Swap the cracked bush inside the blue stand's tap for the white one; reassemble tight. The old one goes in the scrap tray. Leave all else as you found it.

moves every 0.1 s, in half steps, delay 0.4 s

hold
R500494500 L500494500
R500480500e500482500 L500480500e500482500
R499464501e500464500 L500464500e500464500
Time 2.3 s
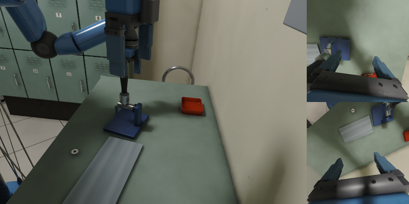C532 R492541346500600500545500590094e416507339 L483596447500600500545500590094e408560433

R497456500e500458500 L499456501e500456500
R497460500e500460500 L497460500e500458500
R499472499e500468500 L499470499e497466500
R500488500
hold
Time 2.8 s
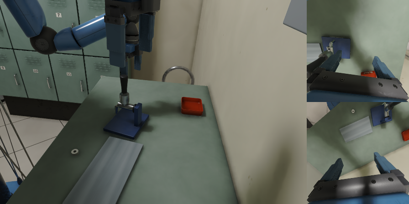C532 R492536346500600500545500590094e417503339 L483590447500600500545500590094e408557433

hold
hold
hold
B500501500
B499506499
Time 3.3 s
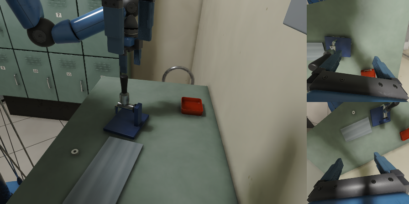C532 R492531346500600500545500590094e416497339 L483585447500600500545500590094e408550433

B498516496
B496527494
B495535493
B495540492
B495542491
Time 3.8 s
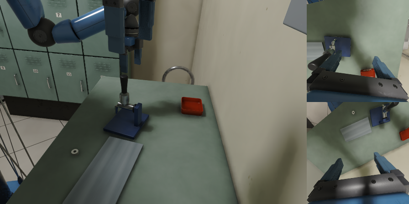C532 R492531347500600500545500589094e417497340 L483585448500600500545500589094e408550434

L500500503 B495540491
B495535492
B496527494
B498518496
B499508498
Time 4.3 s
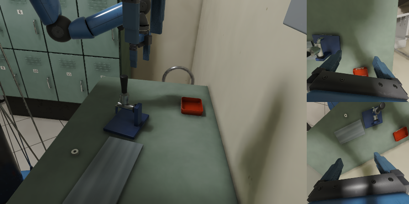C532 R499531364500600500547500588094e422497356 L492585465500600500547500588094e416550450

hold
hold
hold
hold
hold
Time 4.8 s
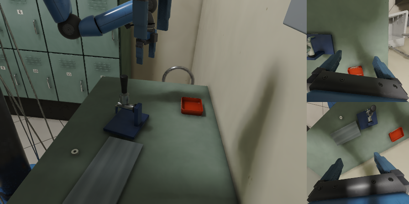C532 R502531371500600500549500587094e426497367 L497585472500600500549500587094e421550461

hold
hold
hold
hold
R494508508500490494500 L500502506500498500500
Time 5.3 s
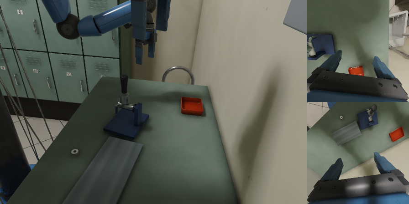C532 R501531370500600500549500587094e425497367 L497585472500600500549500587094e421550461

R489522527500476489500 L504506516500496500500
R476542553500454494500 L508510523500494500500
R462558577497432503500 L508512526500494500500
R454572591497418506500 L506512524500496500500
R449580598498410507500 L507510519500496500500
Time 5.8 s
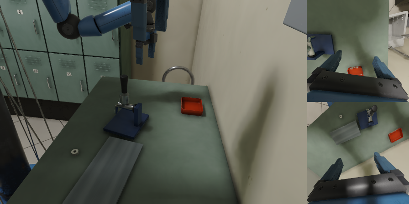C532 R501532372503600500544499590094e425499368 L497585473500600500548500588094e421550461

R448582599498406504500 L503506509
R449582598499406501500
R454582588500416500500
R463582574500430500500
R475582552500452500500
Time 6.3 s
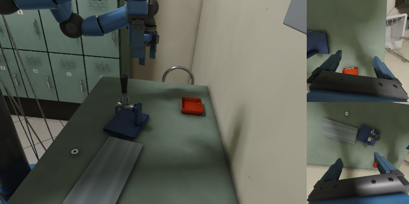C532 R489551395500600500473500596094e415514378 L499589479500600500544500590094e423549463

R486582529501472501500
R495576510503488500500
R499564501
R499544499
R500526500
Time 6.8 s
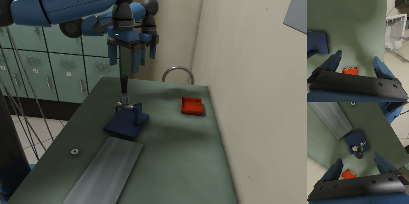C532 R479574415500600499420500560094e405523387 L499589478500600500544500590094e423549463

R500510500
hold
hold
R500500500
hold
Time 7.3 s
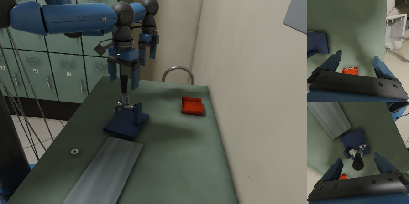C532 R479588415500600500418500558094e404524387 L499589478500600500544500590094e423549463

hold
hold
hold
hold
R499498501
hold
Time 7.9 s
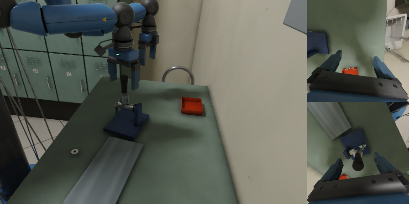C532 R479588416500600501418500558094e404524387 L499589478500600500544500590094e423549463

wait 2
R500504500500500500460
R501510501500500500460
R501514501497500500460
R500516500497500500460
R500514500500500500469
R500510500
R500506500
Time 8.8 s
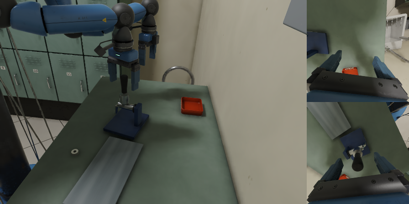C532 R479589416500600500418500558088e404524387 L499589478500600500544500590094e423549463

hold
hold
R500498500500500500460
R500500500500500500460
R500500500500500500471
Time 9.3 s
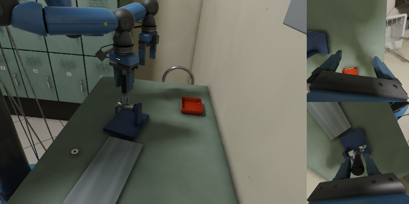C532 R479592416500600500418500558043e405523388 L499589478500600500544500590094e423549463

hold
hold
hold
hold
hold
R499500501500456500500
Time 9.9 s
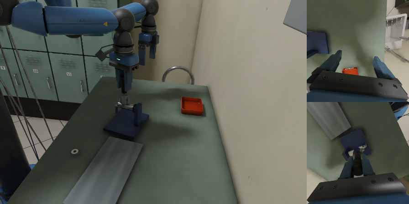C532 R479592416500600500418500558026e405522388 L499589478500600500544500590094e423549463

R499500501500414500500
R500500500500400500500
R500500500500398500500
R500500500500398500500
R500500500500398500500
R500500500500400500500
R500500500500400500500
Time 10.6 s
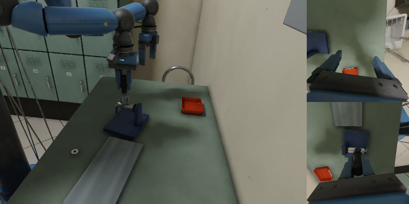C532 R479592416500600500400500500026e405523388 L499589478500600500544500590094e423549463

R500500500500398500500
R500500500500398500500
R500500500500400500500
R500500500500406500511
R500500500500442500500
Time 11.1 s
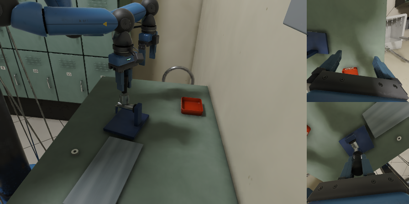C532 R479592416500600500444500417026e405523388 L499589478500600500544500590094e423549463

hold
R500500500499498501500
hold
R500500500500500500500
R500498500501508499500
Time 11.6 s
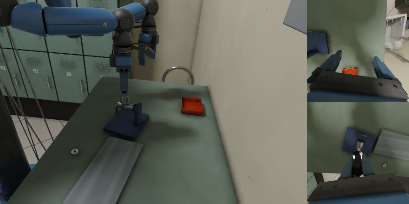C532 R479592416500600500514500401026e405523388 L499589478500600500544500590094e423549463

R499498501500550500500
R499500501500594500500
R500500500500612500500
R500498500500616500500
R500498500500618500500
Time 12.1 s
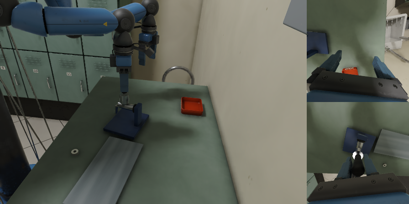C532 R479592416500600500507500400037e405523388 L499589478500600500544500590094e423549463

R500500500500618500500
R499500499500616500500
R499498499500616500500
R500498500500616500500
R500500500500616500500
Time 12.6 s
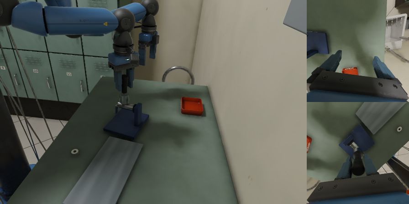C532 R479592416500600500415500447037e405523388 L499589478500600500544500590094e423549463

R499500501500618500500
R499500501500618500500
R500500500500616500500
R499500499500616500500
R499498499500618500500
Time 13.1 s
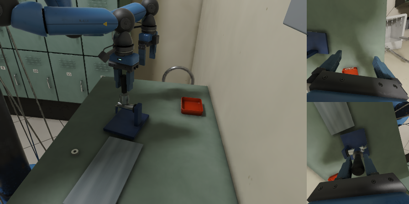C532 R479592416500600500422500563037e405523388 L499589478500600500544500590094e423549463

R500498500500618500500
R500498500500616500500
R500500500500616500500
R500500500500616500500
R500498500500616500500
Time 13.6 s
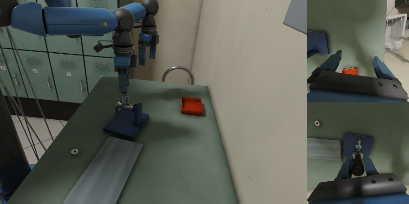C532 R479592416500600500512500599037e405523388 L499589478500600500544500590094e423549463

R499498501500618500500
R499500501500618500500
R500500500500616500500
R500498500499616499500
R500498500499618499500
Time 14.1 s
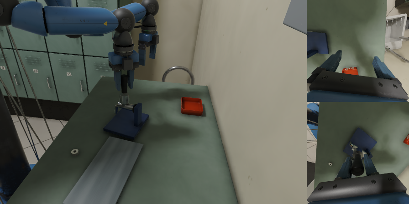C532 R479592416500600500598500521037e405523388 L499589478500600500544500590094e423549463

R500500500501608499463
R499500499501566499500
R499500499500524500500
hold
hold
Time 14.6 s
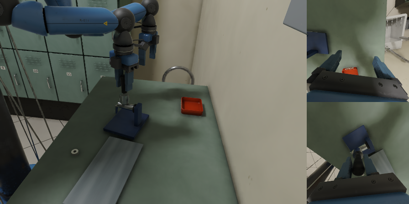C532 R479592416500600500571500429037e405522388 L499589478500600500544500590094e423549463

hold
R499500501500448500500
R499500501500398500500
R499500501499384501500
R500500500499384501500
R500500500500384500500
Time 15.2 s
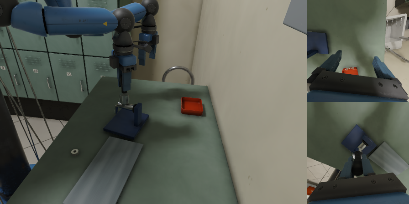C532 R479592416500600500560500420027e405523388 L499589478500600500544500590094e423549463

R500500500500384500500
R500500500500384500500
R500500500500384500500
R500500500500382500500
R500500500500382500500
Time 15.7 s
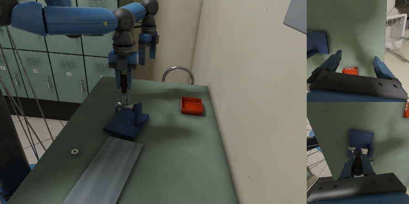C532 R479592416500600500600500507027e405523388 L499589478500600500544500590094e423549463

R500500500500384500500
R500500500500384500500
R500500500500382500500
R500500500500382500500
R500500500500384500500
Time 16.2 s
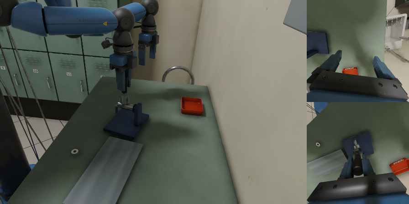C532 R479592416500600500527500596027e405523388 L499589478500600500544500590094e423549463

R500500500500384500500
R499500501500384500500
R499500501500382500500
R499500501500382500500
R499500501500384500500
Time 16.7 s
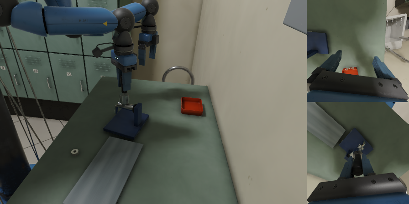C532 R479592416500600500432500574027e405523388 L499589478500600500544500590094e423549463

R499500501500384500500
R499500501500382500500
R499500501500382500500
R499500501500384500500
R499500501500384500500
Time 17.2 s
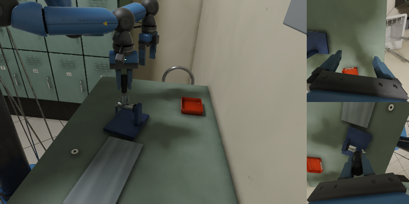C532 R479592416500600500404500471027e405523388 L499589478500600500544500590094e423549463

R499500501500392500510
R499500501500432500500
hold
hold
R500500500500508500500
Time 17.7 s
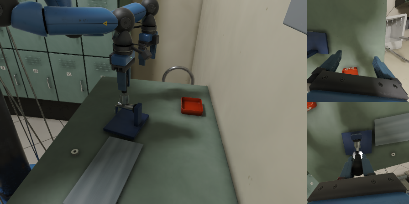C532 R479592416500600500485500401027e405523388 L499589478500600500544500590094e423549463

R501500499500550500500
R501498499500594500500
R500498500500612500500
R500498500500616500500
R499498499500618500500
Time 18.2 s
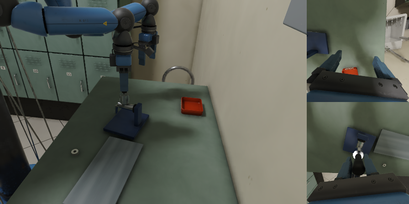C532 R479592416500600500512500401037e405523388 L499589479500600500544500590094e423549463

R499500499500618500500
R499500501500618500500
R500500500500616500500
R500500500500616500500
R500498500500616500500
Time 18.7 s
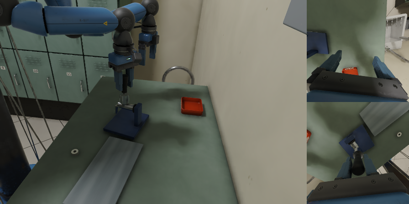C532 R479591416500600500422500438037e405523388 L499589478500600500544500590094e423549463

R500498500500616500500
R497500500500616500500
R497500500500618500500
R500498500500618500500
R501498501500616500500
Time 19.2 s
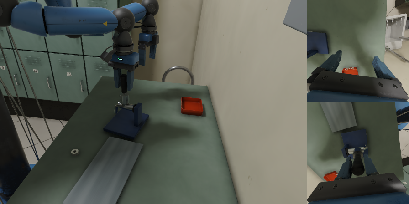C532 R479592416500600500410500544037e405523388 L499589478500600500544500590094e423549463

R500500500500616500500
R500500500500616500500
R499498499500616500500
R499498499500618500500
R500500500500618500500
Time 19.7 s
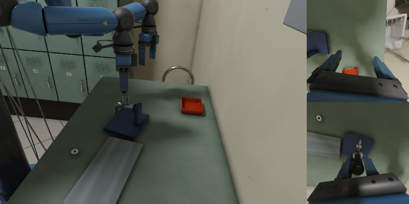C532 R479591416500600500501500600037e405523388 L499589478500600500544500590094e423549463

R500500500500616500500
R500500500500616500500
R500500500500616500500
R500498500499616499500
R500498500499618499500
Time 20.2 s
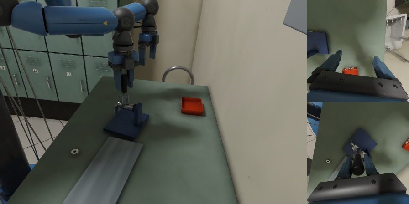C532 R479591416500600500595500532037e405523388 L499589478500600500544500590094e423549463

R499498501500610500463
R499500501500566500500
R500500500500522500500
hold
hold
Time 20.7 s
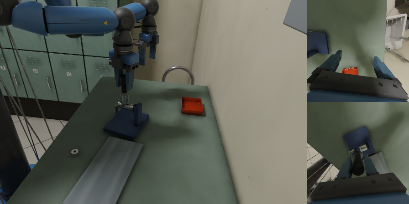C532 R479591416500600499577500437037e405523388 L499589478500600500544500590094e423549463

hold
hold
hold
R500500500501450499500
R500500500500400500500
R500500500500386500500
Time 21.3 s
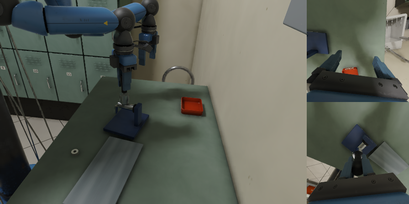C532 R479592416499600500556500417026e405522388 L499589478500600500544500590094e423549463

R500500500500384500500
R500500500500382500500
R500500500500382500500
R500500500500384500500
R500500500500384500500
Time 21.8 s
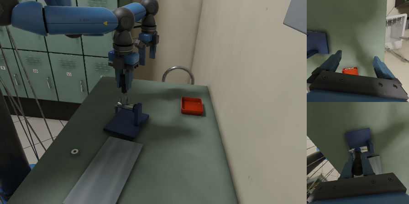C532 R479591416500600500596500473026e405523388 L499589478500600500544500590094e423549463

R500500500500382500500
R500500500500382500500
R500500500500384500500
R500500500499384501500
R500500500499384501500
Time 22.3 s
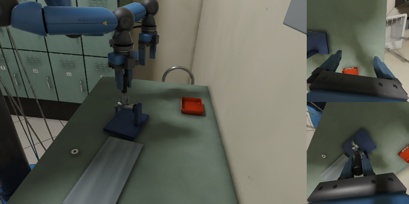C532 R479591416500600500557500582026e405523388 L499589478500600500544500590094e423549463

R500500500499382501500
R500500500499382501500
R500500500499384501500
R501500501500384500500
R501500501500382500500
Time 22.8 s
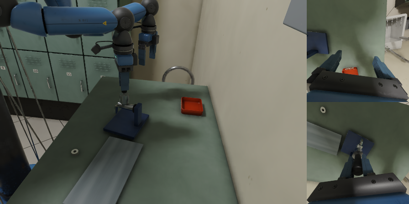C532 R479591416500600500461500592026e405523388 L499589478500600500544500590094e423549463

R500500503500382500500
R499500501500384500500
R499500501500384500500
R499498501500382500500
R499498501500382500500
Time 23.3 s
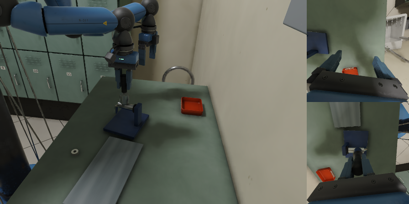C532 R479591416500600500400500504026e405523388 L499588478500600500544500590094e423549463

R499498501500384500500
R499498501500384500500
R499498501500392500511
R499500501500432500500
R499500501500476500500
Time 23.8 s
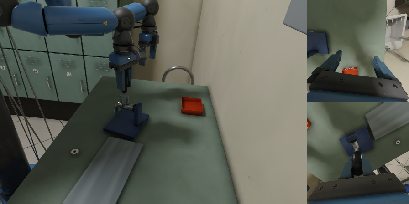C532 R479591416500600500463500407026e405523388 L499589478500600500544500590094e423549463

hold
R500498500500508500500
R500498500500550500500
R500500497500596500500
R499500499500614500500
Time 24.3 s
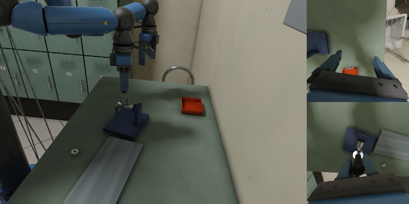C532 R479591416500600500515500401037e405523388 L499589478500600500544500590094e423549463

R500500500499616499500
R500500500499616499500
R500498500500618500500
R500498500500618500500
R500500500500616500500
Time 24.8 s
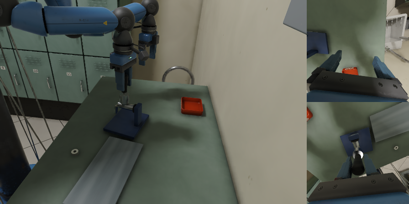C532 R479591416500600500447500415037e405523388 L499589478500600500544500590094e423549463

R497500500500616500500
R499500499500618500500
R500500500500616500500
R500498500500616500500
R500498500500616500500
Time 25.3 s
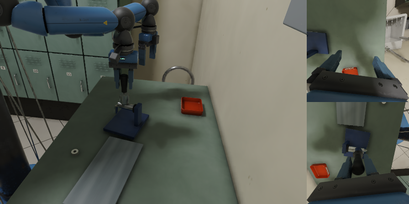C532 R479591416500600500403500523037e405523388 L499589478500600500544500590094e423549463

R500500500500618500500
R500500500500618500500
R499500501500616500500
R499498501499616499500
R500498500499616499500
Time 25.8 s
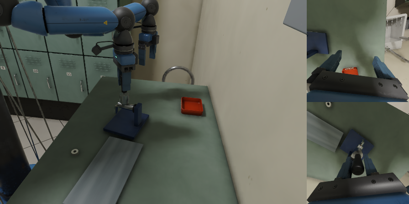C532 R479591416500600500467500594037e405523388 L499589478500600500544500590094e423549463

R499500499500616500500
R499500499501618499500
R500500500501618499500
R500500500500616500500
R500498500500616500500
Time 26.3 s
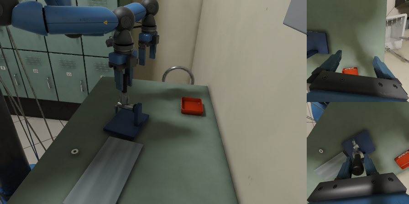C532 R479591416500600499571501570037e405523388 L499589478500600500544500590094e423549463

R500500500500616500500
R500500500500618500500
R500498500500610500463
R499500501500566500500
R497502500500522500500
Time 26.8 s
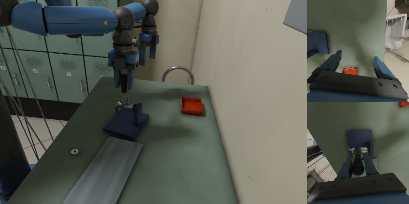C532 R479591416500600500594500466037e405523388 L499589478500600500544500590094e423549463

R499500499
hold
hold
hold
hold
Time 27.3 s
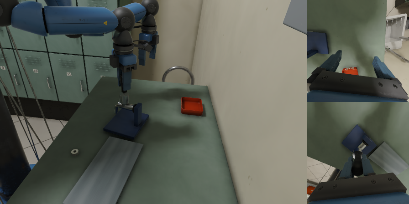C532 R479591416500600500555500417027e405523388 L499589478500600500544500590094e423549463

R497500500500450500500
R499500501500400500500
R500500500500384500500
R499500499500384500500
R499500499500384500500
R500500500500384500500
R500500500500382500500
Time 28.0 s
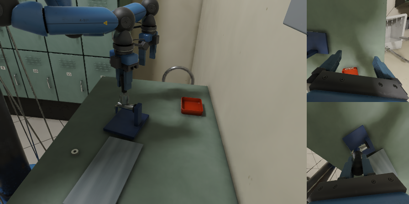C532 R479591416500600500582500443027e405523388 L499589478500600500544500590094e423549463

R500500500500382500500
R500500500500384500500
R500500500500384500500
R500500500500382500500
R500500500500382500500
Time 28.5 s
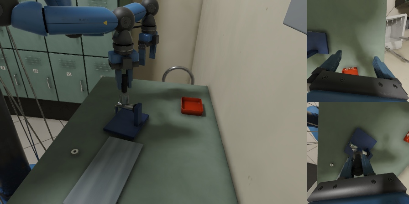C532 R479591416500600500587500549027e405523388 L499589478500600500544500590094e423549463

R500500500500384500500
R500500500500384500500
R500500500500384500500
R500500500500384500500
R500500500499382501500
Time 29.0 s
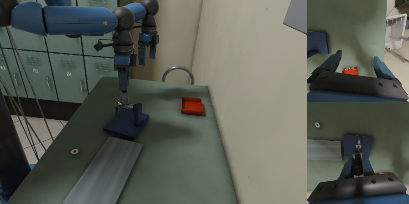C532 R479591416500600500493500600027e405523388 L499589478500600500544500590094e423549463

R499498501499382501500
R499498501500384500500
R500500503500384500500
R499498501501384501500
R499496501501382501500
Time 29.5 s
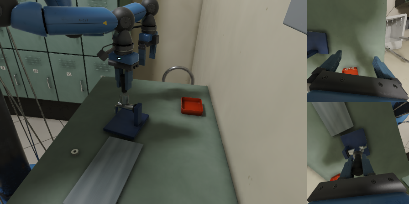C532 R479591416500600500407500537027e405523388 L499589478500600500544500590094e423549463

R499496501500382500500
R499496501500384500500
R499496501501384501500
R500496500501392501500
R500496500500432500500
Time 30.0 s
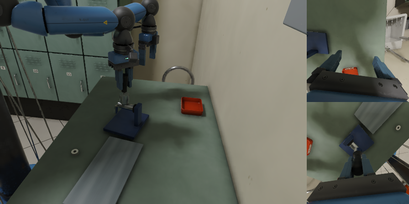C532 R479591416500600500426500432027e405523388 L499589478500600500544500590094e423549463

hold
hold
R500500500500500500500
hold
R500496500 L499498499500502500500
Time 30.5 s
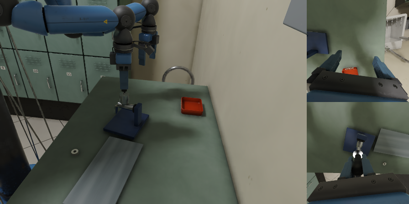C532 R479590416500600499514500401027e405523388 L499589478500600500544500590094e423549463

R499488499 L496498490500512500500
R497480497 L494500479500526500460
R495470489500502500500 L487500460500552500460
R494462476500504500500 L480500441500576500460
R489466450500508500500 L477498429500590500500
R481478424500514500500 L475498424499598499460
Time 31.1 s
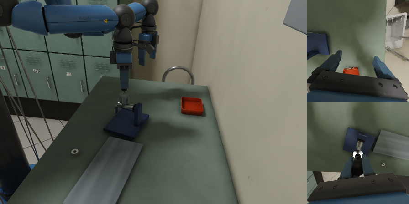C532 R479588416500600499515499401027e405523388 L499588477500600500550500587094e422549462

R476490405500518500500 L475500421499602499474
R475498395500520500500 L475500421500604500500
R473500390499520501500 L474498423500604500500
R473500390499522501500 L474500423499604501500
R475500392500524500500 L475500424499604501500
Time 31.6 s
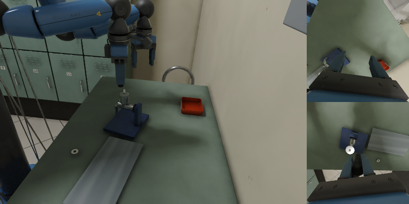C532 R477581405500600500508500400027e400530382 L494588461500600500594500534064e417551458

R473500393500524500500 L475500424500604500500
R473500393499524501500 L475500424500606500500
R473500390499524501500 L475500424500604500500
R473498390500524500500 L477504429499598501500
R472500392500526500500 L479510437499588501500
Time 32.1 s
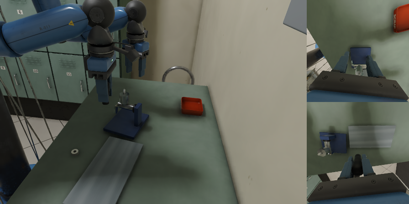C532 R469581375500600500487500401027e391539368 L487588440500600500579500439052e412552454

R475504392499526501500 L487512454499564499500
R476510393499526501500 L491512473499538499500
R476520402499524499500 L495508489499518501500
R478528416499522499500
R485528440499516501500
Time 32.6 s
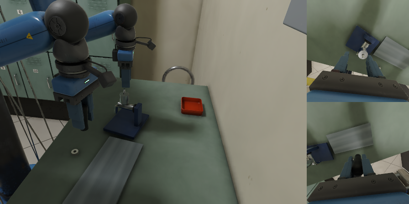C532 R461581342500600500461500408027e385542354 L480590418500600501489501401052e410552450

R491522464499508501500
R496510484
R499502496
hold
hold
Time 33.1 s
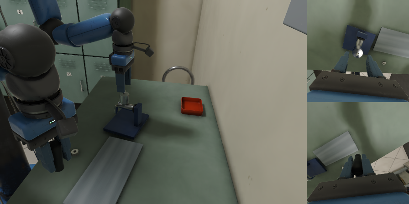C532 R456587320500600500445500417027e383543348 L479591416500600500477500403052e409552450

L500506500500500500497
L500516500
L501528501
L501538501
L500544500
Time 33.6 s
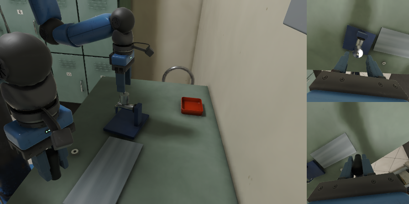C532 R455588318500600500444500417027e382543347 L479591416500600500477500403052e409552450

L500542500
L500532500
L500520500
hold
L499502501
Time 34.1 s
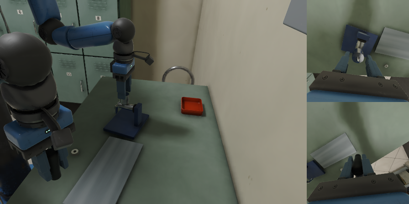C532 R456588318500600500444500417027e382543347 L480600416500600500477500403049e408553450

L499500501500500500460
L500500500500500500460
L500500500500500500460
hold
L500500500500500500461
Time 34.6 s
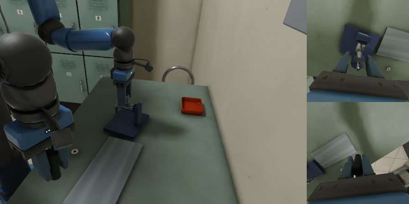C532 R456588318500600500444500417027e382543347 L479605416500600500477500403049e408553451

hold
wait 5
L500500500501450499500
L500498500501400499500
L500498500501386499500
L500498500501384499500
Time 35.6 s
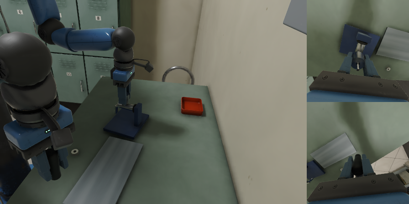C532 R455588318500600500444500417027e382543347 L480605416500600500477500403035e408553450

L500498500501382499500
L500498500501384499500
L500498500500384500500
L501498499500382500500
L501498499500382500500
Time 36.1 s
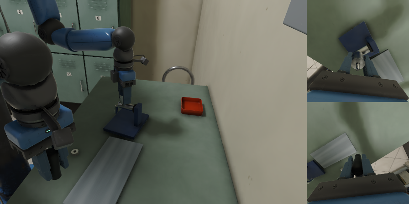C532 R456588318500600500444499417027e382543347 L480605416500600500556500417035e407553451

L501498499500384500500
L501498499500384500500
L501498499500382500500
L501498499500382500500
L501498499500384500500
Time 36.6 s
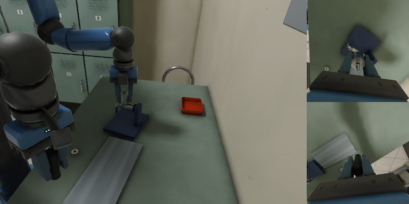C532 R455588318500600500444500417027e382543347 L479605416500600500599500515035e407553451

L501498499500384500500
L503498500500384500500
L503498500500384500500
L503498500500382500500
L503498500500382500500
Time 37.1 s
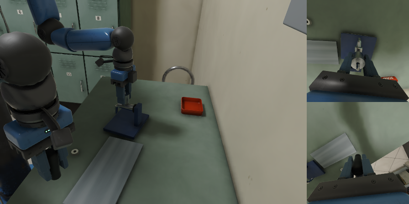C532 R455588318500600500444500417027e382543347 L479605416500600500519500598035e407553451

L503498500500382500500
L503498500500382500500
L501498501500384500500
L501498501500384500500
L501498501500384500500
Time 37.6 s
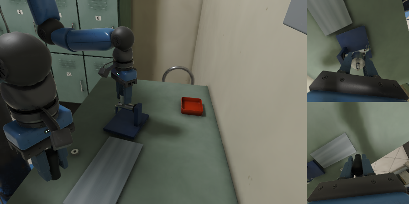C532 R455588318500600500444500417027e382543347 L479605416500600500427500568035e407553450

L501498501500382500500
L501500501500390500510
L501500501500432500509
hold
hold
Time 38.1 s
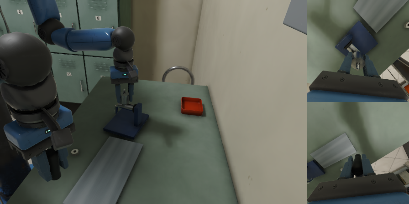C532 R456588318500600500444500417027e382543347 L479605416500600500407500464035e408553450

hold
hold
L497498500500508500500
L497498500500550500500
L497500500500594500500
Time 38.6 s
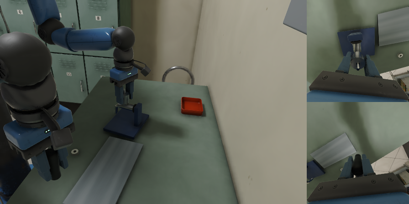C532 R455588318500600500444500417027e382543347 L480605416500600500438500422044e408553450

L500500500500612500500
L500500500500616500500
L500500500500618500500
L500500500500618500500
L500498500500616500500
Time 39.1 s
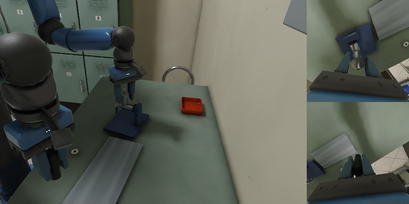C532 R455588318500600500444500417027e382543347 L479605416500600500413500450044e408553451

L499498501500616500500
L499500501500616500500
L500500500500616500500
L500500500500618500500
L500498500500618500500
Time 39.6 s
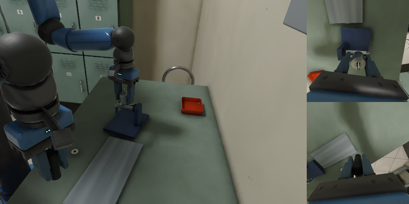C532 R456588318500600500444500417027e382543347 L480605416500600500417500556044e408553450

L500498500500616500500
L500500500500616500500
L500500500500616500500
L500500500500616500500
L500500500500618500500
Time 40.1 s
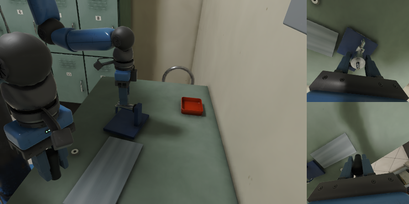C532 R456588318500600500444500417027e382543347 L480605416500600500515500599044e407553451

L499498501500618500500
L499498501501616499500
L500500500501616499500
L500500500500618500500
L500500500500616500500
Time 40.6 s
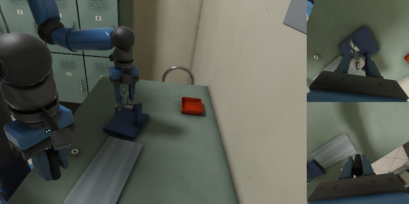C532 R456588318500600500444500417027e382543347 L480605416500600500596500529044e408553451

L500500500500616500500
L500500500500618500500
L500498500500618500500
L499498501500608500460
L499500501500566500460
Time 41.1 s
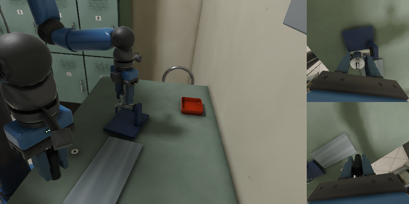C532 R455588318500600500444500417027e382543347 L480605416500600500568500427044e408553451

L500500500500522500460
L499500499
L499500499500500500460
hold
hold
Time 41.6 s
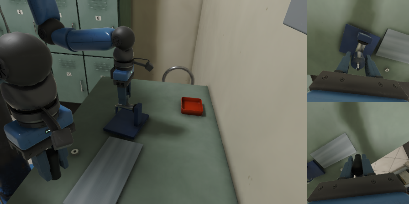C532 R456588318500600500444500417027e382543347 L480605416500600500479500402044e408553451

hold
L499500501500450500500
L499500501500400500500
L500500500500384500500
L499500499500384500500
L499500499500384500500
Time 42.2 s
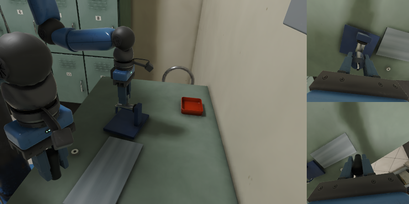C532 R456588318500600500444500417027e382543347 L480605416500600500482500402035e408553451

L499500499500384500500
L499500499500384500500
L500500497500382500500
L500500497500382500500
L500500497500384500500
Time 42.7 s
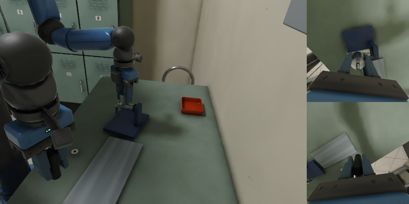C532 R456588318500600500444499417027e382543347 L480605416500600500580500440035e408553451

L501500499500384500500
L503500497500384500500
L503500497500384500500
L503500497500382500500
L503500497500382500500
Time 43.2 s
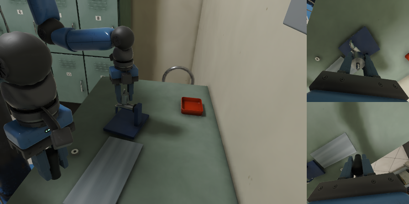C532 R455588318500600500444500417027e382543347 L479605416500600500589500546035e407553451

L504500499500384500500
L504500499500384500500
L503500500500382500500
L503500500500382500500
L503500500500384500500
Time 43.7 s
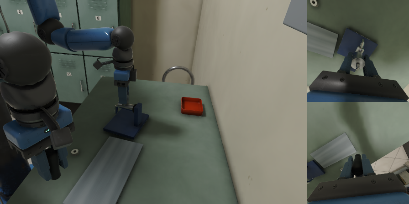C532 R455588318500600500444500417027e382543347 L479605416500600500486500599035e407553451

L503500500500384500500
L501500501500382500500
L501500501500382500500
L501500501500384500500
L501500501500384500500
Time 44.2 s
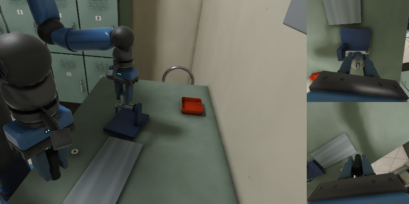C532 R455588318500600500444500417027e382543347 L479605416500600500409500540035e407553450

L501500501500392500510
L500500503500432500509
hold
hold
L499500501500500500500
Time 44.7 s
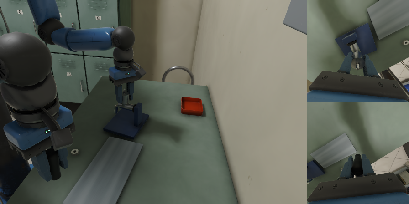C532 R455588318500600500444500417027e382543347 L480605416500600500424500436035e408553450

hold
L500500500500508500500
L500500500500550500500
L500498500500594500500
L499498499500614500500
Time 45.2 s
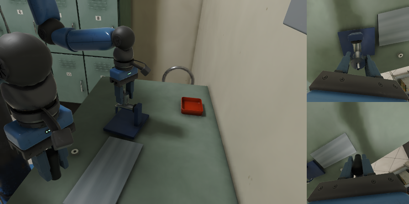C532 R456588318500600500444500417027e382543347 L479605416500600500438500422044e408553451

L500500500500618500500
L500500500500618500500
L500500500500616500500
L500500500500616500500
L500500500500616500500
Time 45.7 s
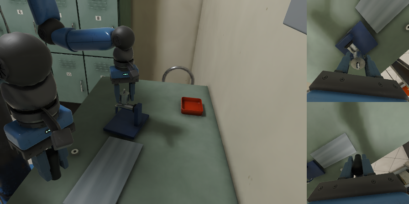C532 R456588318500600500444500417027e382543347 L479605416500600500402500482044e408553450

L500498500500616500500
L499498501500616500500
L499500501500618500500
L500500500500618500500
L500500500500616500500
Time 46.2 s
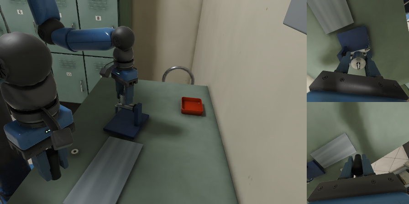C532 R456588318500600500444500417027e382543347 L480605416500600500450500587044e408553450

L500500500500616500500
L500500500501616501500
L500498500500616500500
L500498500500618500500
L499500501500618500500
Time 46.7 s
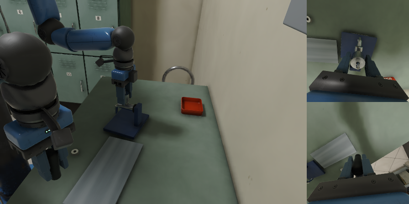C532 R456588318500600500444500417027e382543347 L480605416500600500547500588044e407553451

L499500499500616500500
L500500500500616500500
L500498500500618500500
L499498501500618500500
L500500500500616500500
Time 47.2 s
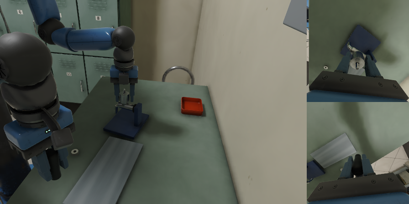C532 R456588318500600500444500417027e382543347 L480605416500600500600500496044e408553450

L500500500500616500500
L500500500500616500500
L499500501500608500460
L500500500499568499460
L500500500499522499460
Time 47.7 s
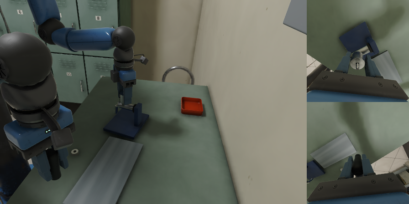C532 R456588318500600500444500417027e382543347 L480605416500600500540500408044e408553450

L499500501500502500460
hold
hold
hold
hold
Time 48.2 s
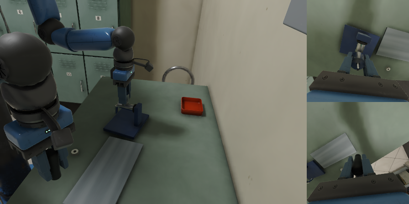C532 R456588318500600500444500417027e382543347 L480605416500600500477500403035e408553451

L500500500500450500500
L500500500500400500500
L499500499500386500500
L499500499500384500500
L499500499500384500500
L499500499500384500500
L499500499500382500500
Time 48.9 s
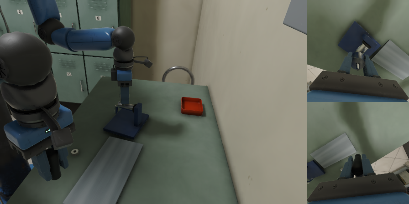C532 R455588318500600500444500417027e382543347 L480605416500600500526500403035e408553451

L500500497500382500500
L500500497500384500500
L500500497500384500500
L501500499500382500500
L503500497500382500500
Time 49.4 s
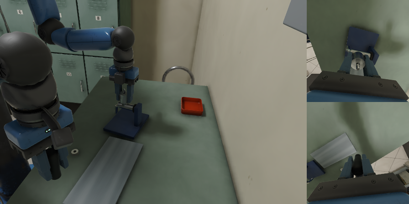C532 R455588318500600500444500417027e382543347 L479605416500600500598500481035e407553451

L503500497500384500500
L503500497500384500500
L504500499500384500500
L504500499500384500500
L504500499500382500500
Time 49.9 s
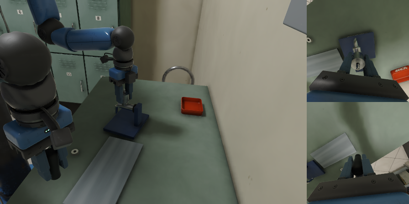C532 R455588318500600500444500417027e382543347 L479605416500600500550500586035e407553451

L503500500500382500500
L503500500500384500500
L503498500500384500500
L503498500500382500500
L501496501500382500500
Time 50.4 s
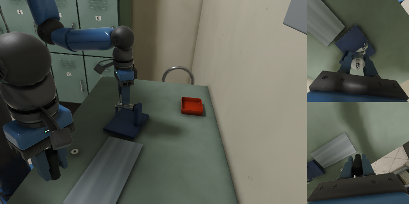C532 R455588318500600500444500417027e382543347 L479605416500600500453500588035e407553451

L501494501500384500500
L501494501500384500500
L501492501500382500500
L500494503500390500500
L499496501500434500500
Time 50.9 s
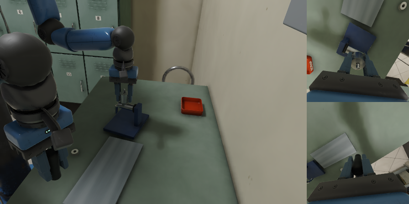C532 R456588318500600500444500417027e382543347 L479605416500600500401500485035e407553451

L500500500500478500500
L500500500
hold
hold
hold
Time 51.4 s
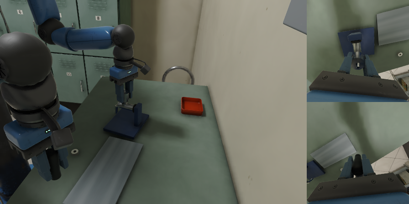C532 R456588318500600500444500417027e382543347 L480604416500600500437500422035e408553451

hold
L499496501
hold
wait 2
L499490501
L497476500
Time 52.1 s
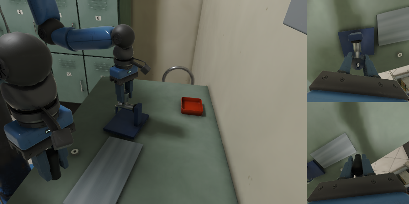C532 R456588318500600500444500417027e382543347 L480604416500600500437500422035e408553451

L500458500
L500444500
L499444501
L500452497
L505470485500502500500
L509490466501508501500
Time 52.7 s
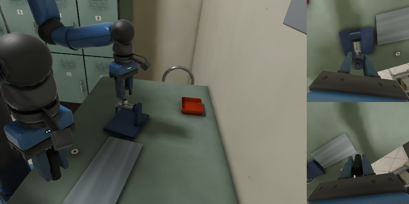C532 R456588318500600500444500417027e382543347 L479599416500600500437500422035e408553450

L516510441501514501500
L522524416500516500500
L527544400499518499500
L530562395499520499500
L527574403499516499500
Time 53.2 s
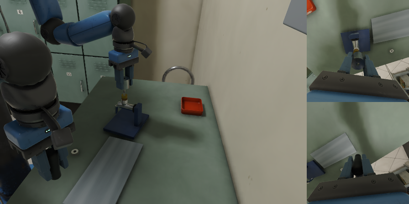C532 R455588318500600500444499417027e382543347 L481589411500600500434500425035e414551446

L522580419499512499500
L516582444499508499500
L508580468499506499500
L503576489
L501566499
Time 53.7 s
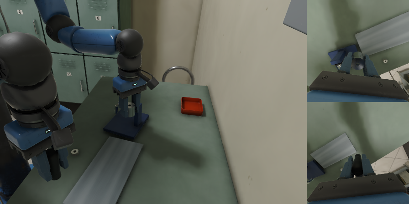C532 R456588318500600500444499417027e382543347 L488603386500600501424500435035e424546434

L500548503
L499530501
L500518500
L500510500
hold
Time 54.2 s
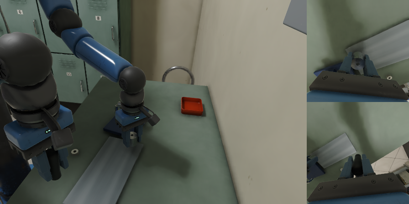C532 R456588318500600500444500417027e382543347 L490625378500600501421500439035e432540426

hold
hold
L499504501500500500513
hold
L499502501
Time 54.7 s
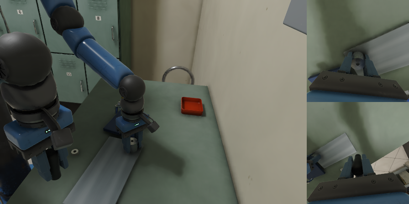C532 R455588318500600500444500417027e382543347 L490629378500600500421500439035e434538424

hold
hold
hold
hold
hold
L500490500
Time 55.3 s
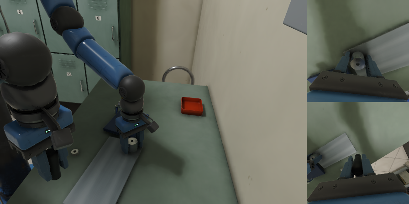C532 R456588318500600500444500417027e382543347 L490630378500600500421500439048e433538424

L500476500
L499456501
L499438501
L497424511500498500500
L494416525500496500489
L486416552501492501500
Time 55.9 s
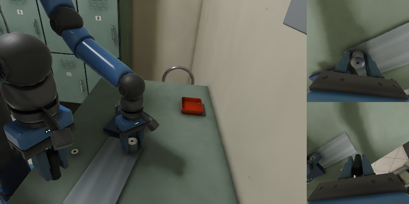C532 R456588318500600500444500417027e382543347 L490627378500600500421500439048e432539425

L478416576501488501500
L473420597500484500500
L470426608501482501500
L470450605501480501500
L475474593501482501500
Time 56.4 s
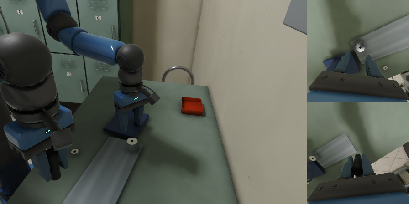C532 R456588318500600500444500417027e382543347 L488607384501600500423501436048e425545433

L481496565501486501500
L488508539501490501500
L495508518
L500504506
hold
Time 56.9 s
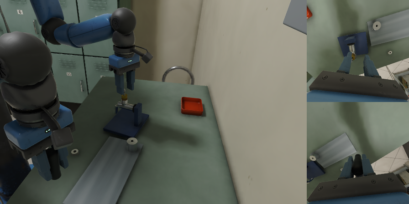C532 R455588318500600500444500417027e382543347 L481590411501600499434500425037e412552447

hold
hold
hold
L499504501
L499510501
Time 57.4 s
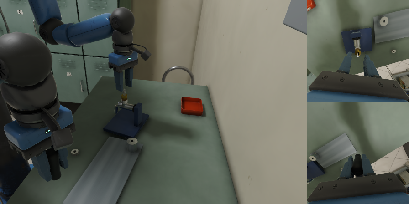C532 R456588318500600500444500417027e382543347 L479591416500600500438500422037e409553450

L500520500
L500526500
L500530500
L500528500
L500520500
L500512500
L499506501
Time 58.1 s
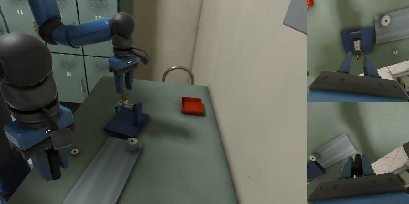C532 R456588318500600500444500417027e382543347 L479596416500600500438500422037e409553450

hold
L500500500
L500500500500500500478
hold
hold
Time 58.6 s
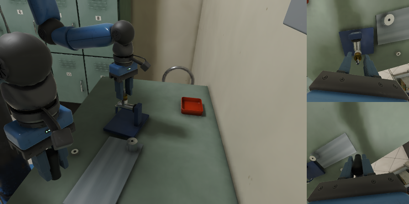C532 R456588318500600500444500417027e382543347 L479601416500600500438500422037e408553450

L500500500
hold
hold
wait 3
L500500500500500500492
hold
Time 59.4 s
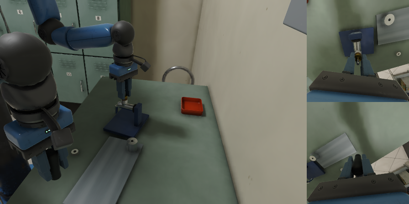C532 R456588318500600500444500417027e382543347 L479601416500600500438500422021e408553450

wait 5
L500492500
L500480500
L500462500
L500450500
L500454500
L499464496
L494480479500506500500
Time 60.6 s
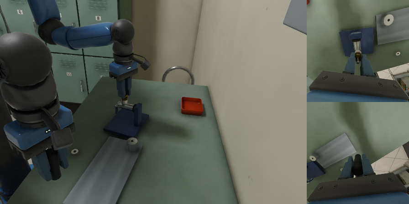C532 R456588318500600500444500417027e382543347 L479598416500600500438500422020e408553450

L488496459500514500500
L483514433500520500500
L481530410500524500500
L477550400500526500500
L477568403499526501500
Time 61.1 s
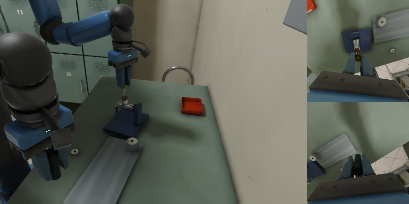C532 R456588318500600500444500417027e382543347 L479589414500600500436500423020e410552449

L482576423497520500500
L487580449497514500500
L492582474
L499582493499502499500
L500576500
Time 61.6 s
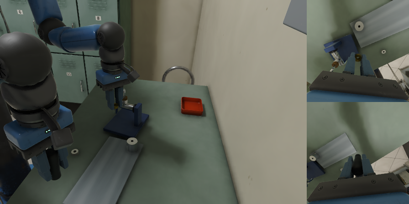C532 R455588318500600500444500417027e382543347 L474600390500600501420500439020e413551441

L499564501
L500546500
L500530500
L501518501
L500510503500500500515
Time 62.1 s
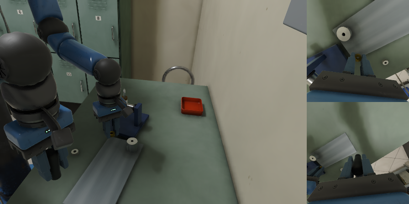C532 R456588318500600500444500417027e382543347 L472624383500600500417500445020e415549437

L500504500
hold
hold
hold
hold
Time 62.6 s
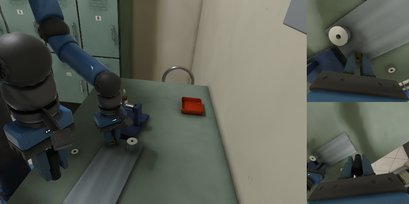C532 R455588318500600500444500417027e382543347 L472630383500600500417500445020e416549436

hold
hold
L499488501
L499472501
L499452501
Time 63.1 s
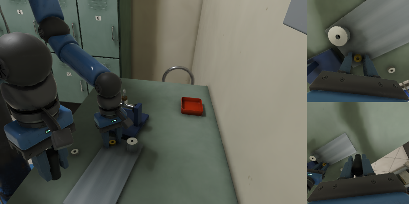C532 R456588318500600500444500417027e382543347 L472631383500600500417500445035e416549436

L500432500
L500420500
L500414506500498500500
L505412523500494500500
L510412546501488501500
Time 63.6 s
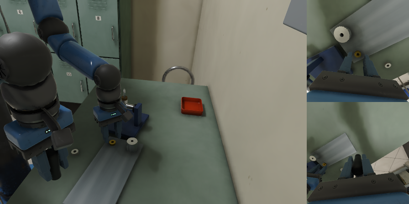C532 R456588318500600500444500417027e382543347 L472620383500600500417500445035e414550438

L518416577501480501500
L523424600500474500500
L524452607500472500500
L523482600501472501500
L515504574501478501500
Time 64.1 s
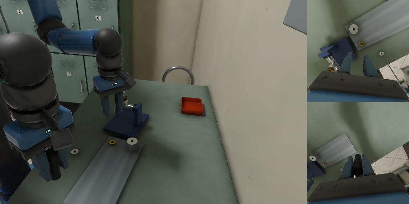C532 R455588318500600500444500417027e382543347 L474598390500600500421500439035e413551441

L511514544501488501500
L505510520503494500500
hold
L499500501
hold
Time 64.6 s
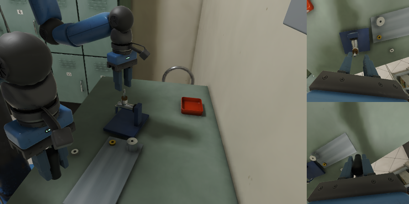C532 R456588318500600500444500417027e382543347 L479591415500600499437499422035e410552449

hold
hold
hold
hold
L500506500
L500514500
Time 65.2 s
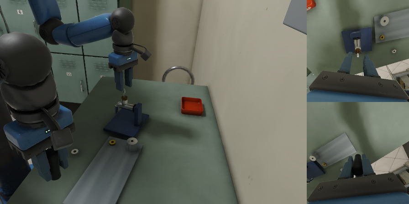C532 R455588318500600500444500417027e382543347 L479592416500600500438500422035e409553450

L500524500
L500532500
L500538500
L500536500
L500526500
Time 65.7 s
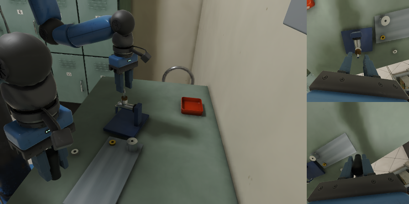C532 R455588318500600500444500417027e382543347 L479595416500600500438500422035e409553450

L500516500
hold
L499502501
L499500501499500499480
hold
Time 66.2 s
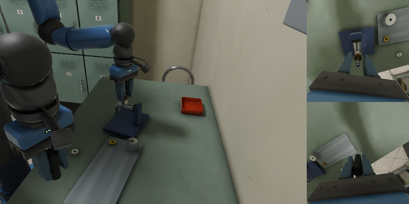C532 R456588318500600500444500417027e382543347 L480603416500600501438500422035e408553450

L500500500
hold
hold
hold
hold
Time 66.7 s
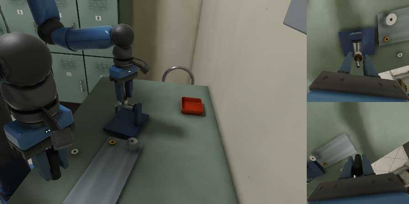C532 R455588318500600500444500417027e382543347 L479603416501600500438500422035e407553451

L500500500500500500492
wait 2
L500494500
L500490500
L500486500
L500486500500500500500
L499490501
hold
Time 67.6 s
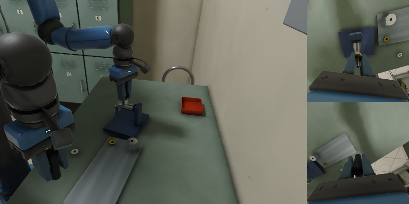C532 R456588318500600500444500417027e382543347 L479603416500600500438500422020e407553451

hold
hold
L500488500
L500476500
L499462501
L500450503
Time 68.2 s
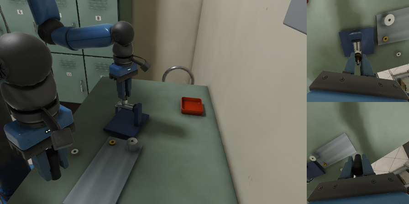C532 R456588318500600500444500417027e382543347 L479601416500600500438500422020e408553451

L501456501
L506468503
L522482509500496497500
L542496518500490494500
L569502529500486492500
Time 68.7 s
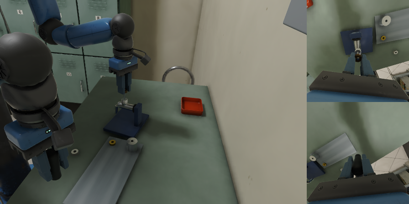C532 R456588318500600500444500417027e382543347 L479594416500600500438500422020e409553450

L591500538499484487500
L602500544498484486500
L606500545498484486500
L606498545496486484500
L606496545498488483500
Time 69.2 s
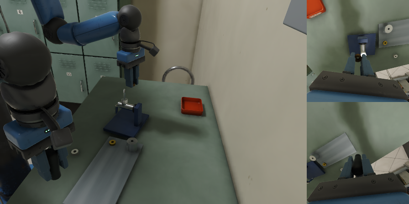C532 R455588318500600500444500417027e382543347 L492590421505600500444503417020e417551449

L606498545498488483500
L606500545496488484500
L608506544496490484500
L604516543498492483500
L591530538498494486500
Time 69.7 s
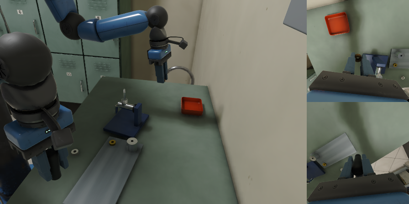C532 R456588318500600500444500417027e382543347 L521590434519598499457507410020e434544450

L573538530497496489500
L546534520499496493500
L522524509500498494500
L507512502
hold
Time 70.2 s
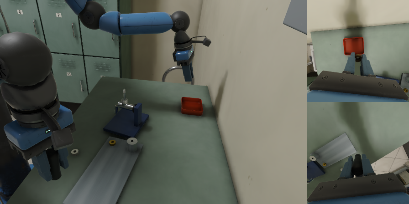C532 R456588318500600500444500417027e382543347 L547594445530595498465509407020e449535453

hold
hold
hold
R500508500e500510500 L500510500e500508500
R500524500e500526500 L500524500e500524500
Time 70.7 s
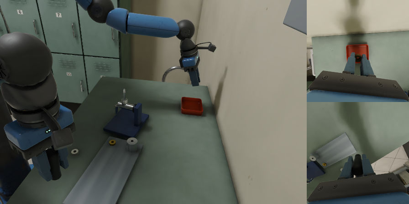C532 R456588318500600500444500417027e382543347 L553599448534594498467510406020e454531453

R499538501e499538501 L500538500e500536500
R500548500e499542501 L500548500e503538500
R500548500e499542501 L500548500e503538500
R500542500e500540500 L500542500e500540500
R500538500e500540500 L500538500e500540500
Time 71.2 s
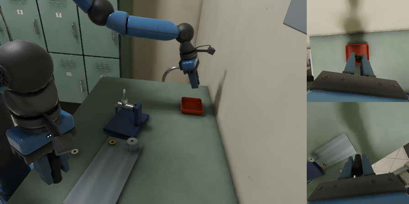C532 R455593318500600500444500417027e382547347 L553605448534594498467510406020e455535453

R500538500e500540500 L499538499e500540500
R499532501e500540500 L499530499e499542501
R499516501e500532500 L500516500e497534500
hold
hold
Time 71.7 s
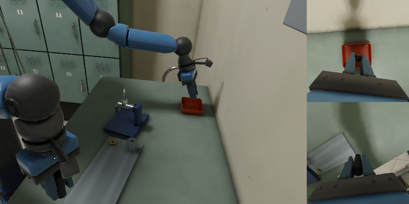C532 R456605318500600500444500417027e382556347 L553616447534594498467510406020e455544453

hold
hold
hold
L497508500500500503500
L497516500
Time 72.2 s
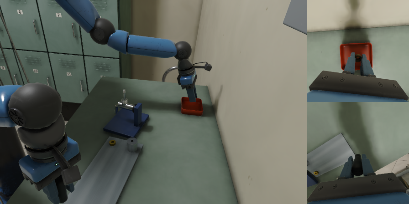C532 R456608318500600500444500417027e382563347 L554619447534594498467510406020e454551453

L497526500500500503500
L496532501500500506500
L499534501
L499532501
L500522500
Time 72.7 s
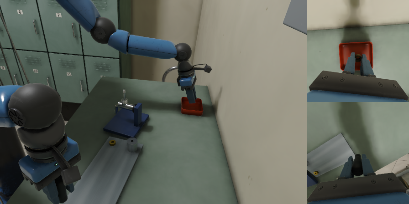C532 R455608318500600500444500417027e382563347 L553623447532595498467509406020e456549453

L500516500500500500510
L500508500500500500509
hold
hold
hold
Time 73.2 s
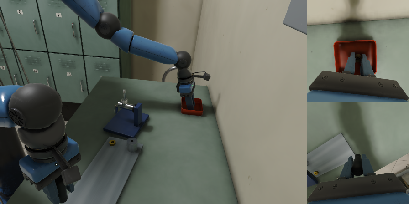C532 R456608318500600500444500417027e382563347 L553631448531595498467509406020e461545453

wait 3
R500496500 L500498500e501494499
R500484500e500484500 L500486500e501482499
R500466500e500468500 L500468500e500468500
R500454500e500458500 L497452500e494464500
R499446499e501456499 L497444500e492464500
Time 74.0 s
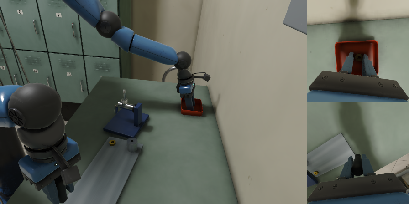C532 R455608318500600500444500417027e382562347 L553631448531595498467509406029e461544453

R497450500e500458500 L497450500e497462500
R499458501e500460500 L500458500e500458500
R500462500e500460500 L500462500e503458500
R500466500e500460500 L501464501e506456500
R500476500e497466500 L500476500e510454499
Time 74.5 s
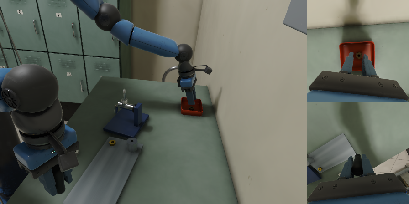C532 R456598318500600500444500417027e383554347 L553621447531595498467509406029e460537453

hold
hold
hold
hold
hold
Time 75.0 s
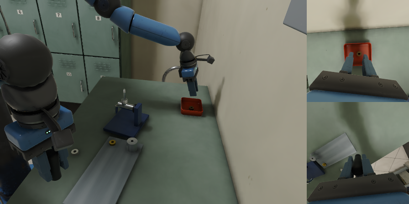C532 R456588318500600500444500417027e382543347 L553611448531595498467509406029e461525453

L487488493501502501500
L472476482501504501510
L454466472501504504500
L442456462503506506500
L429456451503510506500
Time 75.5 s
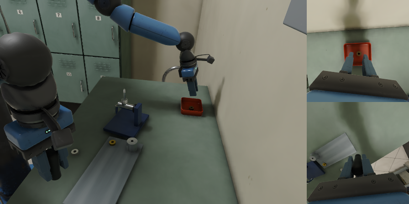C532 R456588318500600500444500417027e382543347 L553611447530595498467509406029e459526453

L412466442504512507500
L403478435504514507500
L400490432504516507500
L397498432504518510500
L397502432504520510500
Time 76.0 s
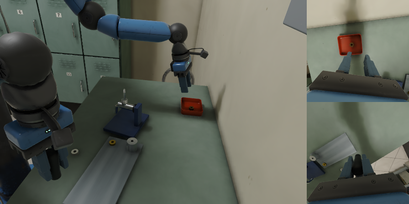C532 R455588318500600500444500417027e382543347 L540601438527596498461509408039e445538450

L400502432505520509500
L400500432505522509500
L400500432504524510500
L399502431504524510500
L397504432504526510500
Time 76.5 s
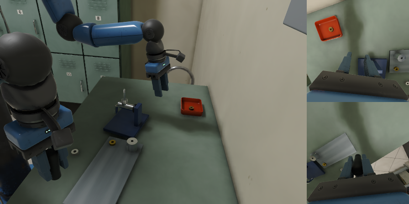C532 R455588318500600500444500417027e382543347 L512598420520598498446510416039e425548447

L399510434503528509500
L400524432503530509500
L399544431503532509500
L399564431501532510500
L400580432501532510500
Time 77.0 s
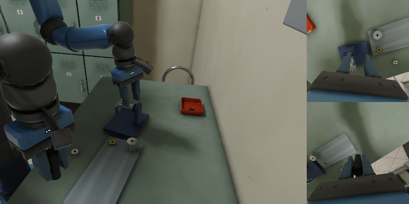C532 R456588318500600500444500417027e382543347 L482599399511599500426508433039e409552445

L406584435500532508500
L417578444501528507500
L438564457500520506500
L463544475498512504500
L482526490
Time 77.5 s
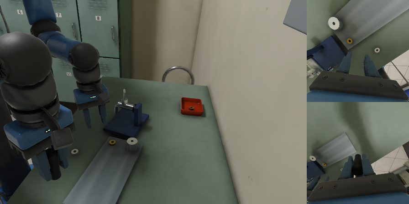C532 R455588318500600500444499417027e382543347 L457613382504600500411504455039e404553444

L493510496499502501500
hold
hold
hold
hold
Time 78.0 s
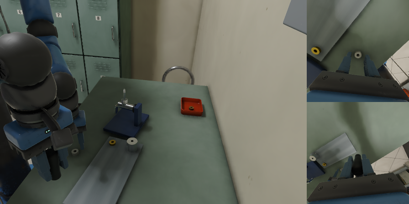C532 R455588318500600500444500417027e382543347 L442628373500600500404500470039e403552440

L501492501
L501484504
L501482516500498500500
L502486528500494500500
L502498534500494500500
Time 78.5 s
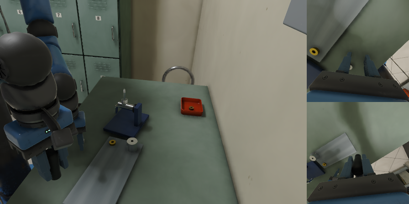C532 R455588318500600500444500417027e382543347 L442628372500600500404500471039e403552440

L503510533500494500500
L504516521
L501516507
L500510503
hold
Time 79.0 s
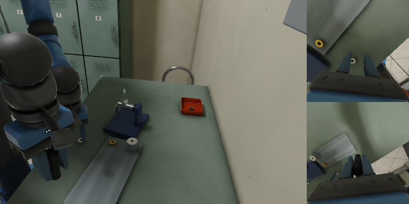C532 R455588318500600500444500417027e382543347 L443625379500600500405500467039e401553445

hold
hold
hold
L498494504
L500490508500498500500
L501490516500496500500
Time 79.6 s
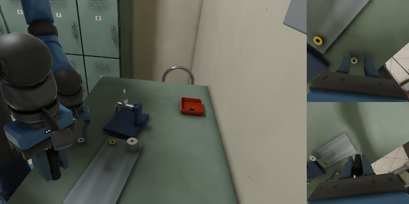C532 R455588318500600500444500417027e382543347 L443628381500600500406500466039e401553446

L501492521500496500500
L501498521500496500500
L501506518501496499500
L501510510
L500510503
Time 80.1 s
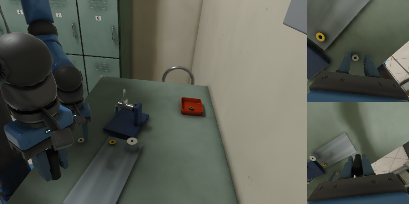C532 R456588318500600500444500417027e382543347 L443626383500600500407500464039e400554448

L500506500
hold
hold
hold
hold
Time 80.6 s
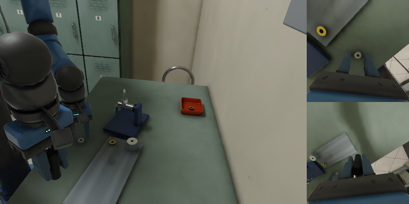C532 R455588318500600500444500417027e382543347 L443628386500600500407500463039e398554451

L500504500
L500508500
L500512500
L500514500499500501500
L500514500
L499510501
L500504500
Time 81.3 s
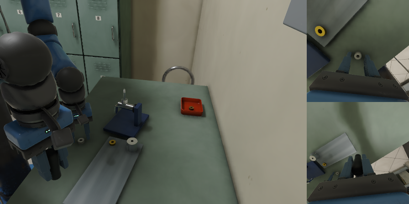C532 R455588318500600500444500417027e382543347 L443630386500600500407501463039e399554450

L499502501
hold
L500500500500500500476
L500500500
hold
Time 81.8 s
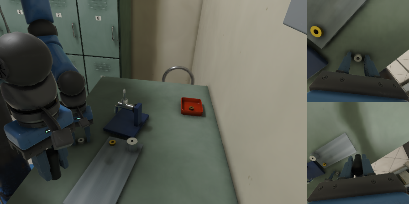C532 R455588318500600500444500417027e382543347 L443632386500600500407500463039e399554450

hold
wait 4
L500490500500500500490
L500478500
L500462500
L501444501
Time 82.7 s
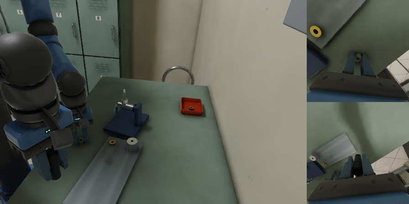C532 R455588318500600500444500417027e382543347 L443633386500600500407500463021e399554450

L505430506500496500500
L512422510500494500500
L529420525501486501500
L550420541503478500500
L569420556501472499500
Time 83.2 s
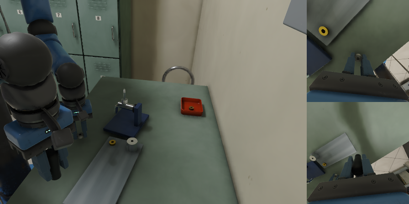C532 R455588318500600500444500417027e382543347 L444622387500600499407500462021e397554452

L579422566500466500500
L583432570501464501500
L586444570503466500500
L577466564503470500500
L566488556501474499500
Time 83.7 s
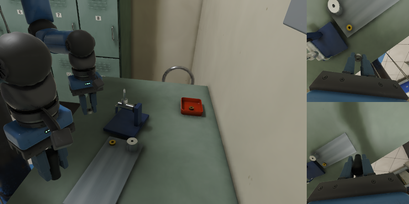C532 R455588318500600500444500417027e382543347 L454602395500600499415500448021e399554452

L548502540501482499500
L528506523501488499500
L512504510
hold
L500500500
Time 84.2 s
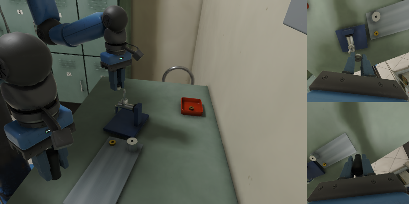C532 R456588318500600500444500417027e382543347 L477590414500600500435499424021e409553450

hold
hold
hold
L500502500
L500504500
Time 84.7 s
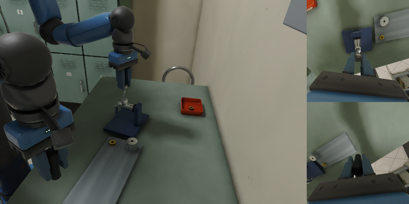C532 R455588318500600500444500417027e382543347 L479591416500600500438500422021e410553450

L500506500
L500506500
L500508500
L500508500
L500508500
L500508500
L500510500
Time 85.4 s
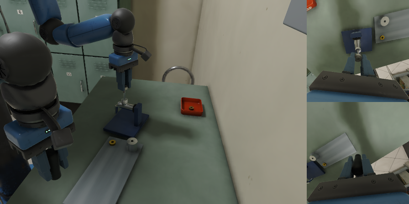C532 R455588318500600500444500417027e382543347 L479592416500600500438500422021e409553450

L500508500
hold
hold
L500510500
L500518500
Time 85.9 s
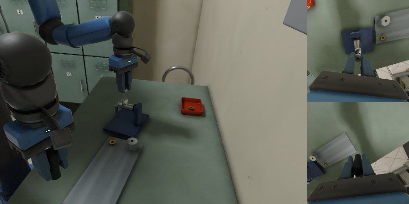C532 R455588318500600500444500417027e382543347 L479595416500600500438500422021e409553450

L500528500
L500536500
L500534500
L500528500
L500518500
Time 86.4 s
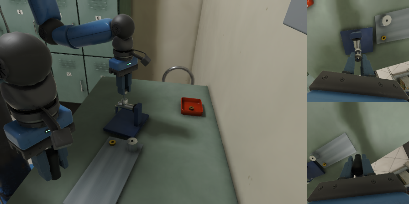C532 R455588318500600500444500417027e382543347 L479597416500600500438500422021e409553450

L500512500
hold
L500512500499500501514
L500508500
L500504500
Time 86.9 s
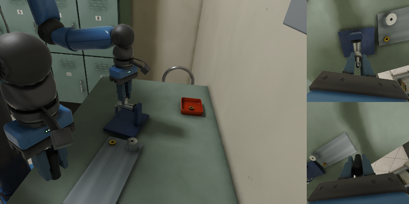C532 R455588318500600500444500417027e382543347 L479603416500600500438500422021e408553450

hold
hold
hold
hold
hold
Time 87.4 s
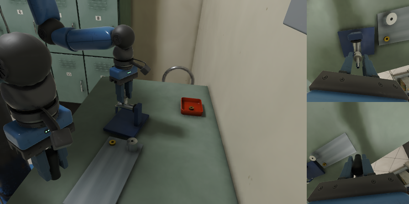C532 R456588318500600500444500417027e382543347 L479604416499600500438500422035e408553450

hold
hold
L501490501
L500478500
L499458499
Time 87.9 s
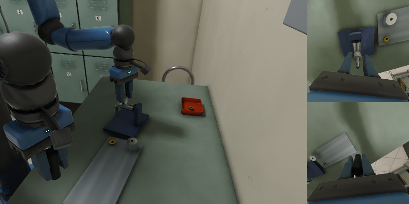C532 R455588318500600500444500417027e382543347 L479604416500600500438500422035e408553450

L497442494500502500500
L495438477500508500500
L490446454500514500504
L485474429500520500500
L480508409500524500500
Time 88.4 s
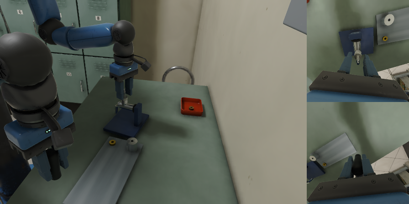C532 R456588318500600500444500417027e382543347 L479599416500600500438500422035e408553450

L477542403501526501500
L480566406500526500500
L482578426499520499500
L489580450497512500500
L494582476
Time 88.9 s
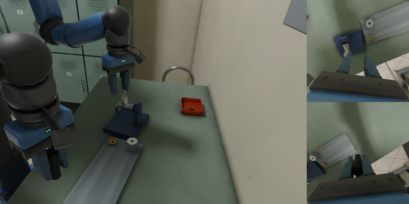C532 R456588318500600500444499417027e382543347 L476590401500600500427500432039e412551444

L497582491
L500576500
L500564503
L499546501500502500500
L500526500
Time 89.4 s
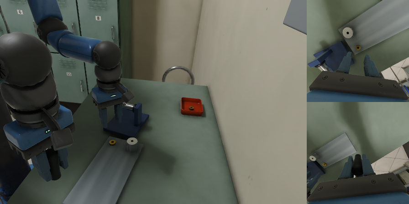C532 R455588318500600500444500417027e382543347 L472613383500600500417500444039e414550438

L500510500
L500502500
hold
hold
hold
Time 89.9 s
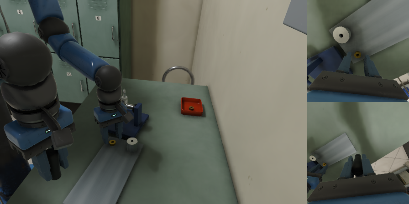C532 R456588318500600500444500417027e382543347 L472626383499600500417499445039e416549436

L499504501
L499508501
L500512500
L500514500
L500512500
L500508500
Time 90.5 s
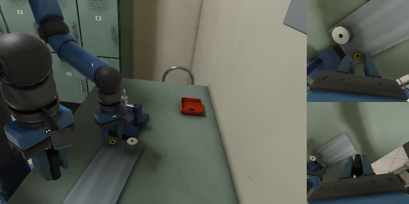C532 R456588318500600500444500417027e382543347 L472627383499600500417500445039e416549436

L500504500
hold
hold
L499500501500500500476
hold
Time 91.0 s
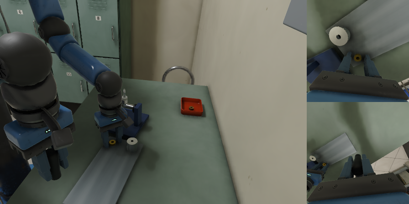C532 R456588318500600500444500417027e382543347 L472630383499600500417500445039e416549436

hold
L500500500
hold
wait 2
L500500500500500500492
hold
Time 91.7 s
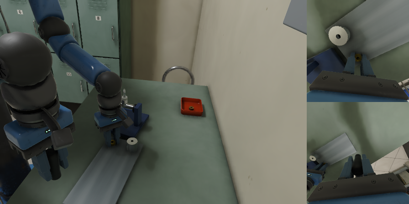C532 R455588318500600500444500417027e382543347 L472630383499600500417500445020e416549436

hold
L500490500
L500474500
L500452500
L500432500
L500420503
L500414506500498500500
L505410523500494500500
L510412546500488500500
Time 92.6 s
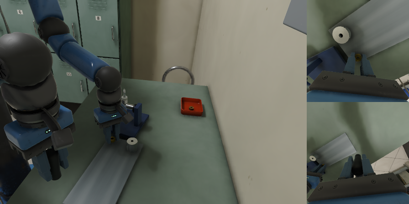C532 R456588318500600500444500417027e382543347 L472624383500600500417500445020e415549437

L516420578501480501500
L521430601501474501500
L523454605501472501500
L521480598503472500500
L515498574503478500500
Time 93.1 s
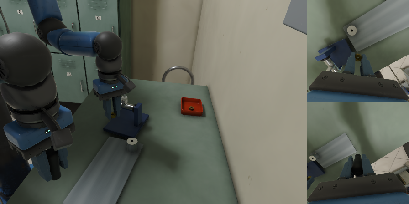C532 R455588318500600500444500417027e382543347 L473600388500600499419500441020e413551441

L510506546501486499500
L505506520
hold
hold
hold
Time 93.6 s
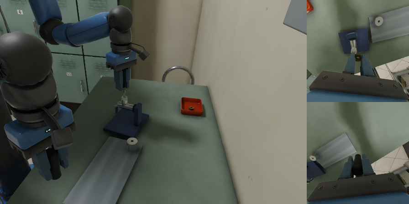C532 R456588318500600500444500417027e382543347 L478590414500600499436499423020e410552449

L500500503
hold
hold
hold
hold
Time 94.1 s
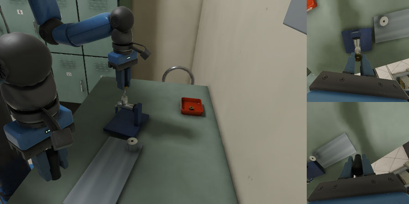C532 R455588318500600500444500417027e382543347 L479591416500600500438500422020e409553450

L501500499
L501502499
L500506500
L499508501
L499506501
L500506500
L500508500
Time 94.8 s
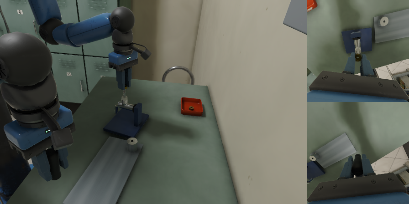C532 R456588318500600500444500417027e382543347 L479591416500600500438500422020e409553450

L500506500
hold
hold
L499506499
L499516499
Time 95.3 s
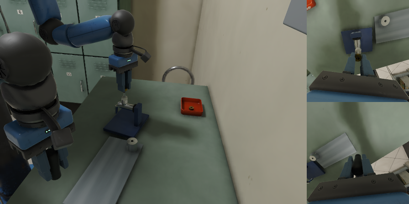C532 R455588318500600500444500417027e382543347 L479593416500600500438500422020e409553450

L499526501
L500530500
L500524500
L500516500500500500515
hold
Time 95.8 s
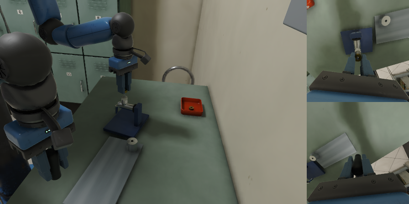C532 R455588318500600500444500417027e382543347 L479596416500600500438500422020e409553450

hold
hold
hold
hold
L499498501
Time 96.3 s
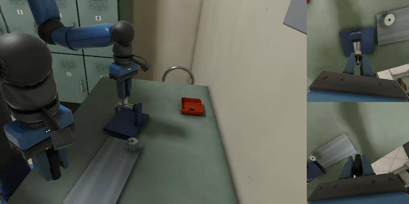C532 R455588318500600500444500417027e382543347 L479601416500600500438500422020e408553450

hold
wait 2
L500490500
L500480500
L502464496
L503452489500502500517
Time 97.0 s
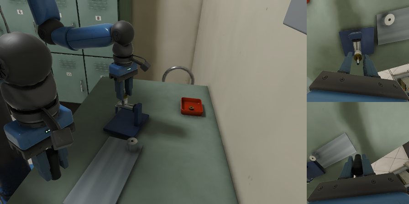C532 R455588318500600500444500417027e382543347 L479601416500600500438500422035e408553450

L508456468500508500500
L514468445500512500500
L521496423500516503500
L527524406500518503500
L528550399500518500500
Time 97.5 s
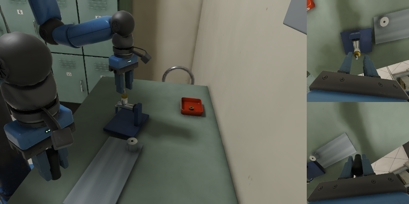C532 R455588318500600500444500417027e382543347 L480592414501600500437500423035e409553449

L527566400499516499500
L522576416499514499500
L517576437499510499500
L510572463499506499500
L505562485
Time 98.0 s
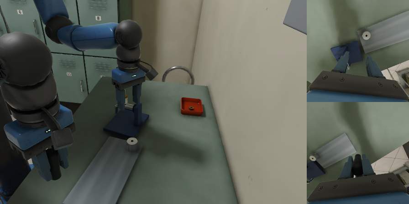C532 R456588318500600500444499417027e382543347 L486598390499600501425500434052e421548438

L502544496
L501526499
L499512501
hold
hold
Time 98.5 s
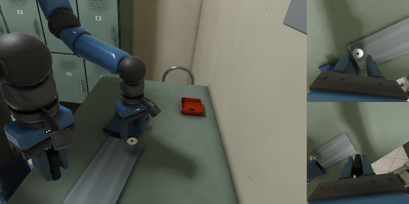C532 R456588318500600500444500417027e382543347 L490617378500600501421500439052e429541428

L500500500
hold
hold
hold
L500504500
L499510501
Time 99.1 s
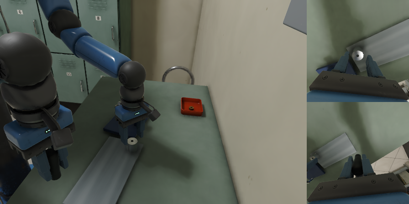C532 R456588318500600500444500417027e382543347 L490619378500600500421500439052e430541427

L499518501
L500526500
L500532500
L500532500
L500524500
L500514500
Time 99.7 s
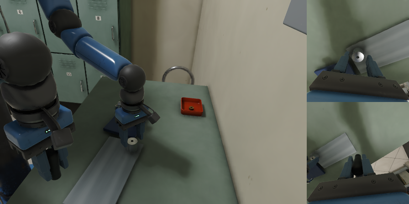C532 R455588318500600500444500417027e382543347 L490623378500600500421500439052e431540426

hold
hold
L499500501500500500460
L499500501500500500460
L500500500500500500460
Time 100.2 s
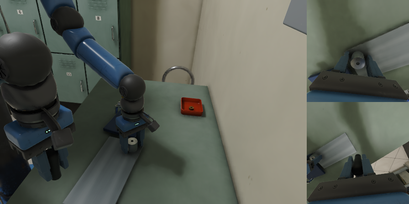C532 R456588318500600500444500417027e382543347 L490629378500600500421500439052e433538424

L500500500500500500460
L500500500500500500490
L500500500500500500490
L500500500500500500490
hold
hold
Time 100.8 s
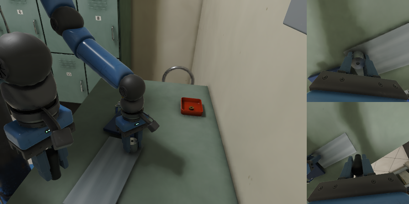C532 R455588318500600500444500417027e382543347 L490629378500600500421500439035e433538424

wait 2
L500490500
L500476500
L500456500
L499436501
L497422511
L494416525500496500500
L484414550500492500500
L478416576501488501500
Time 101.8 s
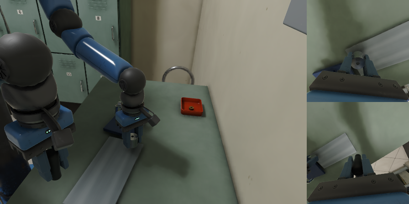C532 R456588318500600500444500417027e382543347 L490620378500600500421500439035e430541427

L473418597501484501500
L470424608501482501500
L470446605501480501500
L475472593501480501500
L481494565501486501500
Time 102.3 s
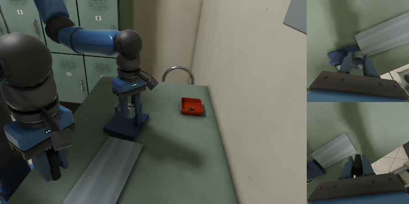C532 R456588318500600500444500417027e382543347 L486599391500600500426500433035e422547436

L489506538500492500500
L495506518
L500502506
hold
hold
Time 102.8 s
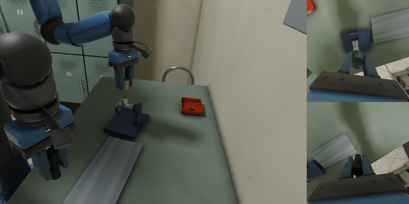C532 R455588318500600500444500417027e382543347 L479590415500600499437500422035e410552449

hold
L500504500
L500512500
L499522501
L499528501
L500524500
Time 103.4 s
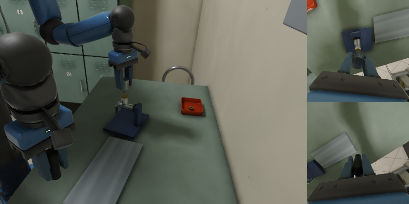C532 R456588318500600500444500417027e382543347 L479590416500600500437500422035e410553450

L500516500
L500508500
hold
hold
hold
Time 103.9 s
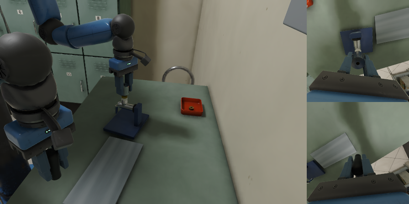C532 R456588318500600500444500417027e382543347 L479597416500600500437500422035e408553450

hold
L499502499
L499504499
L499506501
L499508501
L500510500
L500508500
L500508500
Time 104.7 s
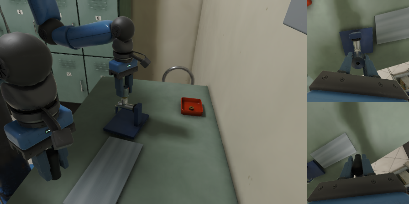C532 R456588318500600500444500417027e382543347 L479598416500600500437500422035e408553450

L499508501
L499508501
L500508500
L500510500
L500508500
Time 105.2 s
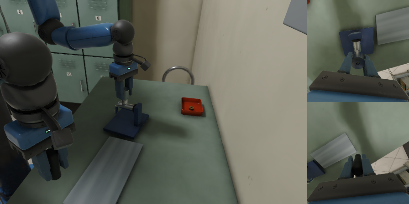C532 R456588318500600500444500417027e382543347 L479601416500600500437500422035e408553451

L499508501
L497508500
L500508500
hold
L500506500
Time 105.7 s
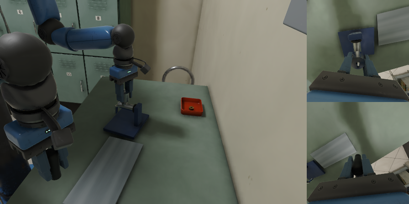C532 R456588318500600500444500417027e382543347 L479604416500600500437500422035e407553451

hold
hold
L500504500501548501500
L500502500501598501500
L500502500500616500500
L499502499500618500500
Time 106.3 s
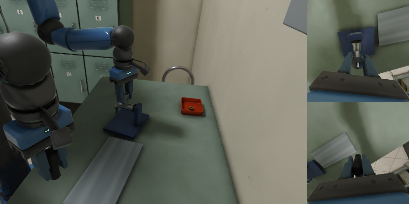C532 R455588318500600500444500417027e382543347 L479605416500600500437500422035e408553451

L499502499500618500500
L497502500500618500500
L497502500500618500500
L497502500500618500500
L497502500500620500500
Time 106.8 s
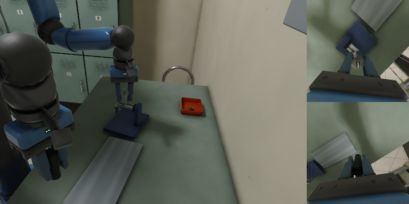C532 R455588318500600500444500417027e382543347 L479605416500600500400500492035e407553451

L497502500500620500500
L497502500500618500500
L497502500500618500500
L497502500500618500500
L499502501500618500500
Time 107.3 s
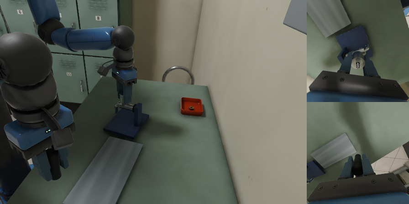C532 R456588318500600500444500417027e382543347 L479605416500600500449500586035e407553451

L499502501500618500500
L499502501500618500500
L499502501500618500500
L499502501500618500500
L499502501500618500500
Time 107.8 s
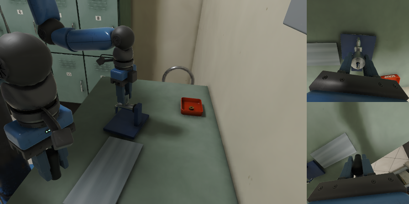C532 R456588318500600500444500417027e382543347 L479605416500600500556500583035e407553451

L499502501500618500500
L499502501500618500500
L499502501500618500500
L499502501500618500500
L499502501500616500500
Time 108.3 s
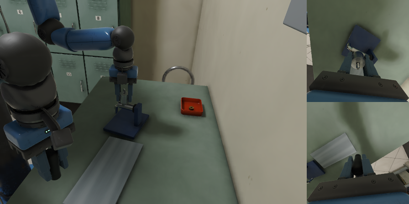C532 R455588318500600500444500417027e382543347 L479605416500600500599500485035e407553451

L499502501500616500500
L500504500501610501510
L500504500501568501509
L500504500500524500500
hold
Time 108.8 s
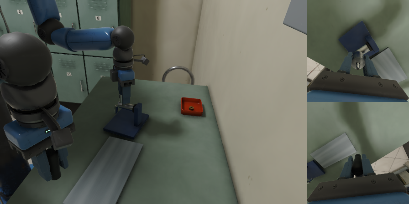C532 R455588318500600500444500417027e382543347 L479605416500600500519500402035e407553451

hold
hold
L499498501500492500500
L499498501500450500500
L499498501500406500500
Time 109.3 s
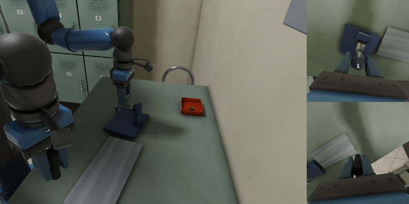C532 R455588318500600500444500417027e382543347 L479605416500600500478500403045e407553451

L500500500500388500500
L500500500500384500500
L500498500500382500500
L500498500500382500500
L500500500500384500500
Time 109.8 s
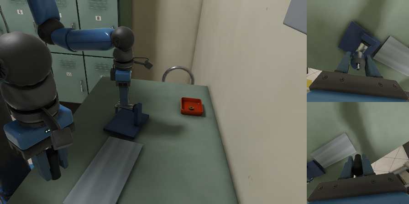C532 R455588318500600500444500417027e382543347 L479605416500600500526500403044e407553451

L500500500500384500500
L500500500500384500500
L500498500500384500500
L499498501500382500500
L499500501500382500500
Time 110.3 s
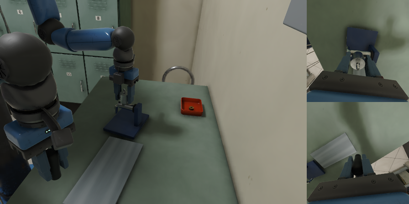C532 R456588318500600500444500417027e382543347 L479605416500600500596500470044e407553451

L499500499500384500500
L499500499500384500500
L500498500500382500500
L500498500500382500500
L500500500500384500500
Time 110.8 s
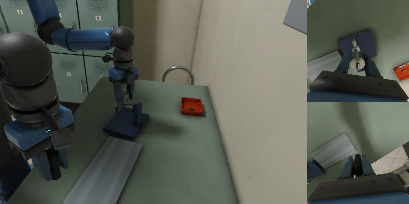C532 R456588318500600500444500417027e382543347 L479605416500600500559500581044e407553451

L499500501500384500500
L500498500500384500500
L500498500500384500500
L500500500500384500500
L499500501500382500500
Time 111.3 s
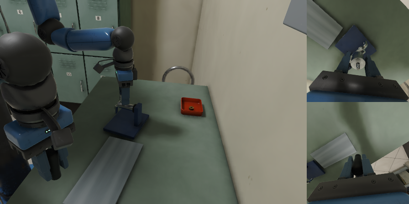C532 R456588318500600500444500417027e382543347 L479605416500600500453500588044e407553451

L500500500500382500500
L500500500500384500500
L500498500501384499500
L499498501501392499460
L499500501500432500460
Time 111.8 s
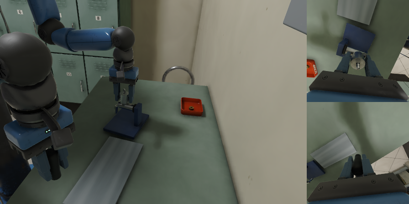C532 R456588318500600500444500417027e382543347 L479605416500600500400500496044e408553450

L500500500500478500460
L500500500500498500464
hold
hold
hold
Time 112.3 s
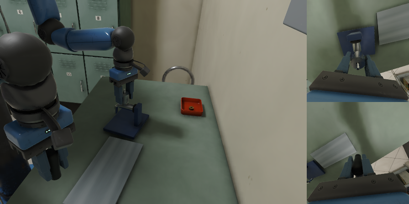C532 R455588318500600500444500417027e382543347 L479605416500600500437500422037e408553451

hold
L500500500500550500500
L500500500500600500500
L500500500500614500500
L500500500500616500500
L500500500499616501500
L500500500499616501500
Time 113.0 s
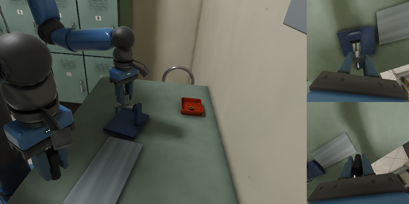C532 R455588318500600500444500417027e382543347 L479605416500600500426500432035e408553451

L499500499499618501500
L499500499499618501500
L499500499499616501500
L499500499499616501500
L497500500500616503500
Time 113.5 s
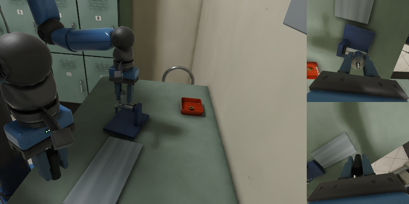C532 R455588318500600500444500417027e382543347 L479605416500600501411500546035e407553451

L497500500500616503500
L499500501501618501500
L499500501501618501500
L499500501501616501500
L499500501501616501500
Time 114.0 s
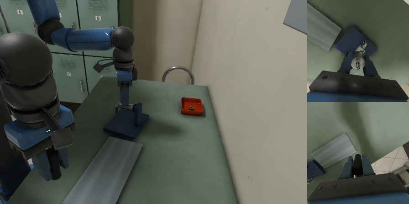C532 R456588318500600500444500417027e382543347 L479605416501600500492500600035e407553451

L499500501501618501500
L499500501501618501500
L499500501501616501500
L499500501501616501500
L499500501501616501500
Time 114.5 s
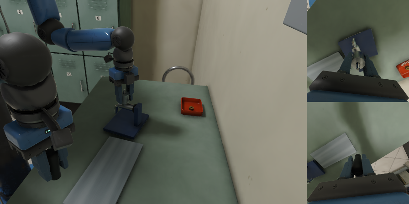C532 R455588318500600500444500417027e382543347 L479605416500600500592500540035e407553451

L500500503500618500500
L500500503500618500500
L501500501500616500500
L501500501500616500500
L501500501500608500510
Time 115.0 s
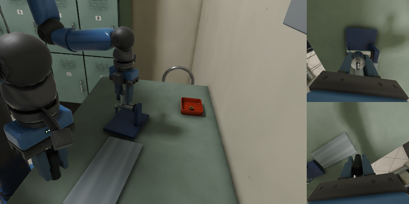C532 R455588318500600500444500417027e382543347 L479605416500600500576500435035e407553451

L500500500500568500509
hold
hold
L500500500500500500500
hold
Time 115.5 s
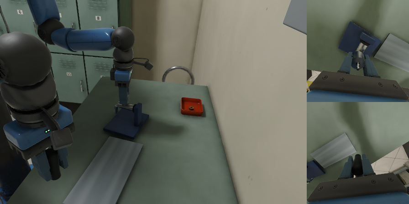C532 R455588318500600500444500417027e382543347 L479605416500600500488500401035e408553451

L500500500500492500500
L500500500500450500500
L500498500500406500500
L500498500501386499500
L500500500501384499500
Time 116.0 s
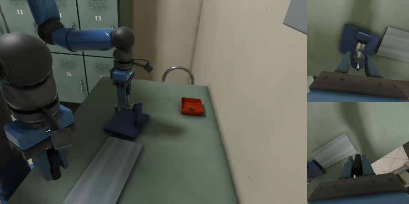C532 R456588318500600500444500417027e382543347 L479606416500600500477500403044e407553451

L499500501500384500500
L499500501500382500500
L500500500500382500500
L500500500500384500500
L500498500500384500500
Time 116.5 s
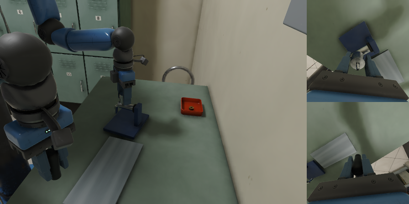C532 R456588318500600500444500417027e382543347 L479606416500600500556500417044e407553451

L500498500500384500500
L500500500500384500500
L500500500500384500500
L500500500500382500500
L500498500500382500500
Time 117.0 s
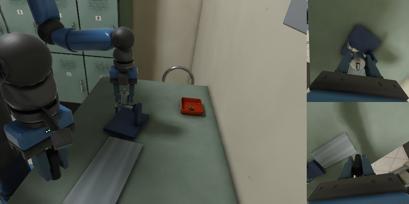C532 R456588318500600500444500417027e382543347 L479606416500600500599500515044e407553451

L499498501500384500500
L499500501500384500500
L500500500500382500500
L500500500500382500500
L500500500500384500500
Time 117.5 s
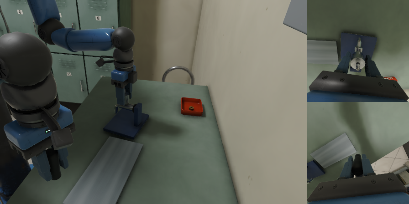C532 R455588318500600500444500417027e382543347 L479606416500600500529500596044e407553451

L500500500500384500500
L500498500500384500500
L497498500500384500500
L497500500500382500500
L500500500500382500500
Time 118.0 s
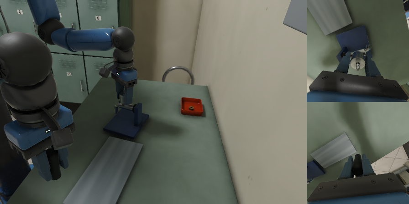C532 R456588318500600500444500417027e382543347 L479606416500600500427500568044e407553451

L500500500500384500500
L500500500500392500460
L500500500500432500460
L500500500500478500460
hold
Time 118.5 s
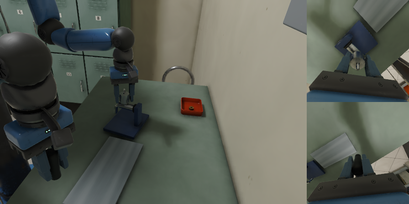C532 R455588318500600500444500417027e382543347 L479606416500600500407500463044e407553451

hold
L500498500500500500465
hold
hold
hold
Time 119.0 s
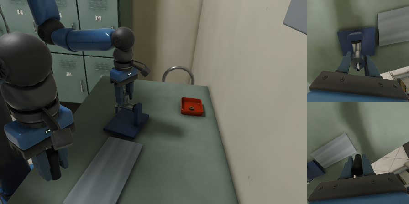C532 R456588318500600500444500417027e382543347 L479606416500600500438500422035e407553451

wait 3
L500498500500548500500
L500500500500598500500
L500500500500612500500
L500500500500612500500
L500500500500614500500
L500500500500614500500
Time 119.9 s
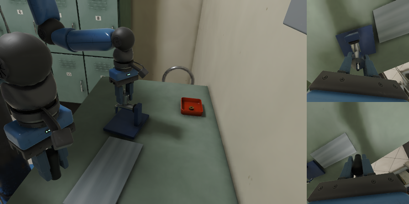C532 R455588318500600500444500417027e382543347 L479606416500600500414500449035e407553451

L500500500500614500500
L500500500500614500500
L500500500500614500500
L500500500500614500500
L500500500500614500500
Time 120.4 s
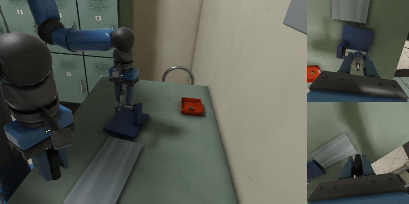C532 R455588318500600500444500417027e382543347 L479606416500600500410500543035e407553451

L500500500500612500500
L500500500500598500500
L500500500500582500500
L500500500500576500500
L500500500500576500500
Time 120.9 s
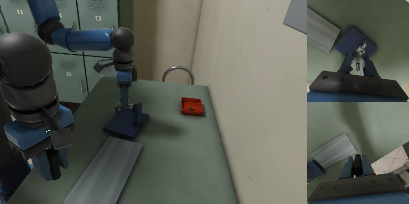C532 R455588318500600500444500417027e382543347 L479606416500600500497500600035e407553451

L500500500500576500500
L500500500500576500500
L500500500500576500500
L500500500501576501500
L500500500501576501500
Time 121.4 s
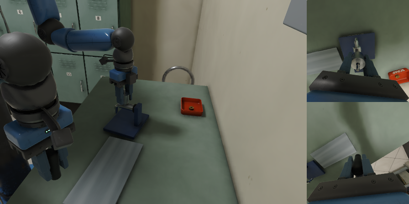C532 R455588318500600500444500417027e382543347 L479606416500600500574500567035e407553451

L500502500500576500500
L500502500500576500500
L500502500501574501500
L500502500501574501500
L500502500500576500500
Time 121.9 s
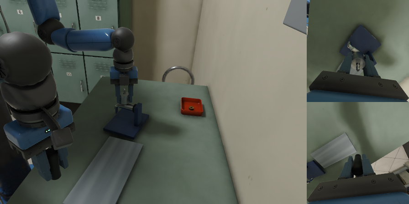C532 R455588318500600500444500417027e382543347 L479606416500600500600500507035e407553451

L500502500500576500500
L500502500500576500500
L500502500500576500500
L500502500500576500500
L500502500500576500500
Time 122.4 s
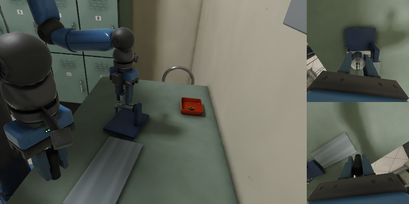C532 R455588318500600500444500417027e382543347 L479606416500600500579500439035e407553451

L500502500500574500500
L500500500500488500500
hold
hold
hold
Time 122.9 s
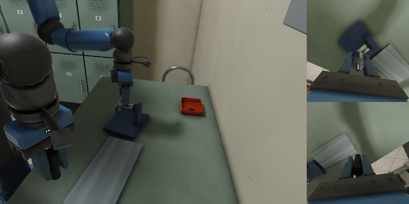C532 R455588318500600500444500417027e382543347 L479606416500600500514500401036e407553451

hold
L500500500500510500500
L500500500500522500500
L499500499500520500500
L499498499500512500516
hold
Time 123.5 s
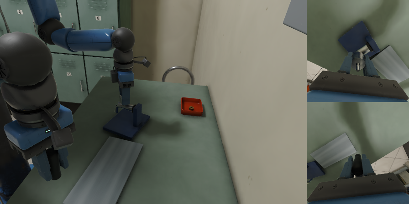C532 R456588318500600500444500417027e382543347 L479606416500600500531500405034e407553451

hold
hold
hold
hold
hold
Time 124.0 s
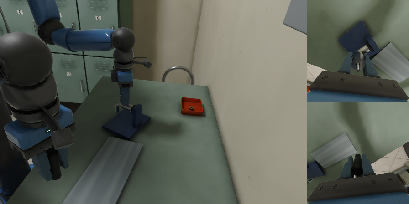C532 R456588318500600500444500417027e382543347 L480606416500600500522500403035e407553451

hold
hold
R503496511500498500500 L499488501500490500500
R506494527500494500500 L499474501500478500500
R511492550500488500500 L500456500500462500500
R516492573500482500500 L500440503499448499500
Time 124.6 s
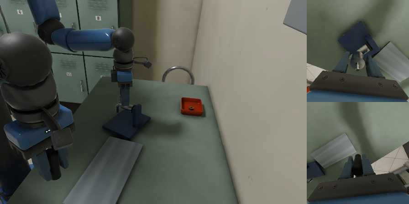C532 R456588318500600500444500417027e382543347 L479606416500600500521500402050e407553451

R520496588500480500500 L498442513494446497500
R523498594500478500500 L496456525487452495500
R521498595501476499500 L493482542479468490500
R521498595501476499500 L491506558474484484500
R521498595501478501500 L490524568469496479500
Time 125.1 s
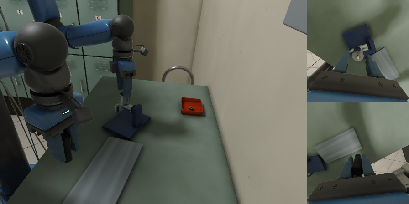C532 R459587331500600499453499412027e383543351 L479595416501600499551498414050e408553450

R521498595501478501500 L490534568467502476463
R523500594501478499500 L493542551470502477500
R524500595501480499500 L499548531475502479500
R526500594500480500500 L503558509478500482500
R524498593500480500500 L506564489479498487500
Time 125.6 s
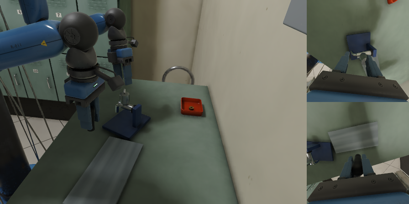C532 R465587357499600500474499403027e386542360 L477595431516596476566472430050e393554457

R523500594501480499500 L509566478481496488500
R523500594501480499500 L509564475482496490500
R523498594501482499500 L506558478483498491500
R523498594500484500500 L508550482485498492500
R520500588500484500500 L505536487489498494500
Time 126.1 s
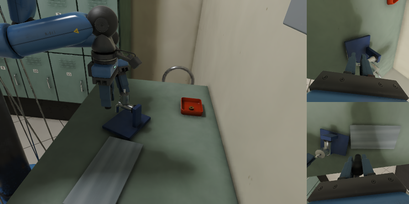C532 R472587384500600499494499400027e393538371 L478610435531583455559445440013e380553456

R519500578501486499500 L503522492493498496500
R514502556503490500500 L502510496
R508502534503494500500
R502500514
hold
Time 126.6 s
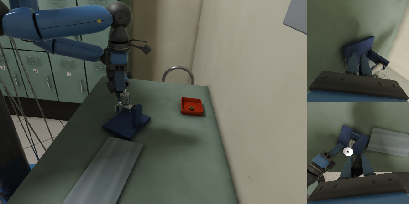C532 R478587409500600499511499401027e401528383 L480624430538574445556434450013e382554456

hold
hold
hold
hold
hold
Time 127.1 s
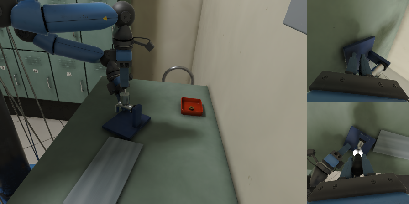C532 R479587416500600501514501401027e405523387 L480624429539573444555433451013e382554456

hold
hold
L499500499
hold
L499500499
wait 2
L500500500
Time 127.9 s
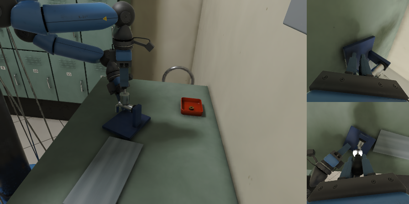C532 R479587416500600501514501401027e405524387 L480625429539573444555433451013e382554456

R500500500499500499500
R500502500
R500506500
R500508500499500501500
R500508500
R500510500
R499512499
R499510499
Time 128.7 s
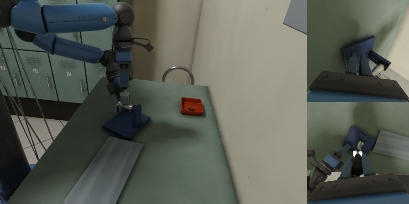C532 R479588416500600500514500401027e405524388 L480625429539573444555433451013e382554456

R499508499
R499508499
hold
hold
hold
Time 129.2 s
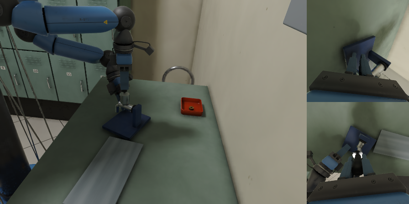C532 R480591416500600500514500401027e405522388 L480625429539573444555433451013e382554456

R499504499500550500500 L501506499
R499504499500600500500 L501510499
R499504499499616499500 L501510499
R499504499499618499500 L501510499
R499504499500618500500 L501514499500500500500
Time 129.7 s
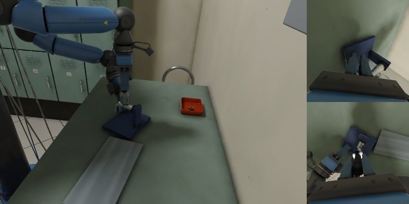C532 R480591416500600500514500401027e406522388 L480625429539573444555433451013e382554456

R499504499500618500500
R499504499500618500500 L501516499
R499504499500618500500
R499504499500618500500
R499504499500618500500
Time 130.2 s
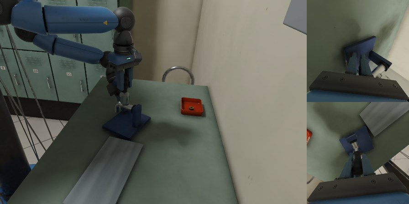C532 R480591416500600500422500438027e406522388 L480626429539573444555432451013e383554456

R499504499500618500500
R499504499500618500500
R499504499500618500500
R499504499500618500500
R499504499500618500500
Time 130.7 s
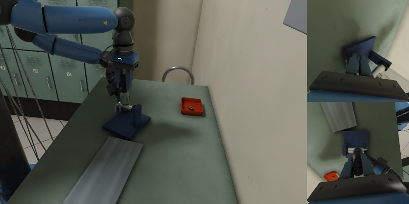C532 R479591416500600500410500544027e406522388 L480626429540573444555432451012e383554456

R499504499500618500500
R499504499500618500500
R499504499500618500500
R499504499500618500500
R499504499500618500500
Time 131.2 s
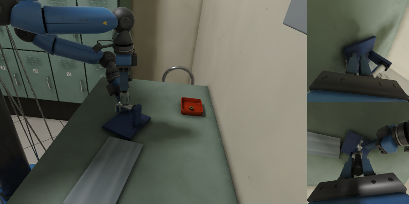C532 R479591416500600500511500599027e405523388 L480626429540573444555432451012e383554456

R499504499500618500500
R499504499500618500500
R499504499500618500500
R499504499500618500500
R499504499500620500500
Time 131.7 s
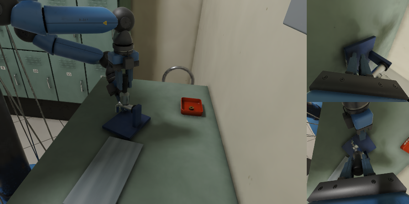C532 R479591416500600500594500533027e406522388 L480626429540573444555432451012e383554456

R499504499500612500510
R499504499500568500500
R499504499500524500500
hold
hold
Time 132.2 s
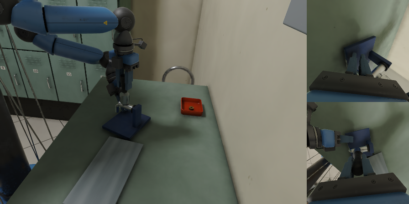C532 R480591416500600500578500437027e406522388 L480626429540573444555432451012e383554456

hold
R506502500500492500500
R504502499500450500500
R503502500500406500500
R503502500499386501500
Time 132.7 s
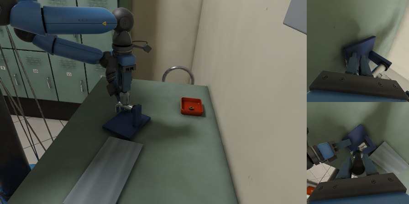C532 R479592416500600500555500417037e405523388 L480626429540573444554432451012e383554456

R504502502499384501500
R504502502499384501500
R503502500501382501500
R504502499501382501500
R504502499499384501500
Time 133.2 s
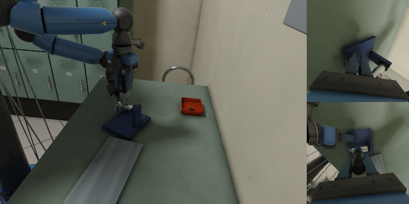C532 R479592416501600500593499463037e405523388 L480626429540573444554432451012e383554456

R504502502499384501500
R504502502500384500500
R504502499500384500500
R504502499499382501500
R503502500500382503500
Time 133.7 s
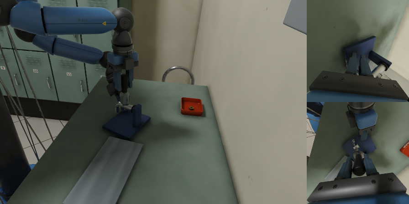C532 R479592416500600499574500567037e405523388 L480626429540573444555432451012e383554456

R504502502500384503500
R506502500500384500500
R504500502500384500500
R503502500500384500500
R503502500499382501500
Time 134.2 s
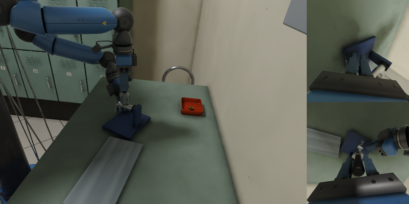C532 R479592416500600500471500596037e405523388 L480626429540573444555432451012e383554456

R503502500499382501500
R504502502500382500500
R504502499500384500500
R504502499499384501500
R503502500499384501500
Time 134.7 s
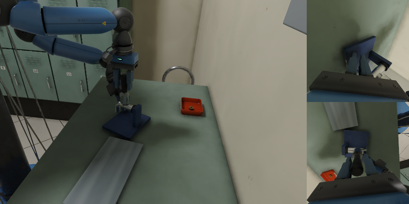C532 R479592416500600499400500504037e405523388 L480626429540573444555432451012e383554456

R504502502501384501500
R504504502501384501500
R504502499500390500486
R504502499500432500500
hold
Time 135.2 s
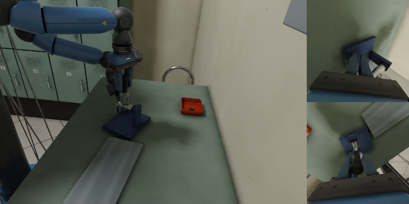C532 R479591416501600499443500418037e405523388 L480626429540573444555432451012e383554456

hold
R504502499499500501500
R504502499500500500492
R504502499500500500500
hold
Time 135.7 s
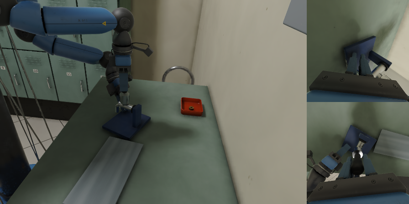C532 R479592416500600500514500401028e405523388 L480626429540573444555432451012e383554456

hold
R503502500500550500500
R503502500500600500500
R504502499500616500500
R504502499500618500500
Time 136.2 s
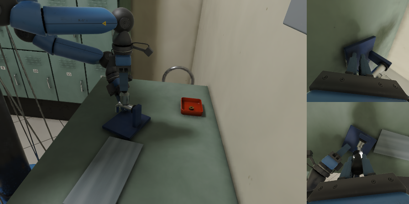C532 R479592416500600500515500401027e405523388 L480626429540573444555432451012e383554456

R503504497500618500500
R503504497500618500500
R502504496500618500500
R502504496500618500500
R500504494500618500500
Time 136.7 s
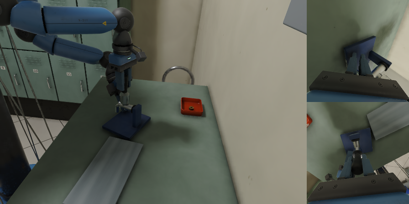C532 R479592416500600500438500422027e405523388 L480626429540572444555432451012e383554456

R500504494500618500500
R499504496500618500500
R497504494500618500500
R496504496500618500500
R496504496500618500500
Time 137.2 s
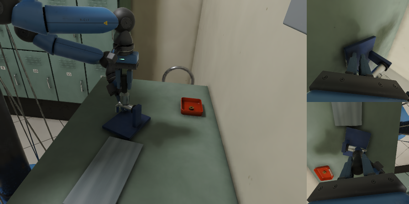C532 R480592417500600500402500522027e406522388 L480626429540572444555432451012e383554456

R496504496500618500500
R496504498500618500500
R496504498500618500500
R496504498500618500500
R497504500500618500500
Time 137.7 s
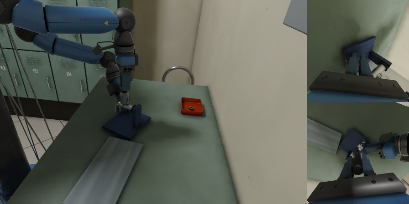C532 R480592416500600500478500597027e406522388 L480626429539573444555432451012e383554456

R496504501500618500500
R497504503500618500500
R497504503500618500500
R498504504500618500500
R498504504500618500500
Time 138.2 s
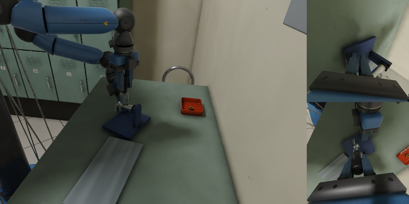C532 R480592416500600500585500553027e406522388 L480626429540573444555432451012e383554456

R500504503500616500500
R500504503499608501510
R503504503499568501500
hold
R503504503500504500500
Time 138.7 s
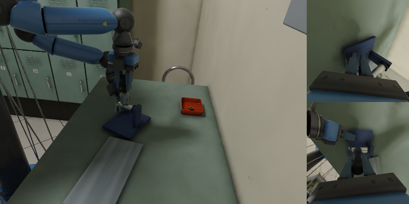C532 R479592415500600500584500446027e405523388 L480626429540573444554432451012e383554456

hold
hold
R506500500500490500500
R504500499500448500500
R504502499499406501500
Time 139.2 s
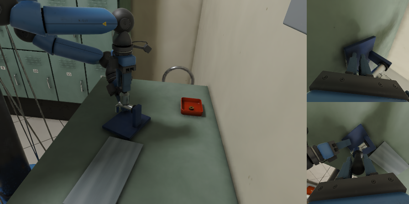C532 R479592416500600500555500416037e405523388 L480626429540573444554432451012e383554456

R503502500499388501500
R504502502500384500500
R503502500500382500500
R503502500500384500500
R503502500499384501500
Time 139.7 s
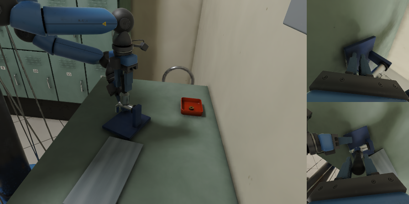C532 R479592416500600499588500452037e405522388 L480626429540573444554432451012e383554456

R504502502499384501500
R504502502500384503500
R504502499500382503500
R504502499500382500500
R504502502500384500500
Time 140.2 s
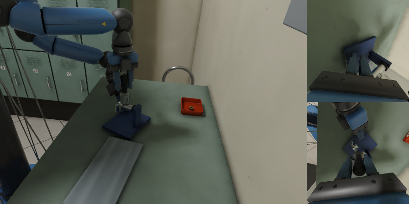C532 R479592416501600499587500549037e405523388 L480626429540573444554432451012e383554456

R503502500499384501500
R503500500499382501500
R504502502501382501500
R504502502501384501500
R504502499499384501500
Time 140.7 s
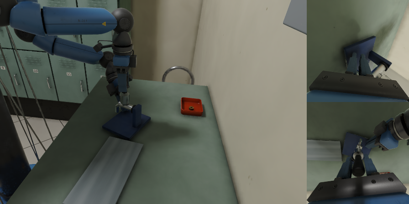C532 R479592416501600500493500600037e405523388 L480626429540573444554432451012e383554456

R504502499499384501500
R504502502500384500500
R504500502500382500500
R503502500500382500500
R504502499500384500500
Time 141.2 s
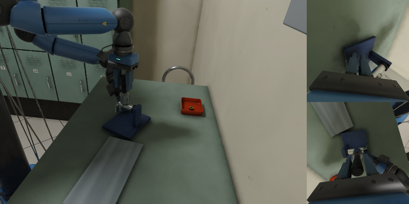C532 R479592416500600500407500537037e405523388 L480626429540573444554432451012e383554456

R504502499499384501500
R503502500499384501500
R504502502500384500500
R504502502501392501487
R503502500500432503500
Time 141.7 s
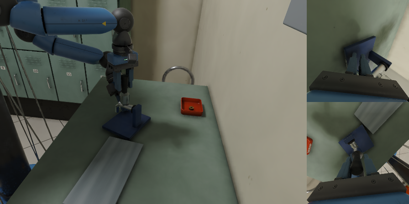C532 R479592416501600500434500425037e405523388 L480626429540573444554432451012e383554456

R504502499500476500500
hold
hold
hold
R503504500499500501494
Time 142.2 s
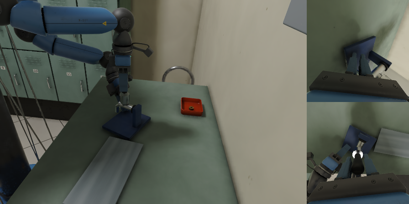C532 R479592416500600500513500401037e405522388 L480626429540573444554432451012e383554456

hold
hold
R503504500500550500500
R503504500500598500500
R503504500500612500500
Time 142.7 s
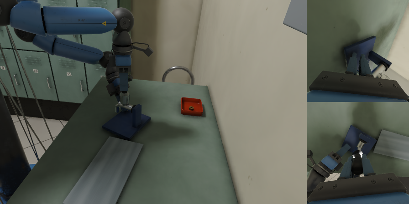C532 R479592416500600500515500401027e405523388 L480626429540573444554432451012e383554456

R504504499500614500500
R503504497500614500500
R503504497500614500500
R502504496500614500500
R502504496500614500500
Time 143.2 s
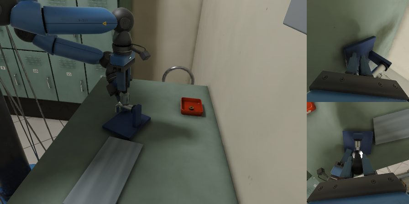C532 R479592416500600500458500409027e405523388 L480626429540572444555432451012e383554456

R502504496500614500500
R499504496500614500500
R499504496500614500500
R499504496500612500500
R496504496499602499500
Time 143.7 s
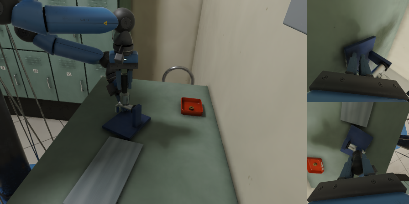C532 R479592416500600500400500496027e406522388 L480626429540572444555432451012e383554456

R496504496499590499500
R497504497500584500500
R497504497500584500500
R497504497500584500500
R496504498500584500500
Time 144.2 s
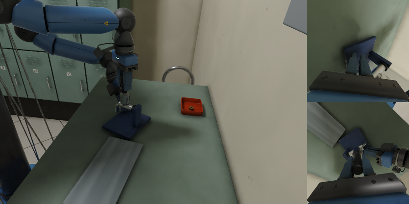C532 R480592416500600500447500585027e406522388 L480626429539573444555432451012e383554456

R496504498500584500500
R496504498500584500500
R497504500499584501500
R499504501500580500500
R506500500500480500500 L500500500500500500500
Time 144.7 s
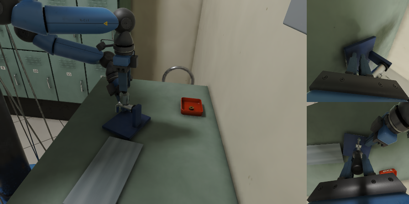C532 R480592416500600500525500597027e406522388 L480626429540573444555432451012e383554456

L500500500
L503502500
hold
R501500501500498500500
R501500501500500500500 L503504500
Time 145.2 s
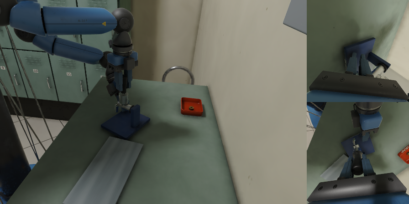C532 R479592416500600500565500576027e405523388 L480625429540573444554432451013e383554456

R501500501500508500500 L503510497
R503500503500518500500 L503514497
R503500503500526500500 L504516496
R503500503500528500500
R503500503500526500500
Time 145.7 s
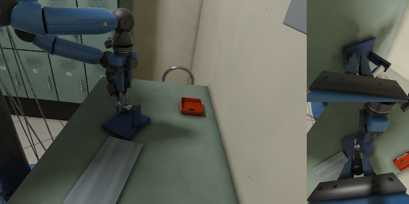C532 R479592416500600500560500580027e405523388 L480626429540573444554432451013e383554456

R503500503500522500500
R503500503500514500500
hold
hold
R504500502500514500500
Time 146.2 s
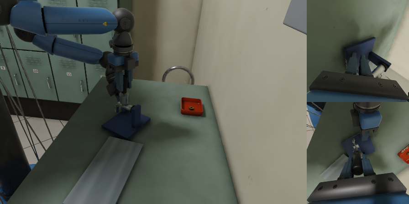C532 R479592416500600500576500565027e405522388 L480626429540572444554432451013e383554456

R504500502500524500500
R504500502500528500500
R506500500501524501500
R506500500501516501500
hold
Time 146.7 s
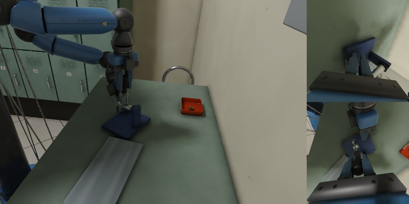C532 R479592416500600500580500560027e405522388 L480626429540572444554432451013e383554456

hold
hold
hold
R507502499
R511502497
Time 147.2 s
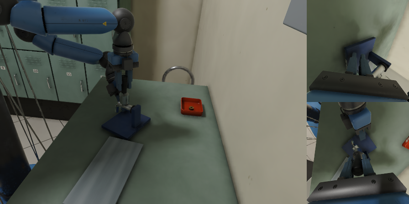C532 R479592416500600500588500548027e406522388 L480626429540572444554432451013e383554456

hold
hold
R507504499500500500500
hold
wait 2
R507504499500500500520
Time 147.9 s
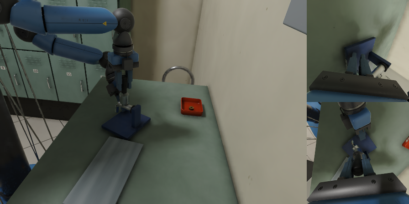C532 R479592416500600500588500548027e406522388 L480626429541572444554432451013e383554456

R509502497500502500500
R511500497500504500500
hold
hold
hold
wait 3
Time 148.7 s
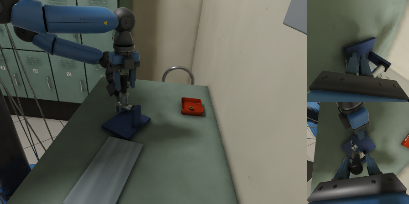C532 R480592416500600500589500547047e406521388 L480626429540572444554432451013e383554456

hold
hold
R504504499
R503506500
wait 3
R506492500 L504522496500500506500
R506482500 L504524496
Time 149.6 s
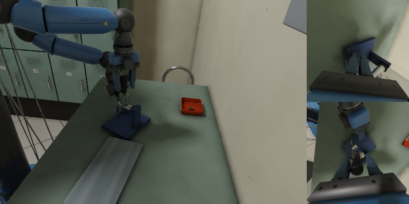C532 R480592416500600500589500546047e406522388 L480626429540572444554432451013e383554456

R504464499 L501508501500502506500
R507446499 L495488510503502506538
R506436500 L490466518508500509500
R494432500 L484450524512500510500
R475444494 L478450526517500512500
R455464485500500500540 L478458526521500513500
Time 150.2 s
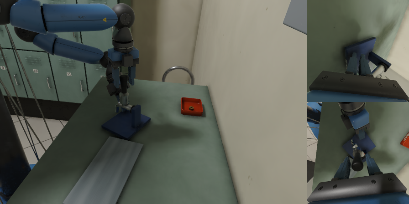C532 R479587416500600500589500546047e405523388 L480626429538573444555433450013e384554456

R434492474500500500540 L485470519518500510500
R418516465499500501540 L493482513510500507500
R408540461499500501537 L497494506504500504500
R406558462 L501498501
R419566469
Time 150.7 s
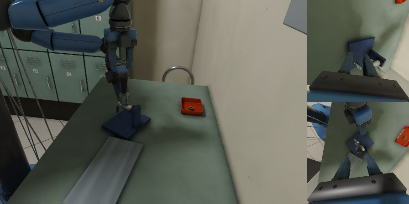C532 R476572414500600500589499546047e402527386 L476615436530584454562446442041e379553456

R441562479
R466546488
R487530495
R497514500
R500504500
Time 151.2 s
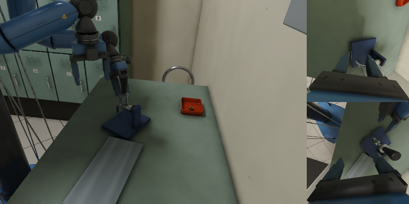C532 R452583405500600500589500546094e379544378 L475612437528587459563451440050e379553456

hold
hold
hold
R500500500
R499500501
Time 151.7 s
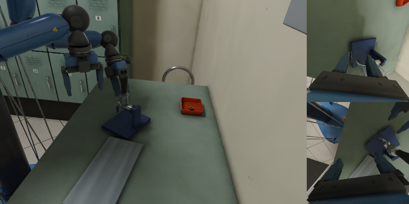C532 R448590403500600500589500546094e374547376 L475612437528587458563451440050e379553456

R497498500
R497498500
hold
hold
hold
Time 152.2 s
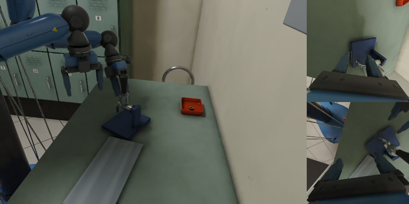C532 R447590403500600500589500546094e374547376 L475612437528587458563451440050e379553456

hold
hold
hold
hold
hold
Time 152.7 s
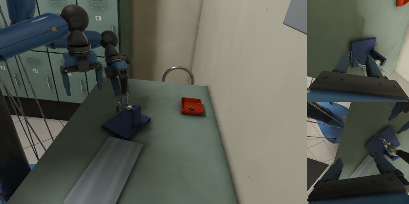C532 R447590403500600500589500546094e374547376 L475612437528587458563451440050e379553456

hold
hold
hold
hold
hold
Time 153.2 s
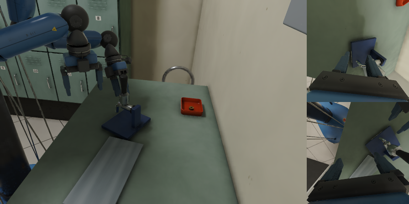C532 R447590403500600500589500546094e374547376 L475612437528587458563451440050e379553456

done
